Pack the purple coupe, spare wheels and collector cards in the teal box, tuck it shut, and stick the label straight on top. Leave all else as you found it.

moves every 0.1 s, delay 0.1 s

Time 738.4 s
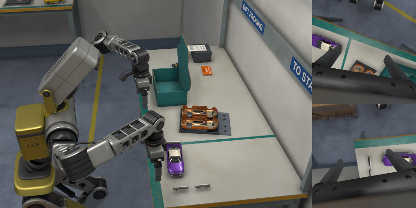C536 R498743482500600500476500597110e444688434 L484731572500600500475500597110e440688628

hold
R496500503 L497501503
R491501509 L492503508
R481501519 L484506517
R470502530 L475509527
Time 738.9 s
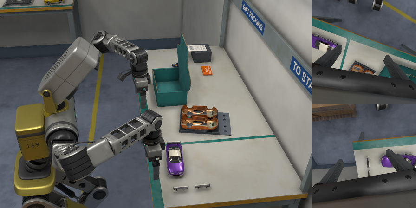C536 R496743484500600500476500597110e443688434 L483732574500600500475500597110e439688630

R463503537 L467512535
R461503538 L463514540e465511542
R468502532 L461515542e460513541
R478502521 L460515543e457518539
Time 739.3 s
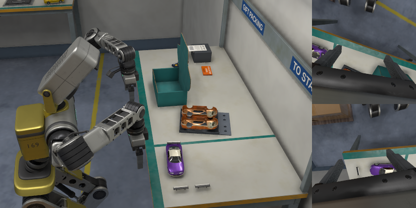C536 R480745500500600500475500597110e442682438 L467738591501600500475500597110e427692646

R489502511 L462514540e457522534
R496500504 L465513536e458523528
L473510529
L482507519
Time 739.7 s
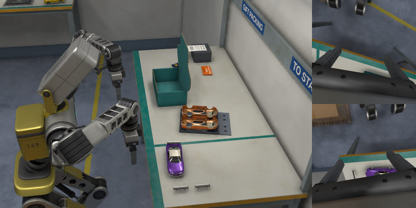C536 R475745504500600500476500597110e442679441 L451744607501600500475501597110e408701661

L491504510
hold
hold
hold
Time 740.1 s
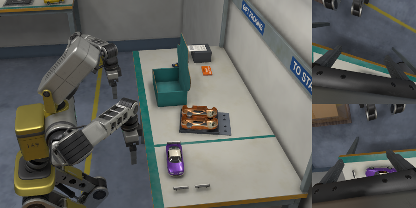C536 R475745504500600500476500597110e442679441 L448745611500600500475500597110e402705665

hold
L500499500
R500495500e500493501 L500494500e500493500
R500486500e500485501 L500486500e500485500
R500479500e500479501 L500479500e500479500
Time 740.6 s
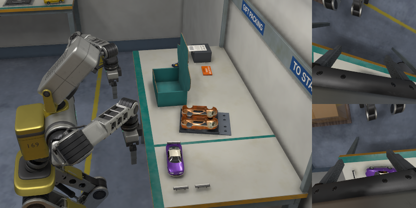C536 R475744504500600500476500597110e442678441 L448744611500600500475500597110e402704665

R500475500e499478501 L500475500e500477499
R500474500e499478501 L500474500e500477499
R500477500e500479500 L500477500e500479500
R500481500e501479500 L500481500e500480500
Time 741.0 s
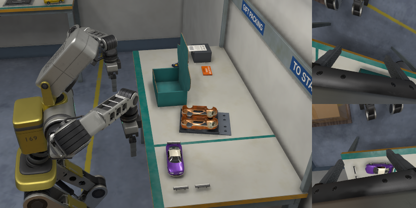C536 R475735504500600500476500597110e441668442 L448735611500600500475500597110e402694664

R500487500e502480500 L500487500e500482501
Re502489500
L500499500
R500500500
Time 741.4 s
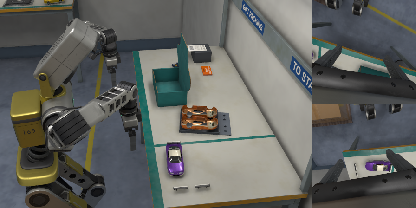C536 R475728504500600500476500597110e442661442 L448728611500600500475500597110e402687665

hold
hold
hold
B501500503
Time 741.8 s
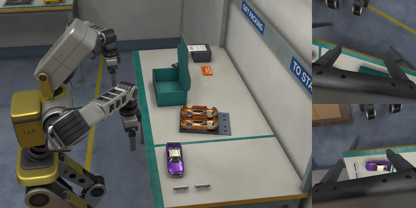C536 R475728504500600500476500597110e442661442 L448728611500600500475500597110e402687665

B502500508
B504500514
B506500519
B507500524
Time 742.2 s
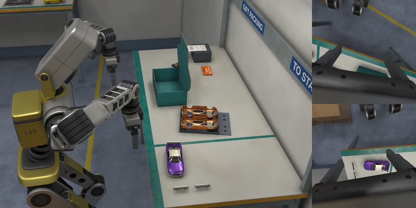C536 R477728507500600500473500596110e445661443 L447727613500600500472500596110e400687665

B508500529
B510500534
R500500501 B511501539
B512501544
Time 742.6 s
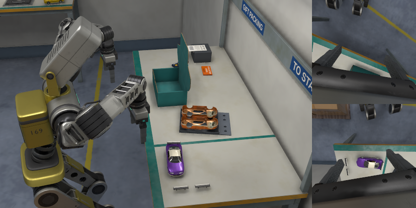C536 R484728517500600500464500593110e456661449 L444727619500600500463500593110e393687667

L499500501 B514501549
B515500553
B516501557
B517501561
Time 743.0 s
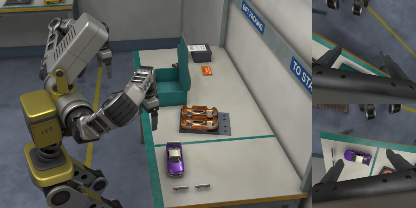C536 R492728534500600500450500586110e474661462 L436728629500600500450500586110e379688668

R500499501 B518501565
B519501568
R500500500 B521501571
B521501574
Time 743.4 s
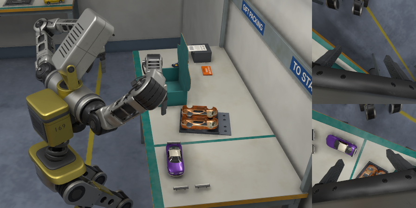C536 R499728558500600500433500575110e495661483 L425727639500600500433500574110e362688666

B522502576
L499500500 B522502578
B523502581
B523502583
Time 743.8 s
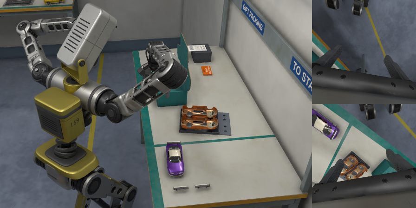C536 R500728586500600500418500557110e514661513 L409728649500600500418500557110e342688660

B524502584
B524502584
B524502585
B524502585
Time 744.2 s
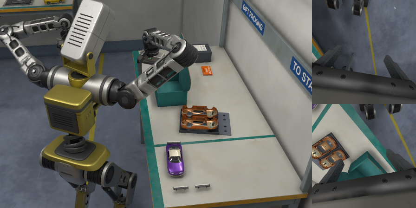C536 R495728613500600500407500537110e526661549 L393728654500600500407500537110e322688648

B524502585
B524501585
B524501584
B523502583
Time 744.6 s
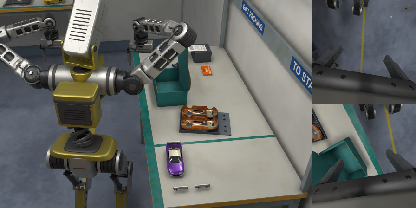C536 R480728646500600500400500508110e529661589 L370728654500600500400500508110e306688631

B523502581
B522502580
B522502578
B521501575
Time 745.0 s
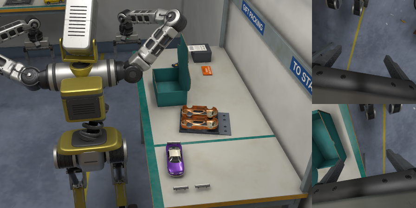C536 R461728669500600500401500484110e522661626 L352728650500600500401500483110e296688611

B521501572
L501500500 B520501569
B519501566
B517501563
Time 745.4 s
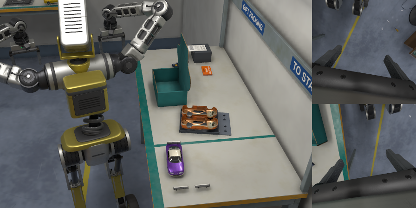C536 R439728684500600500407500462110e508661656 L337728643500600500407500462110e291688592

B516501559
B516501555
B515501550
B513501546
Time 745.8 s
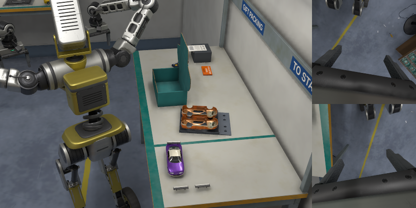C536 R419728693500600500415500447110e491661678 L327728634500600500416500446110e290688575

B511500541
B510500537
R501500500 B509500532
B508500527
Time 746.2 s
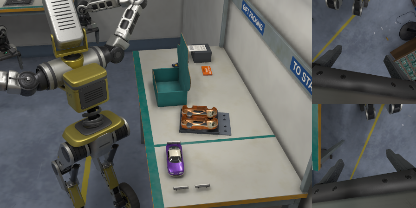C536 R405728697500600500423500437110e478661692 L320728627500600500423500437110e291688564

B506500521
B505500516
R501500500 L500500501 B503500511
hold
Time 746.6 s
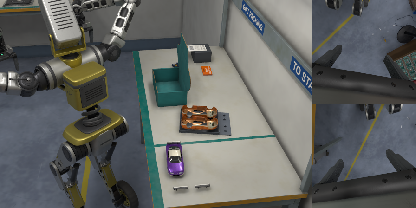C536 R398728699500600500427500432110e470661699 L317728624500600500427500432110e292688558

B501500500
B502500495
B503500490
B504500484
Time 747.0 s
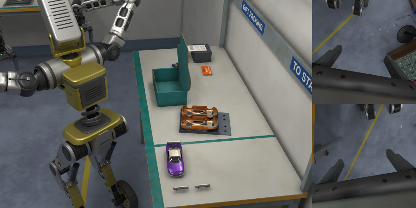C536 R398728699500600500426500432110e469661699 L317728625500600500426500432110e292688558

B506500479
B507500475
L500500501 B509500470
B510500465
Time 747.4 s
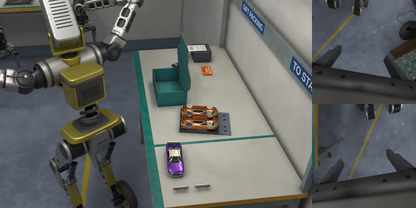C536 R403728702500600500422500438110e473661697 L317728633500600500422500437110e287688567

B511500460
B512499456
R501500500 B514499452
B515499448
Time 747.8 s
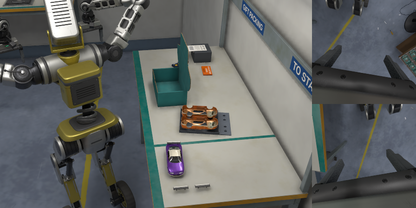C536 R412728705500600500415500448110e480661693 L318728648500600500415500448110e281687586

B516499444
B517499440
B518499436
B519499433
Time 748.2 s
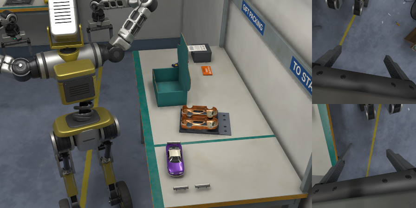C536 R423728709500600500408500462110e490661685 L321728667500600500408500461110e275687613

L501500500 B520499430
B520499427
B521499424
B522498422
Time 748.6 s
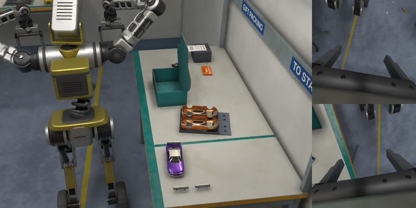C536 R439728710500600500402500482110e499661672 L331728691500600500402500482110e274687649

L500500501 B523498420
B523498419
B523498417
B523498416
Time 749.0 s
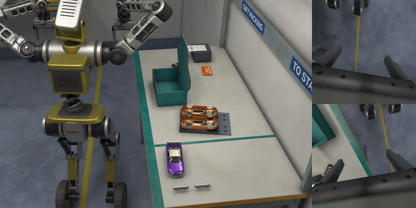C536 R460728707500600500400500510110e507661656 L350728718500600500400500509110e283687688

B524498415
B524498415
B524498415
B524499415
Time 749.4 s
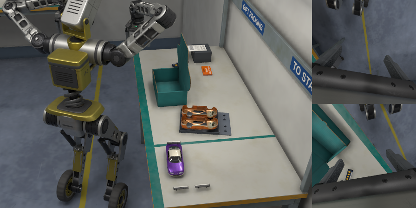C536 R478728699500600500406500535110e511661638 L375728738500600500406500535110e302687726

B524499415
B524498415
B524498416
B523498418
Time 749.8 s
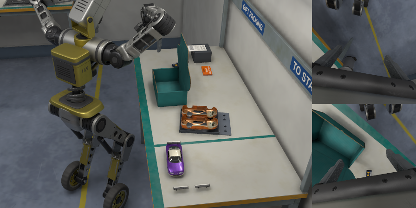C536 R493728687500600500419500558110e509661619 L404728751500600500419500558110e330687759

B523498420
B522498421
B521499423
B521499426
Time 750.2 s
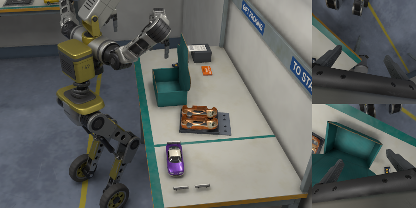C536 R505728672500600500435500576110e503661602 L434728756500600500435500576110e364687781

B520499429
B519499431
B519499435
B518499438
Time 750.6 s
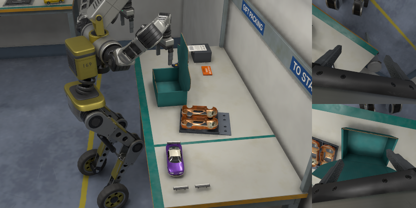C536 R511728656500600500453500588110e494661589 L460728754500600500453500588110e398687794

B517499442
B515499446
L499500500 B514499450
B513499454
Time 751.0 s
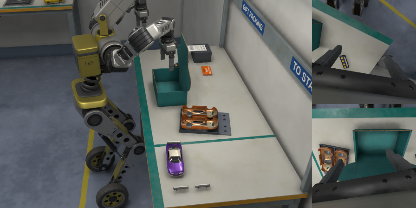C536 R514728643500600500469500595110e485661579 L480728748500600500469500595110e428687799

B512500458
B510500463
B509500468
B508500472
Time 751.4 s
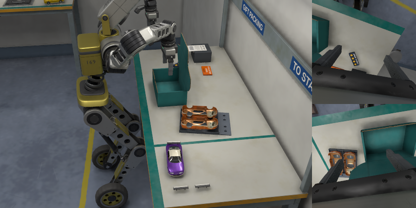C536 R514728634500600500481500598110e478661574 L494728742500600500481500598110e449687799

B507500477
R500500501 B505499482
L499500501 B503500487
B502500493
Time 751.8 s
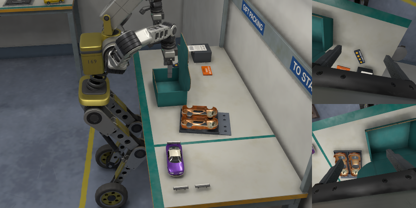C536 R514728629500600500488500599110e473661571 L501728738500600500488500599110e461687797

hold
hold
hold
hold
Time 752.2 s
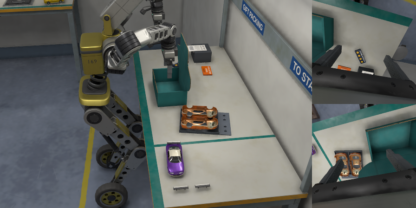C536 R514728629500600500489500599110e473661571 L502728738500600500488500599110e463688797

hold
L507504499500496500472
L516508497500491500500
L529515494500484500500
L542522493500477500500
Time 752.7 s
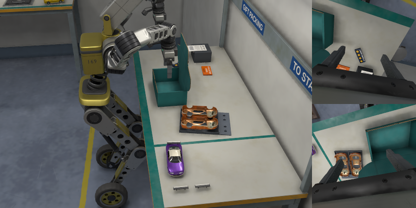C536 R514728629500600500489500599110e473661571 L505729737500600500482500598082e465687796

L550527491500473500500e533498482
L554529490500470500500e535498478
L556530490500469499500e537501474
L557530490500469499500
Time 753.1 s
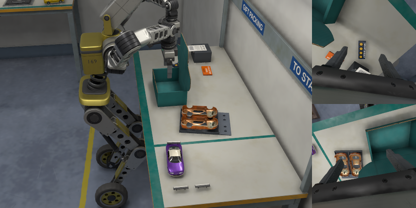C536 R514728629500600500489500599110e473661571 L525740733499600500446500584082e479687789

L557529490500469499500
L557530490500469499500
L557530490500469499500
L556529490500469499500
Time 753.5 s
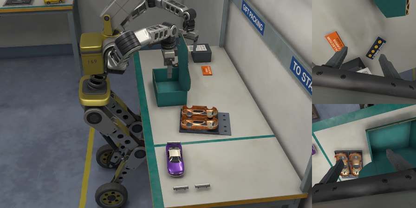C536 R514728629500600500489500599110e473661571 L550753729499600500414499551082e495691775

L551527490500471499500
L546524491500475499500
L535518494500481499500
L522511496500488499500
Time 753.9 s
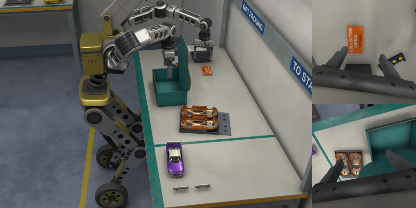C536 R514728629500600500489500599110e473661571 L572765725499600500401499510082e508701757

L511505498500494499500
hold
hold
hold
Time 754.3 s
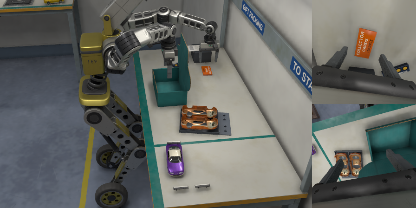C536 R514728629500600500489500599110e473661571 L578768724500600500400500499082e511705749

L500507500
L500516500
L499528500
L499534500
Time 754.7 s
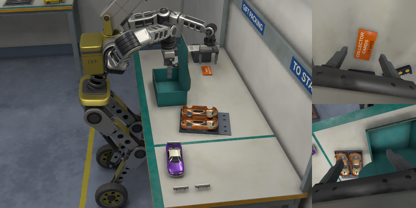C536 R514728629500600500489500599110e473661571 L578773724500600500400500499082e511706749

L499530499
L499520500
L499510500
hold
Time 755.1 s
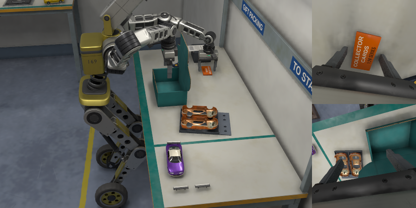C536 R514728629500600500489500599110e473661571 L577784724500600500400500499082e512713749

hold
L500499500500500500468
hold
hold
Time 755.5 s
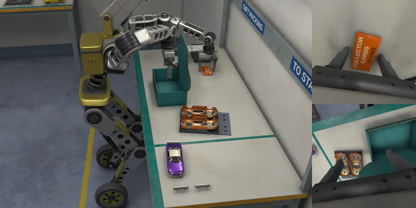C536 R514728629500600500489500599110e473661571 L577784724500600500400500499059e512713749

hold
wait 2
R501502494 L500493500
R502506486 L500484500e498487502
R503511473 L497470501500501500500
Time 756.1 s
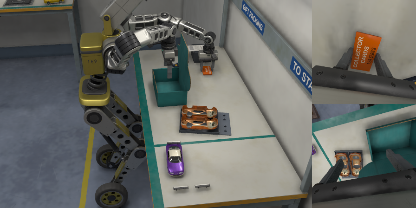C536 R514728628500600500489500599110e472662570 L577784724500600500400500499054e512712749

R504515462 L491459502499505500500
R505519453 L477458505499513500500
R506520449 L463465509498521501500
R506519451 L452473512497527501500
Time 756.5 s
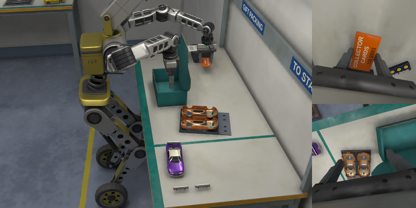C536 R516734612500600501489499599110e468675558 L573768725501600499400501508054e508701757

R505517457e488549479 L445479514497531501500
R504513469 L443482515497532500500
R502508481e495520494 L443482514497532500500
R501503490e496506498 L443482512497533500500
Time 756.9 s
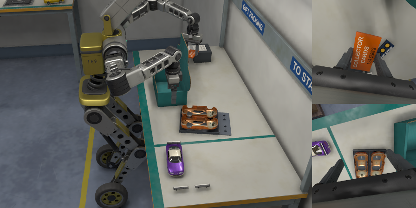C536 R518741595500600501488499599110e463696549 L553758730500600496411502545054e494694778

L442482508497533500500
L443484498497534499500e466499524
L445485486498534499500e476496514
L455489470499529499500e496493500
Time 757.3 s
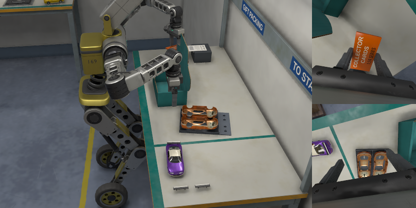C536 R519742592500600500488500599110e462697548 L525750734499600491448507585054e478693792

L468495456500523499500e516489486
L482500445501516499500e534485471
R500501500 L493504441501510499500e542485459
L501507440501505500500e543487451
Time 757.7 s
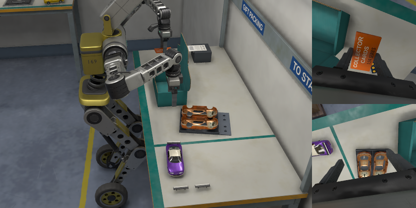C536 R519742592500600500489500599110e462697548 L510747716498600493481507598054e483688786

L506508440501502500500e540490445
L508508439501501499500e535493441
L508508439502501499500
L508508439502501499500
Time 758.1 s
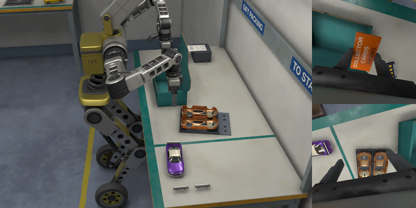C536 R519743592500600500489500599110e462697548 L511750694498600495486504599054e500683763

L509508440501501499500
L508508444501501499500
L507507451e506505448
L505504464501500499500
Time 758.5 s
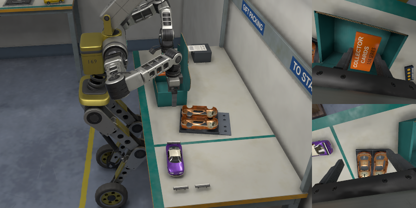C536 R519743592500600500489500599110e462698548 L514753668499600499488501599054e508685736

L504503478
L502502490
hold
hold
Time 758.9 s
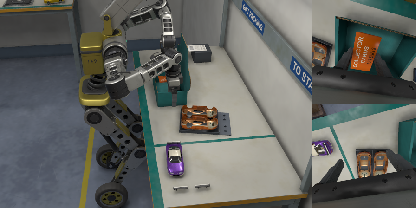C536 R519743592500600500489500599110e462698548 L516755654500600500489500599054e509686724

hold
L503507500
L505517501
L508531501
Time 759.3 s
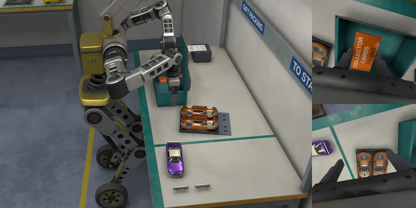C536 R519743592500600500489500599110e462698548 L517757654500600500489500599054e509686724

L509541501
L506546501
L503545500
L501534500
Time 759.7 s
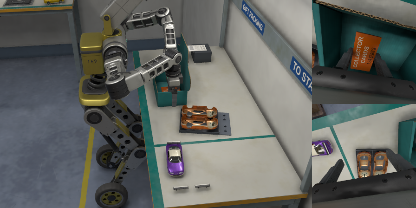C536 R519743592500600500489500599110e462698548 L520775654500600500489500599054e512696723

L500522500500500500514
L500510500
hold
hold
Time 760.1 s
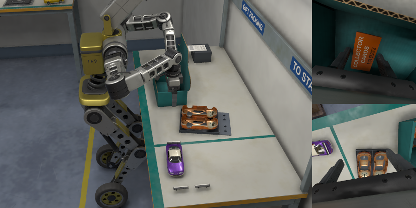C536 R519743592500600500489500599110e462698548 L520783654500600500489500599068e512702721

L500500501
hold
L500500500
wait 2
L499493500
L499483500
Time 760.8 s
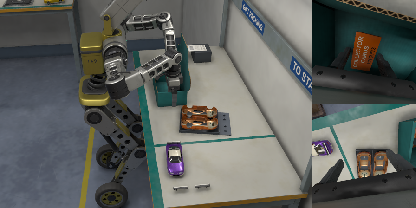C536 R519743592500600500489500599110e462698548 L520783654500600500489500599068e512702721

L498468500e496478504
L497456500e495474506
L496450499e494474507
L497452499e493476506
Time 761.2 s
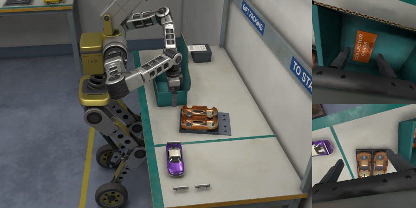C536 R519743592500600500489500599110e462698548 L519770654500600500489500599068e511694723

R500500500 L497465500
L498478500500500500500
L500490500
hold
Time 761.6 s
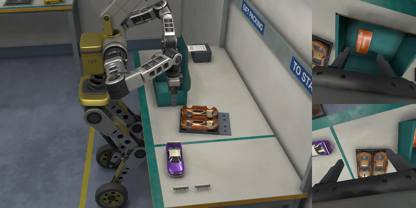C536 R519743592500600500489500599110e462698548 L518754654500600500489500599068e509686725

hold
hold
B495500504
B483500516
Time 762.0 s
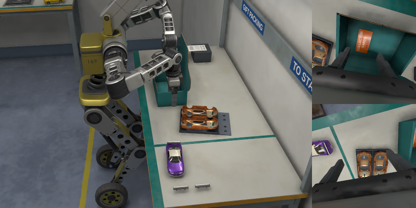C536 R519743592500600500488500599110e462698548 L518754654500600500489500599068e509686725

B468499529
B459499537
R499499500 L498499500 B461499536
B472499526
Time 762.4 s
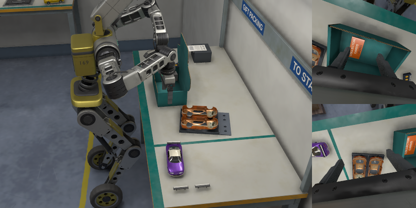C536 R512742598500600500480500598110e460698549 L505754660500600500480500598068e493686728

B487499509
B488500491
B477501474
R497499499 L498499499 B463501464
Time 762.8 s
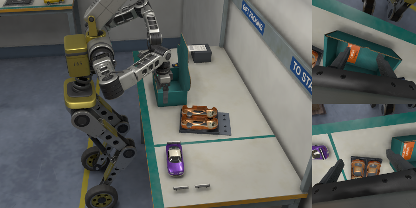C536 R505743597499600500479500598110e455697548 L498754659500600500479500598068e482686729

B459501461
B465501468
B480501482
R502501501
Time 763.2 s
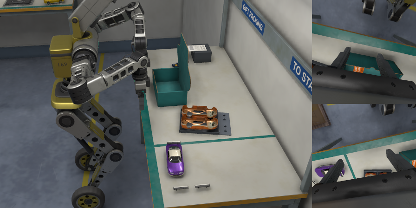C536 R480742585500600500489500599110e426698542 L480754647500600500489500599068e472686718

hold
hold
hold
hold
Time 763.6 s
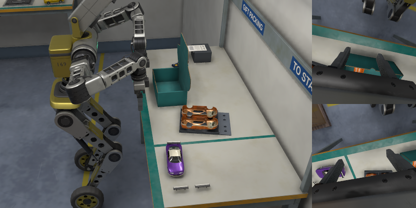C536 R481743585500600500489500599110e424698541 L480754647500600500489500599068e471686718

hold
hold
R500500502501500500500
R500501505503500500500
R499502509506501501500e499500500
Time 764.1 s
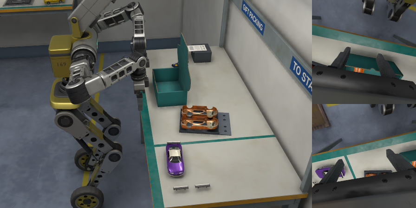C536 R481743585500600501489499599110e424698541 L480754647500600500489500599068e471686718

R499502514509501502500e499499500
R499502519511501502500e499501499
R498502525514502502500e499502499
R498499529517504502500e498503499
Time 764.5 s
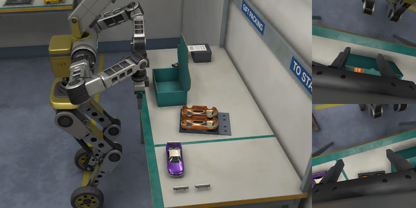C536 R480743591498599513490487599110e424698541 L480754647500600500489500599068e471686718

R499496533520505503500e498503499
R501493535523506504500e498503499
R503489537525508505500e499504499
R505484538527510505500e498504499
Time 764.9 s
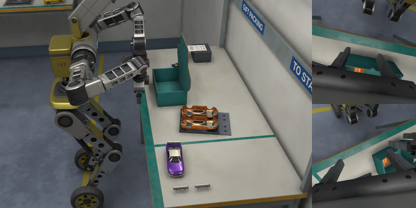C536 R480741607495589546500454589110e423699541 L480754647500600500489500599068e471686718

R508479538529513506500e497503499
R513473535530516507500
R519468530531518509500
R525465524531520511500
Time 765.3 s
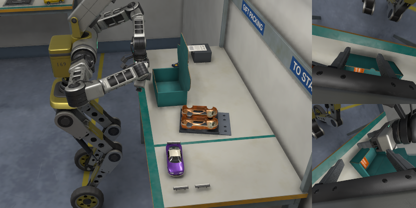C536 R484731623502560580523422558110e422701541 L480754647500600500489500599068e471686718

R532465516531523513500
R539467506531526515500
R545471495531528518500
R550478484530530520500
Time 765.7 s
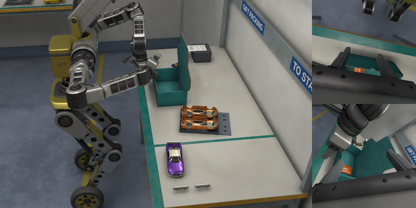C536 R499717628526521594552415504110e422704540 L480754647500600500489500599068e471686718

R553489473528532523500
R555502462527534526500
R555515452526535529500
R553529441524536532500
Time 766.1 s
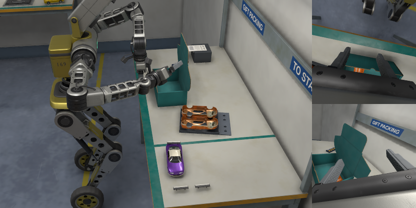C536 R520713617561501579565443450110e422706540 L480754647500600500489500599068e471686718

R548541433522538533500
R541549427521538533500
R532552425520538532500
R523552423519538531500
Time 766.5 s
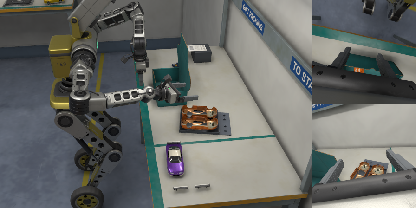C536 R540730589591519538540496408110e424710540 L480754647500600500489500599068e471686718

R513548425518537529500
R505543430517535527500e515511503
R498537436516534525500e518504504 Le499498500
R491531445515533524500e519502504
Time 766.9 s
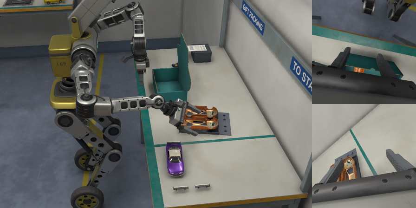C536 R546753554582558496475530408110e430715541 L480754647500600500489500599068e471685718

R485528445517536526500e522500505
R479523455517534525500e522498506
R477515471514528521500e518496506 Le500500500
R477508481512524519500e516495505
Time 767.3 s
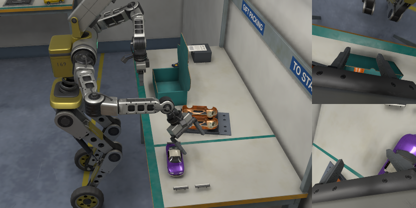C536 R539764535551584481427531439110e438715543 L480754647500600500489500599068e471685718

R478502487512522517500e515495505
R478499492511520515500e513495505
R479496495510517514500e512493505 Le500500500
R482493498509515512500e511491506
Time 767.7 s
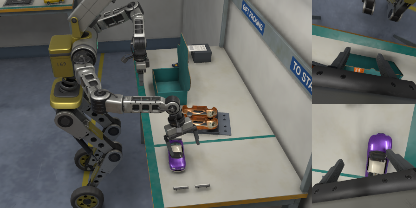C536 R529765530523596486406518471110e444713546 L480754647500600500489500599068e471685718

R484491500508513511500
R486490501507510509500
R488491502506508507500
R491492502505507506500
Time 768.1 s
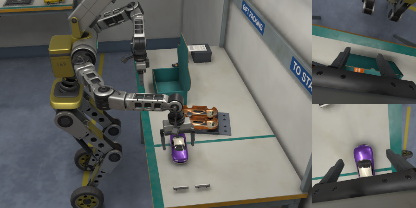C536 R523761530506600495401506490110e448710548 L480754647500600500489500599068e471685718

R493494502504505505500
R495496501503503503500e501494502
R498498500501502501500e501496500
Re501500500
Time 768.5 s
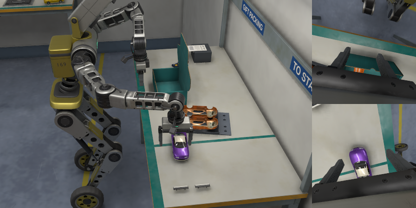C536 R520758530500600500400500498110e450708549 L480754647500600500489500599068e471685718

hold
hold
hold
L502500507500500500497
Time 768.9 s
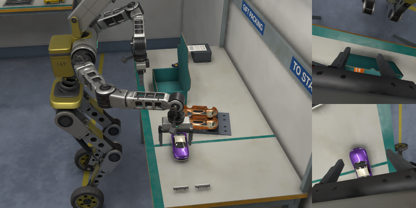C536 R520758530500600500400500498110e450708549 L480754647500600500489500599068e471685718

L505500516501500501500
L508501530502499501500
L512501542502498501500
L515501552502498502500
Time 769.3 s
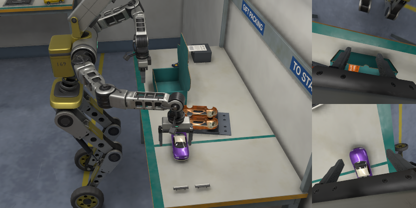C536 R520758530500600500400500498110e450708549 L482754654499600501489498599065e471685723

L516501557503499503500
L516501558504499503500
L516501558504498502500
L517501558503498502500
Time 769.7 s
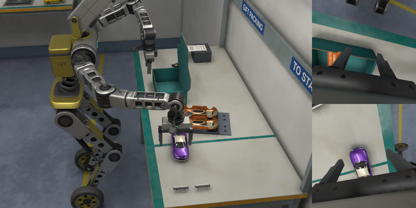C536 R520758530500600500400500498110e450708549 L489754678496600505486494599065e470686743

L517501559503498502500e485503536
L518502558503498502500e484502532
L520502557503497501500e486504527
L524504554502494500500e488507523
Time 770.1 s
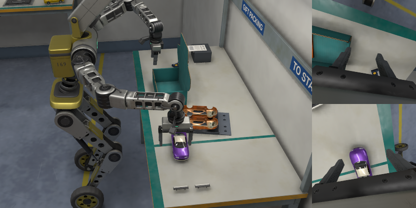C536 R520758530500600500400500498110e450709549 L498755707492599510483489598065e463688759

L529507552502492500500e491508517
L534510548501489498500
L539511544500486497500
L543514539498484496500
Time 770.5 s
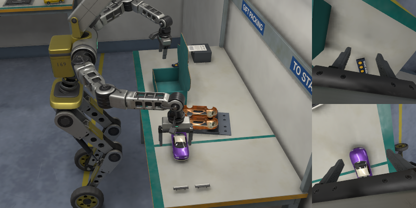C536 R520758530500600500400500498110e450709549 L511758729492599510469488594065e459692767

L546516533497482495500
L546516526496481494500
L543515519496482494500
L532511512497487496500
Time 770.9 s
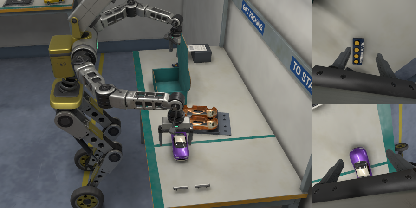C536 R520758530500600500400500498110e450709549 L531765743497600503444496583065e464700765

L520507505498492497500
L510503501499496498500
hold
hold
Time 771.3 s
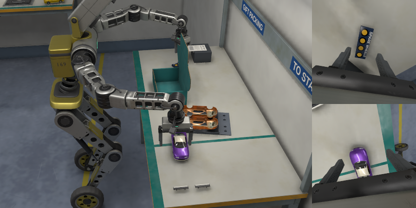C536 R520758530500600500400500498110e450709549 L538768746499600500436500577065e468705759

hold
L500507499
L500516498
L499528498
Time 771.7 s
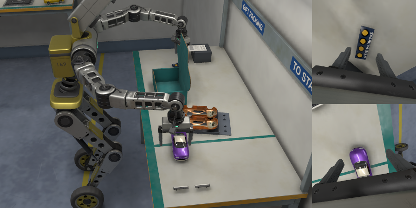C536 R520758530500600500400500498110e450709549 L538770746500600500436500576065e468705759

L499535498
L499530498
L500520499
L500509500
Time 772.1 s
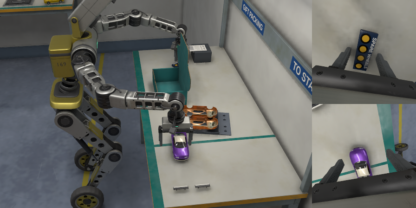C536 R520758530500600500400500498110e450709549 L538783745500600500436500576065e469712758

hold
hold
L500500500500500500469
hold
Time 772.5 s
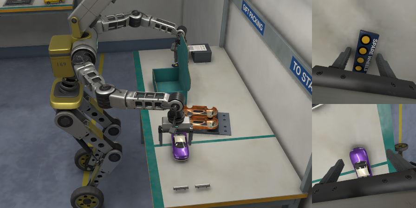C536 R520758530500600500400500498110e450709549 L538784745500600500436500577065e469713758

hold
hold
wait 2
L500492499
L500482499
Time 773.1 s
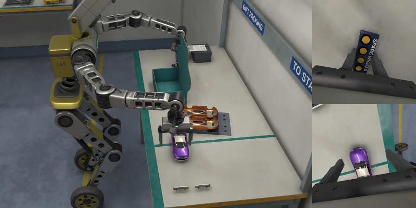C536 R520758530500600500400500498110e450709549 L538784745500600500436500577039e469713758

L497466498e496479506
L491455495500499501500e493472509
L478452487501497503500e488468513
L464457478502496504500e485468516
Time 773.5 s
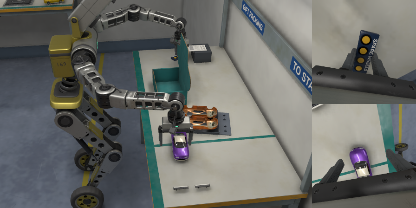C536 R520758530500600500400500498110e450708549 L535768743499600500435499576039e467705760

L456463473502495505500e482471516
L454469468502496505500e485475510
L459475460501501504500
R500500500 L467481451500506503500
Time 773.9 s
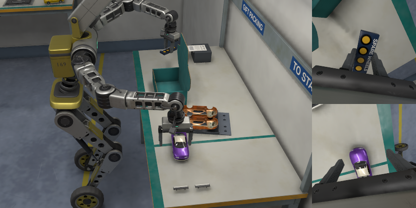C536 R520758530500600500400500498110e450709549 L519754732494600503431493572039e460692766

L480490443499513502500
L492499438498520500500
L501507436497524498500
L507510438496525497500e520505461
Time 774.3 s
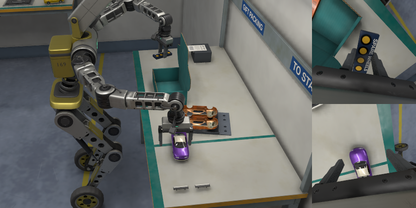C536 R520758530500600500400500498110e450709548 L509749709493600504446493584039e464688759

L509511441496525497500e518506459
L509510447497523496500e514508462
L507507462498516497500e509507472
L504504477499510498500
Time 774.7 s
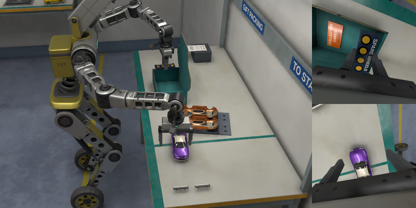C536 R520758530500600500400500498110e450709548 L512754683498600501480498598039e471691741

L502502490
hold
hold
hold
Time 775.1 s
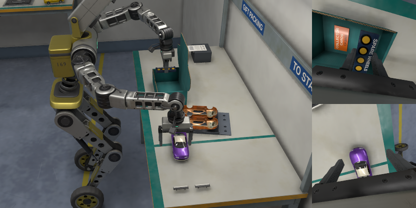C536 R520758530500600500400500498110e450709548 L513755677500600500489500599039e473692736

hold
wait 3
R502502506500500500494 L503507500
R505504515 L505517500
R509508528 L508531500
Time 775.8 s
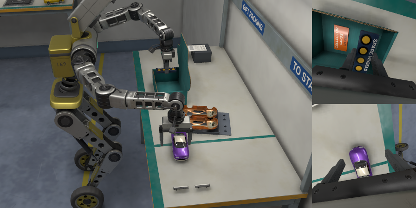C536 R520759532500600500400500498104e450709548 L514757677500600500488500599039e473693736

R512511538 L509541500
R513513540e511499506 L507546500
R512514536501499500500 L503545500
R507520524 L501534500
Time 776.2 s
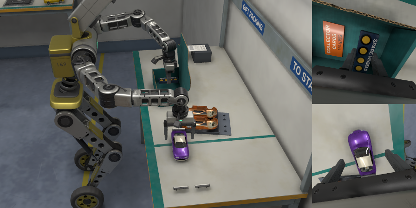C536 R526764548500600500400500498104e453709550 L517775677499600500488499599039e475702733

R503528511 L500522499499500500514
R501530503 L500510499
R500529500
R500524499
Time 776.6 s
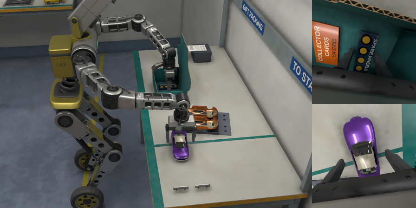C536 R527776553500600500400500497104e455712551 L517783677499600500488500599053e476708733

R500517499 L500500500
R500509500
hold
hold
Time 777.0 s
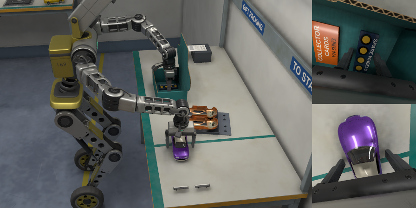C536 R527782552500600501400500497104e456715552 L517783677499600500488500599053e476708733

R500499500500500500462
hold
R500500500
hold
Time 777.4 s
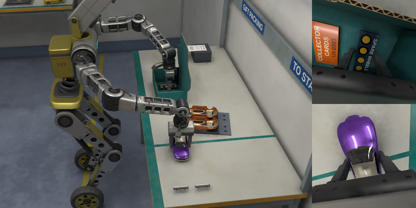C536 R527782552500600501400500497071e456715552 L517783677499600500488500599053e476708733

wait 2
R500492500 L500492500
R500482501 L499482500
R500467505 L497466500
R499456512 L496454500500500500483e496472504
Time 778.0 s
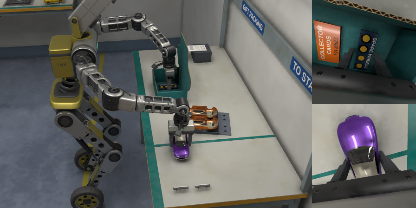C536 R527779552500600500400500497071e455714552 L517779677500600500488500599053e476706733

R497459528501500498500 L497447504499498499500
R496470545503500497500 L497448509497494498500
R495480557503500496500e497493499 L498460524491484497500
R494485562503501496500e501494501 L501472539484474496500
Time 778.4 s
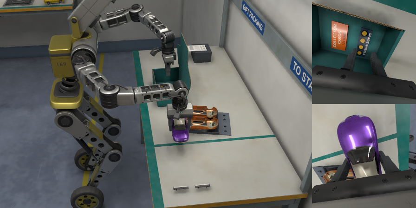C536 R526764561502600502400502497071e453710550 L516761678501600498486502599036e473694738

R493487565504500496500e506496504 L502480550479467497500
R494487565504500496500e510495507 L502483554476464499500
R494487563504500496500e514494510 L502484556474463502500
R494487563504500496500e517493513 L503483556473464506500
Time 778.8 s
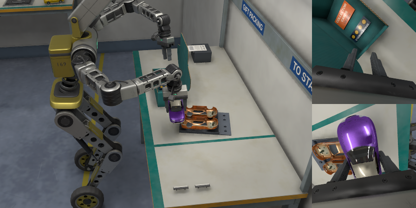C536 R524757592509599507400510498071e456707552 L516748698513595472443530576036e460693767

R493489564503500497500e522494518 L509482548475465512500
R493491564501499498500e526491524 L516481536478465519500
R493493563500498500500 L525482517485468526500
R492494562499498502500 L530483501491473530500
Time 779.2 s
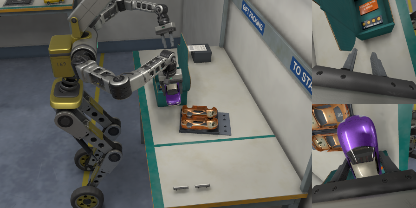C536 R521752620514598510401514498071e465704560 L520740719520583447409535521036e446699783

R492497562498497504500 L525487492497481524500
R492499562496497505500e531490552 L516493491500489515500
R491500558495496506500 L507497495501496507500
R491501551495496506500 L502499498501499502500
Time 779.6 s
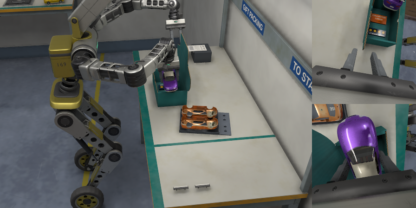C536 R517751647508599507401509494071e480700580 L531734718507583445401502490036e458696770

R493502537496497505500 L500500500
R496501523497498504500
R498500510 L500500500
R500499503
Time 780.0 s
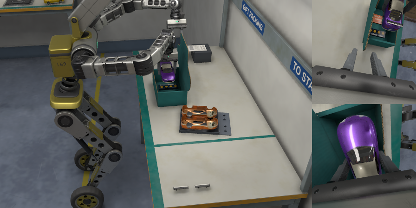C536 R515752664501600501401501489071e486699598 L531734717506584446401500488036e459695769

hold
hold
R501506500501500500500
R502515499502500500500
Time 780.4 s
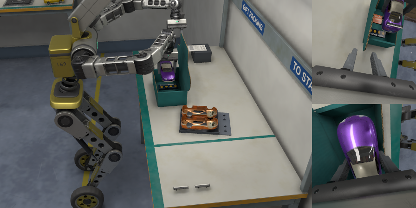C536 R514752665500600500401500488071e486699599 L531734717506584446401500489036e459695769

R503528499502500500500e501512496
R503537500503500500500e502517498
R502542500e501519497
R501540499
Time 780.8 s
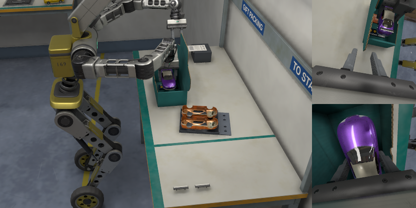C536 R516763665500600503401500488071e487705597 L531734717506584446401500489036e459695769

R500530500
R500519501500500500517
R500508500
R500502500
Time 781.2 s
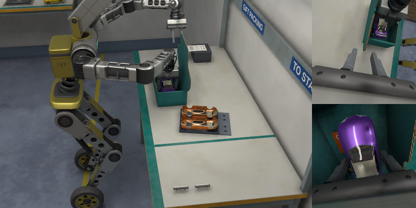C536 R516778665499600504401500489088e487712598 L531734717506584446401500489036e459695769

hold
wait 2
R499493499
R499483499499500500500
R498467499
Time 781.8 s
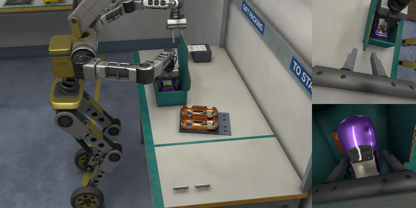C536 R516778665499600504401500488088e487712597 L531734717506584446401500489036e459695769

R496454498498500500460
R498446491497500498460e495470493
R501444482498500495465e492469486
R507449469499500492500e487474473
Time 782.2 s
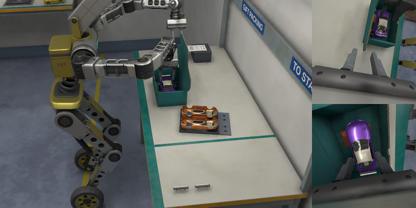C536 R515759663501600501401501488048e486702596 L531734717506584446401500489036e459695769

R512457458499500490500e483479466
R516461453500500490500
R519463454501500492500
R526467456504500498500
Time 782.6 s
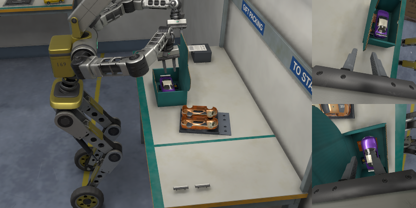C536 R519738647515599500402515488036e479693582 L531734717506584446401500489036e459695769

R532474459506500504500
R535483466508499509500
R535489474508499512500
R528494483507499511500
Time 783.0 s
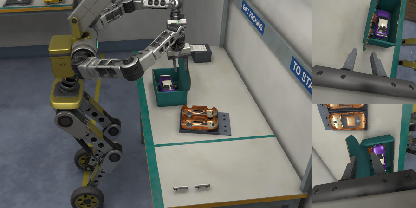C536 R532726629511599509401512489036e476693576 L531734717506584446401500489036e459695769

R519498491505499508500
R510500496502499504500
R503500499501500501500
hold
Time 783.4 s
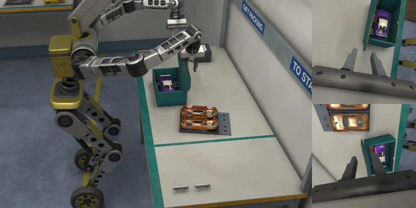C536 R541725624498598518401500488036e480693585 L531734717506584446401500489036e459695769

hold
R501506501 L500505496
R500513503 L500511491
R500521504e501507496 L501518488
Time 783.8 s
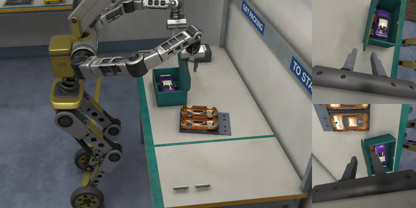C536 R541726624498598518401500489036e480694584 L531734717506584446401500489036e460696769

R500524505e499506495 L501520486
R500521504e500507496 L501518488
R499515503 L501514491
R499508502
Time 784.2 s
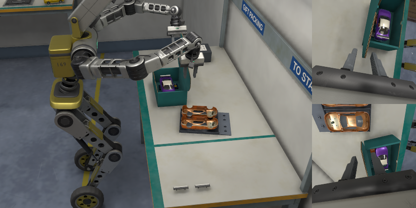C536 R541734625498598518401500489036e480697582 L531741712506584446401500489036e461698768

R500503501 L500503499
L500500500
R500500500500500500464 L500500500500500500464
hold
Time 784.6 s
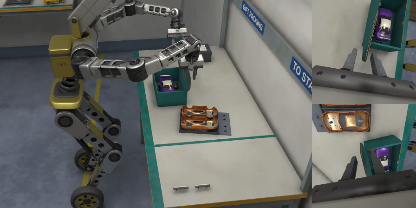C536 R541737626498598518401500489036e480698582 L532744710506584446401500489036e462699767

hold
hold
hold
hold
R498500500500503500500 L498499500500496500500
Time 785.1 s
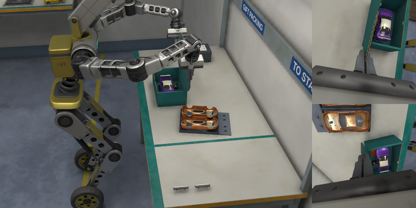C536 R541737626498598518401500489002e480698582 L532744710506584446401500489002e462699767

R496500499500507500500 L496499499500492500500
R493500500500513500500 L492499498500486500500e487490513
R491500500500519501500 L490499497500481501500e483486515
R489500502500525501500 L487499495500475501500
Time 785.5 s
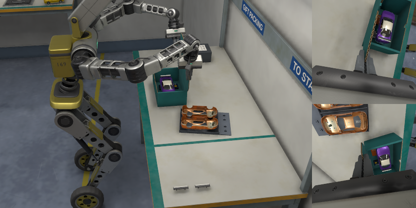C536 R540737626500598518400500497002e479698579 L531744710511584447402501480002e458697771

R487500503500529501500 L486500493500471501500
R486500505500532500500 L485500491500468500500
R486500507500534501500 L486499488500467500500e488463493
R487500508500533501500 L487499486500468501500e494457480
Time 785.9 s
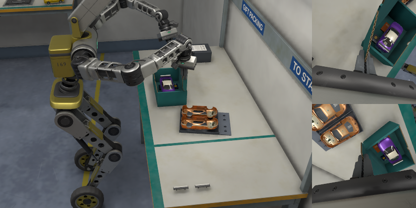C536 R534737627508598517409500541002e475698573 L524744707534584457421501439002e450689776

R488500509500532500500e497493498 L489500486500469500500
R489500510500530499500e497492499 L491501486500470499500e503469470
R489501510501528497500e497494498 L492502485500472497500e510485474
R489503510502528495500e497496497 L492504485500473495500e516498478
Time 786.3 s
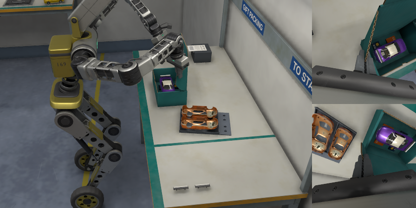C536 R529737630515598512434501575002e473695571 L520744702549583475453501412002e449672766

R488504510503527493500e496496496 L492505485499473493500e520503476
R488506510504526491500 L493507485499474490500
R488507508505522488500 L493509487499478488500
R488509505505517487500 L494510490499484487500
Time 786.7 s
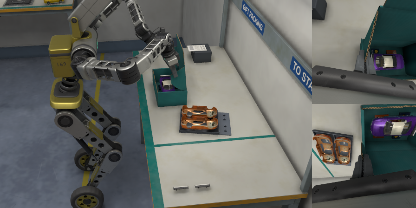C536 R524739635528596506470502595002e472694570 L516746696563577497493502400002e456671754

R489510503505510487500 L493511494499491486500
R489510500504505486500 L493511497500495486500
R490510499502502487500 L494511498501498487500
R491510499502500488500 L495511499502499488500
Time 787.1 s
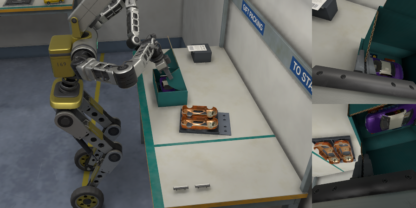C536 R519743637551586505491499600002e468696565 L513750692580559511514499401002e463674743

R493509499502500490500 L496510500501500489500e510510482
R494508500501500491500 L496508500501500491500
R496506500501500494500 L497506500501500494500
R497504500501500497514 L498505500500500496500
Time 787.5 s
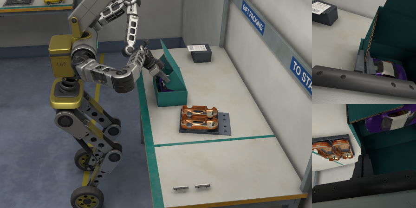C536 R516747637565575507491498600002e467700562 L511754691589544512514498401002e468679735

hold
R500500500500500500500
L500501500
R500500500
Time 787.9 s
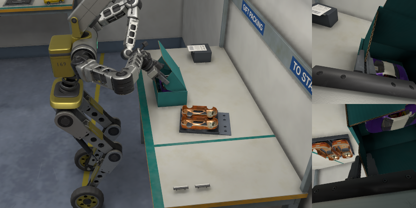C536 R515748637568573507491498600016e466701561 L511755691591540512514498401002e469681734

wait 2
R495495499
R491490498
R489487495
R490488490
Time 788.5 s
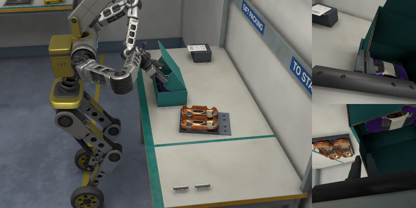C536 R512745636568573508491498600016e465700561 L511755691591540512514498401002e469681734

R495492477e476500480
R502497466500499500540
R507496464499496502540
R510491470496491504540
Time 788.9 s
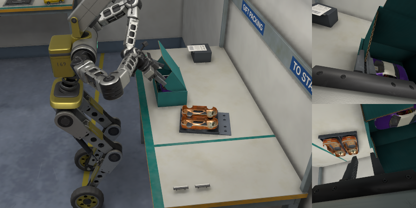C536 R511742627568573508491498600033e455701553 L511755691591540512514498401002e469681734

R516478485492481506518
R521467499489470508500
R523460508489463508500
R522458511490459507500
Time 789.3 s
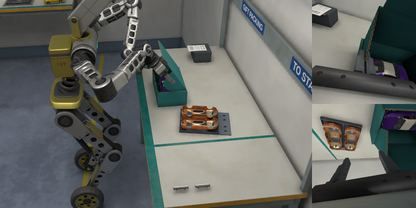C536 R519731620555581520457507590074e449701549 L511755691591540512514498401002e469681734

R521459517490457506500e529476526
R519461525489455505500
R512472538487458505500
R505485548485464505500
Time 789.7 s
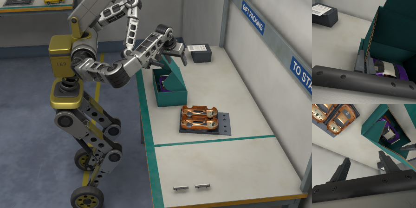C536 R526715627532589533415511551074e461691560 L511755691591540512514498401002e469681734

R498497553482472506500e533477561
R492506554481479506500e527480564
R490510551482484506500e520486563
R490510546484486506500
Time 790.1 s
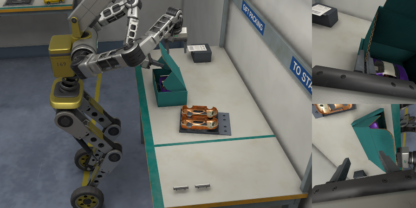C536 R525713652508598516400507503074e477682586 L511755691591540512514498401002e469681733

R493507534488490505500
R496505522493494503500
R498503510497497501500
hold
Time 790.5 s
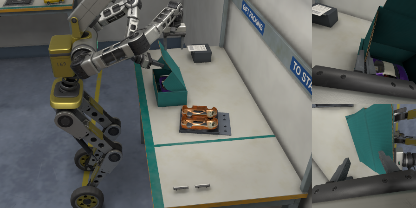C536 R523716664500600501401500489074e481680608 L511755691591540512514498401002e469681734

hold
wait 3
R501500500
hold
hold
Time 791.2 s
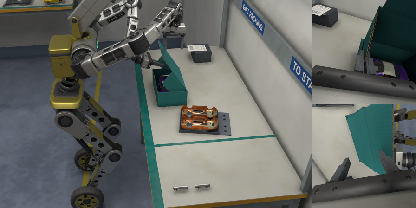C536 R523716665500600500401500488074e481680608 L511755691591540512514498401002e469681734

R493504499
R486509498
R482512498
R482514498
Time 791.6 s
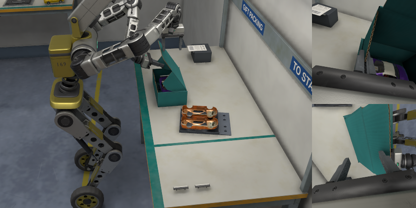C536 R520718665500600500401500488074e481680606 L511755691591540512514498401002e469681734

R483519498e499503486
R485524498e500505488
R490528498e502509491
R495529499 L501500500500499502500
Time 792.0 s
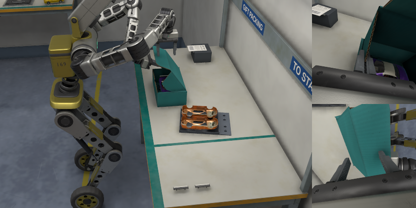C536 R514724664501600501401501489073e481682600 L510756691591539512513498401002e469681733

R501527500
R505524500499499501495
R507521500
R509517501500500499490
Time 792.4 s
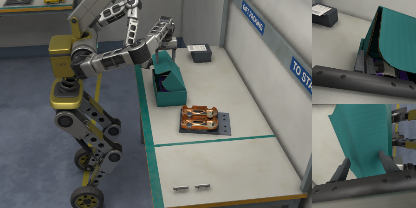C536 R512736664499600500401500488071e483687598 L511756691591540512514498401002e469681733

R508514501
R508514501500500497490
R508511501501500493500
R505510500501500491500 L500500500500500501512
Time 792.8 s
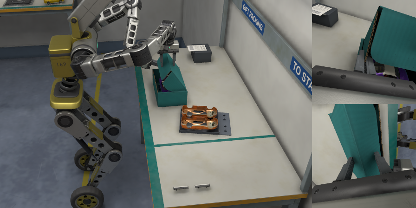C536 R516740664503600501401503488052e484689599 L511756691591540512514498401002e469681733

R504507500501500494500
R503505500500500498500
hold
hold
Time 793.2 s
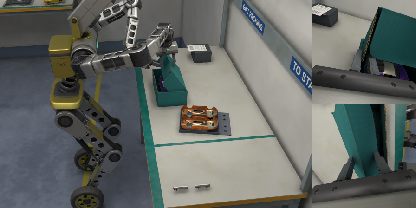C536 R517742664511599502401511488051e483689597 L510755691591540512514498401014e469681733

hold
L493500500
L484500499
L476499497
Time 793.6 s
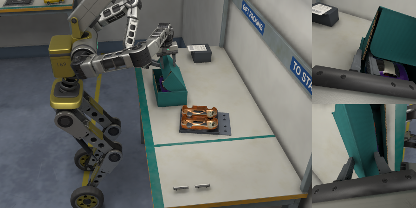C536 R517742664511599502401511488051e483689597 L508755691591541512514498401014e469681733

R501502500500500499500 L473499499e501499491
R500503500500500497500 L480499510e499496502
R498506499501500494500 L490495520e494492515
R495509499501500490500e496496490 L497483518e488483520
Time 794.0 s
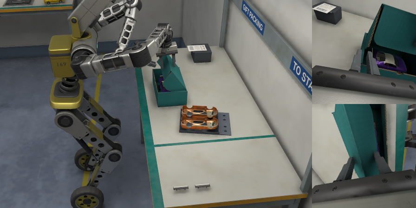C536 R516743664514599502402514488052e483689596 L499755694590541512514498401014e469680732

R493512498501500486500e495495489 L499472509e483476520
R492515498502500483500e495497489 L500473503e484479515
R492518498502500481500 L502479502499499500518e487485512
R493519498502500481500 L510484510497494500500e489491514
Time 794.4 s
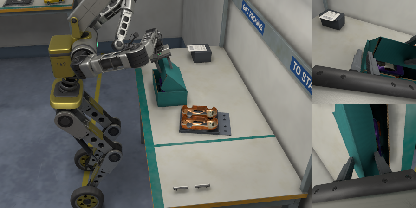C536 R513748664536593505408536489052e481687591 L498744698590541512514498401014e463672740

R493518498502500483509 L520487521493487500500e491497520
R492515499501500494500 L529487536488478501500e489501530
R492512499499500505507 L533487549483472503500e485504538
R491510499498500512500 L529493558479468506500e482509543
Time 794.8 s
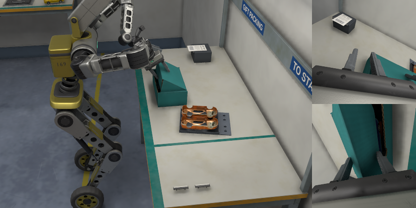C536 R510753663552585507416553490062e481688590 L506739707587543525533488406032e458670749

R491509499498500516503 L521500559476467509500e481512543
R491509499498500518500 L511509553472469512500e481517540
R492509499497500519500 L504516545470472514500e482520537
R493509499497500519500 L498521534468475515500e483523533
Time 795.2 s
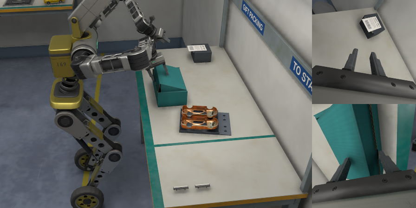C536 R506757663531595504406531489073e482690590 L516739734558571541578466448032e450675768

R495509500498499517500 L493522522466476514500e484524529
R497509500499499513500 L491522511465478514500e485524525
R498508500499500509500 L491520502463480514500e486524521
R499508500499500505500 L492515494462481512500
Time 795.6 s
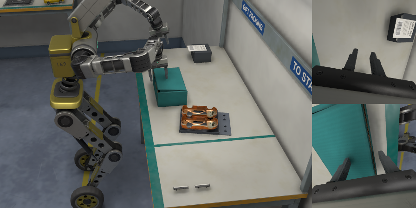C536 R504761663510599502401510488072e483693592 L513749742529595511596471496032e443686781

R500507500 L495509488462481511500
L499503485462481510500
L503498484461481509500
R500502500 L507493485461480509500
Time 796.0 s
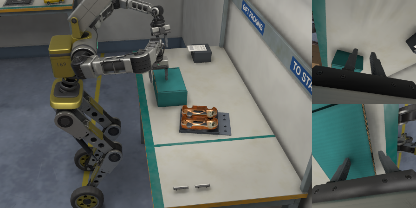C536 R504763663508600501401508488072e484695593 L512752737517591462594497535032e438697788

L512488488462479508500
L518485493463478507500
L522483499463477508500
L525484507464476508500
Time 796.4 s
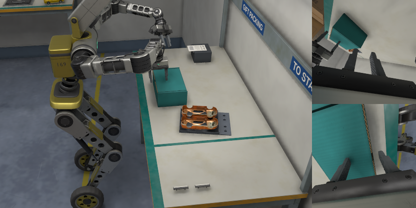C536 R504763663508600501401508488072e484695593 L518746733527560425577534554032e434706792

L528486514465474509500
L529491522466473510500
L530497529467472511500
L529506536468472513500
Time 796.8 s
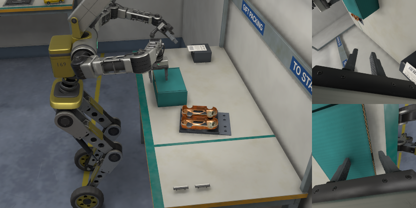C536 R504763663508600501401508488072e484695593 L530742741553523419546572551032e431715793

L527515540469472514500
L523525543470471516500
L518532543472472518500
L512532536478478516500
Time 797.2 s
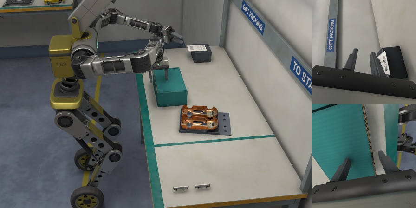C536 R504763663508600501401508488072e484695593 L541750759581506442509597523032e428724793

L506527525484485511500
L503515512492492506500
L501505503498497502500
hold
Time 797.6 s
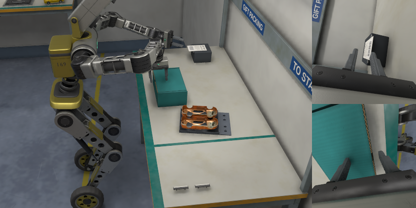C536 R504763663508600501401508488072e484695593 L544759768590509457492600504032e427729793

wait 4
L500499499
hold
hold
hold
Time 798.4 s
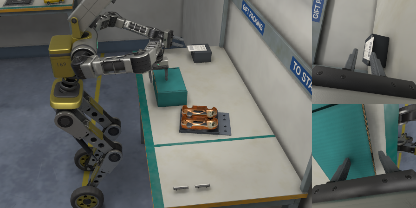C536 R504763663508600501401508488072e484695593 L544759767590509457492600504032e427729793

R500493500 L505507498
R502483499500500501460 L510514495
R511472494500500501460 L515516492
R521466487500500502460 L518514491
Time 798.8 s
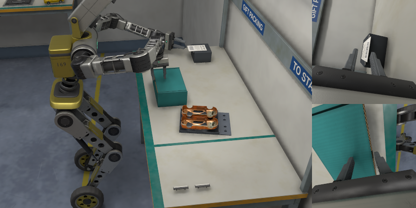C536 R504758662507600501401507488037e483694592 L547763766590509457492600504032e429731791

R534467479500500503468e495490494 L517509492
R544472472499500503500 L514504494500500500468
R546475471499500503500 L508501497
R542479474500500503500
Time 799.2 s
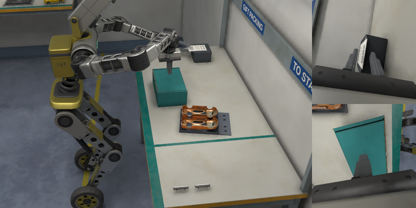C536 R520744652503600501401503488000e481690590 L554766763590509457492600504015e437734787

R530485481
R519491488499500501500
R509496495
hold
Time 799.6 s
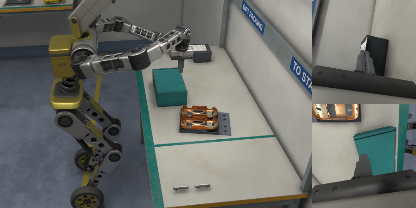C536 R531738645500600501401500488000e482690592 L554765763590508457493600503000e437734786

hold
hold
hold
L498495501
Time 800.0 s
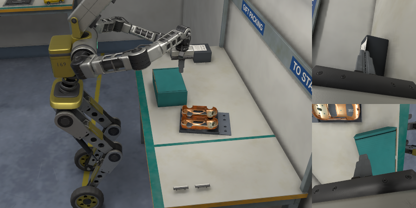C536 R532738645500600500401500488000e483690593 L554765763590508457493600503000e437734786

L495487503
L489474504
L485465501
L485467487501499501500
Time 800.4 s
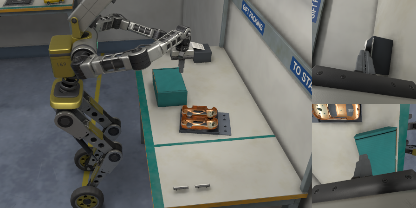C536 R532738645500600500401500488000e483690593 L551760764590509457492600504000e434731789

L484473473
L484482462
L485492455501500501500
L486496451
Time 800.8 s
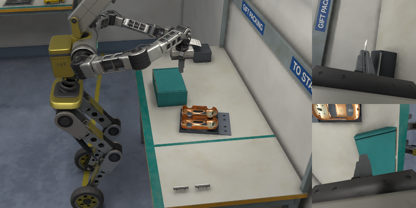C536 R532738645500600500401500488000e482690593 L544748751590510458491599505000e426727793

L485495451501499501500e496541488
L485495452501499501500
L484494450501499501500
L483493445500499502500
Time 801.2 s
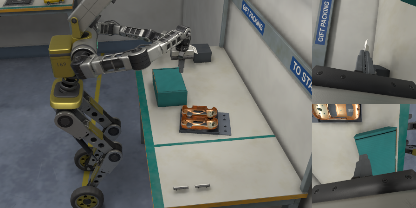C536 R532738645500600500401500488000e482690593 L537745729591513460489599506000e425742789

L483494442500499505500e518528474
L483495441500499506500e525522471
L482495441499500508500
L482496441498500510500
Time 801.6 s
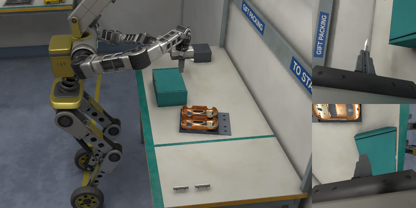C536 R532738645500600500401500488000e483690593 L529743704590519461482598506000e432755777

L481497440497500512500e536512456
L481497441497500514500e537507452
L482497445497500514500e534502450
L484498451497499514500e529498452
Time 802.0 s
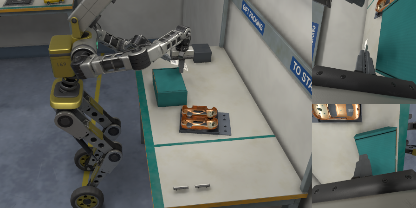C536 R532738645500600500401500488000e482690593 L522741681586532460466594502000e447761758

L489498465498499511500
L493499479499500507500
L497500490
hold
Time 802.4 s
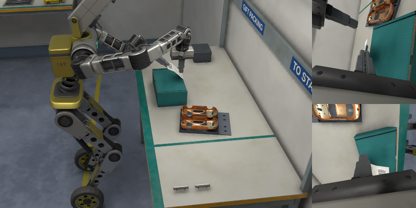C536 R532738645500600500401500488000e483690593 L516740665580544460452587499000e456760742

hold
hold
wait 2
L500501501
hold
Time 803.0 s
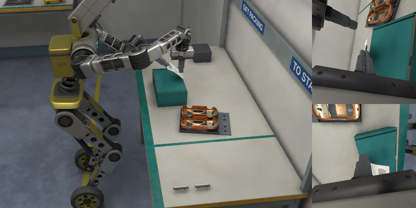C536 R532738645500600500401500488000e482690593 L516740664580544459451587499000e457760741

hold
hold
L497505500
R500501501 L494511499
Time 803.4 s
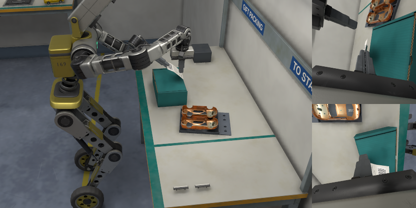C536 R532738645500600500401500488000e482690593 L516741664580544459451587499000e456760741

R499504506 L492515499500499500500
R497510513 L492517499
R494520526 L491518499
R491529536e507508521 L491519499e489509505
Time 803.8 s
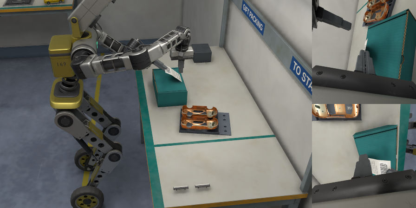C536 R532740647500600500401500488000e483691594 L514745664580544460451587499000e452764742

R490533539e507509524 L491519499e489508505
R492532535 L491518499500499500500e489508503
R495530522 L492516499
R498527508 L493512499
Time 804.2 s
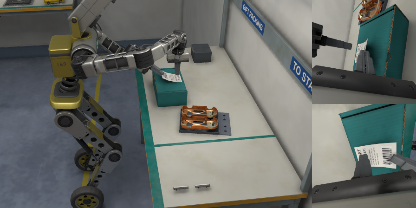C536 R528754663500600500401500488000e487695604 L509755663580544461451587498000e447768744

R500519501 L496507499
R500512500
R500505500
L499500500500500501510
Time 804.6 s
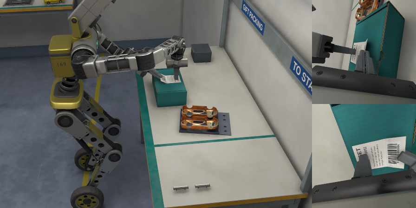C536 R527762665500600500401500488000e488700605 L508758663581544461451587498000e445770745

L499500500500500501509
hold
hold
hold
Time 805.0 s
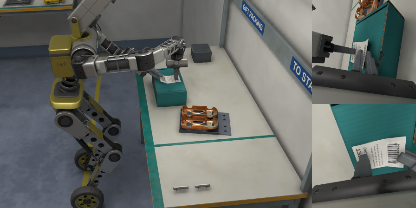C536 R527762665500600500401500488000e488700605 L507758663581545461451587498008e445770744

L501499500
hold
hold
hold
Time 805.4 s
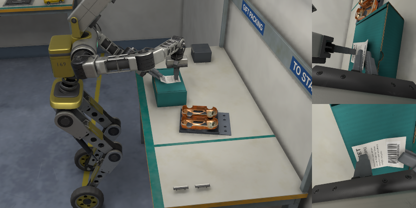C536 R527762665500600500401500488000e488700605 L507758663580545461451587498008e445770744

hold
L495497503
L489493507500500500540
L488491513500500500540
R500503500 L490491521500500501540e496495518
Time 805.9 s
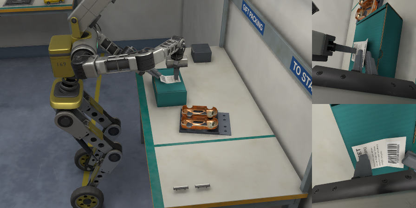C536 R527762665500600500401500488000e488700605 L505756665580545461451587498010e444770745

R500498500 L495491536501500502500e493490532
R497491500 L500491550502500503500e488484545
R488489498 L503491559502500504500e481478553
R479494497 L503491562502500504500e475473555
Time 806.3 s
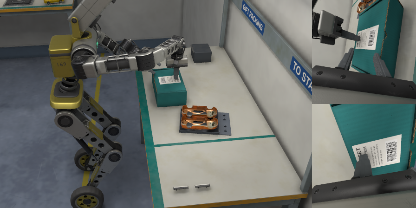C536 R527761665500600500401500488000e487699605 L502753677580547461449586499050e441766758

R479502497 L502492559502500504500e471471551
R484507498 L502493553501500504500e470471542
R491510499 L502494539501500503500e476476529
R497511499 L501497524e485484517
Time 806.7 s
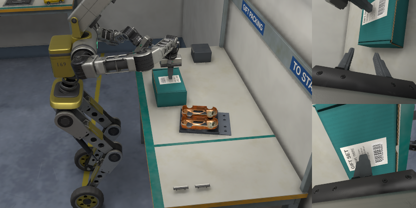C536 R519760664500600500401500488000e486697600 L503749705576553462443582501050e429754780

R500508500 L501499510
R500503500 L500500503
R500497500
R498491499
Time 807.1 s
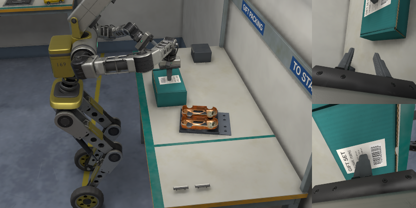C536 R518763664500600500401500488000e486698600 L504748712576554463443582502050e425749785

R488488498
R479493498e496491490
R479501498e497494492
R483508498e498499493
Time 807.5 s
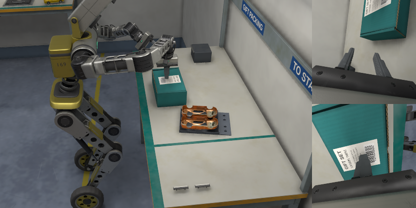C536 R514759664500600500401500488000e485696597 L504748712576554463442582502050e425749785

R491511499
R497511499
R500508500
hold
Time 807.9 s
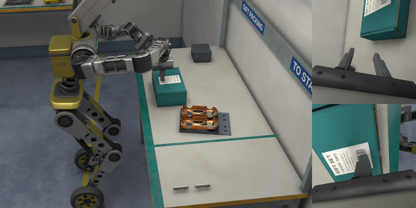C536 R508763663500600500401500488000e485696596 L504748712576554463442582502050e425749785

hold
R500496500
R500486499500500500540
R500471493500500500540
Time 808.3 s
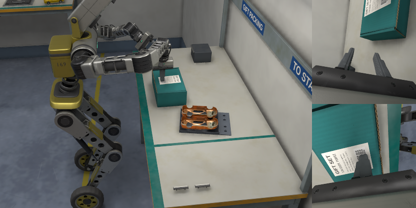C536 R508762663500600500401500488000e485696596 L504748712576554463442582502050e425750785

R500461484500500500535
R501463467e485484470
R502469452e480488460
R501474448e478493459
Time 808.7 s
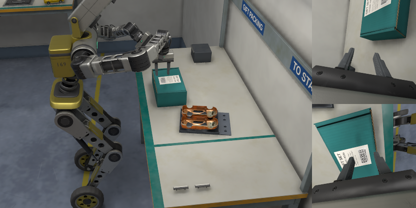C536 R508748655500600500401500488050e481690588 L504748712576554463442582502050e425749785

R500477453e479497465
R501483465e484499475
R501490478e490500485
R500496490
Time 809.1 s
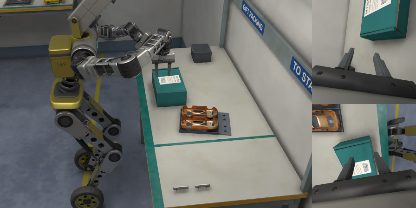C536 R509738635500600501401500488050e472689573 L504748712576554463442582502050e425749785

hold
hold
hold
hold
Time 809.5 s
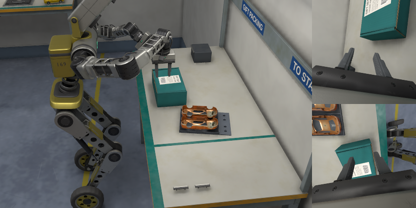C536 R509737633500600500401500488050e471689572 L504748712576554463442582502050e424749785

hold
hold
hold
hold
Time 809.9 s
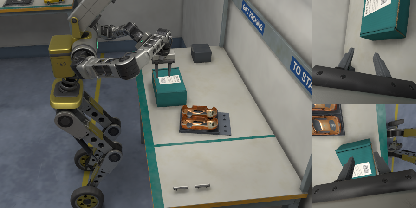C536 R509737633500600500401500488050e471689572 L504748712576554463442582502050e424749785

hold
hold
hold
hold
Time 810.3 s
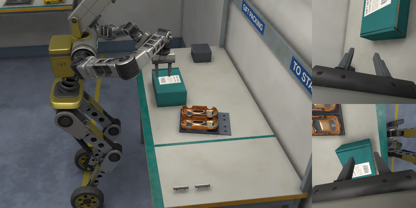C536 R509737633500600500401500488050e471689572 L504748712576554463442582502050e424749785

done
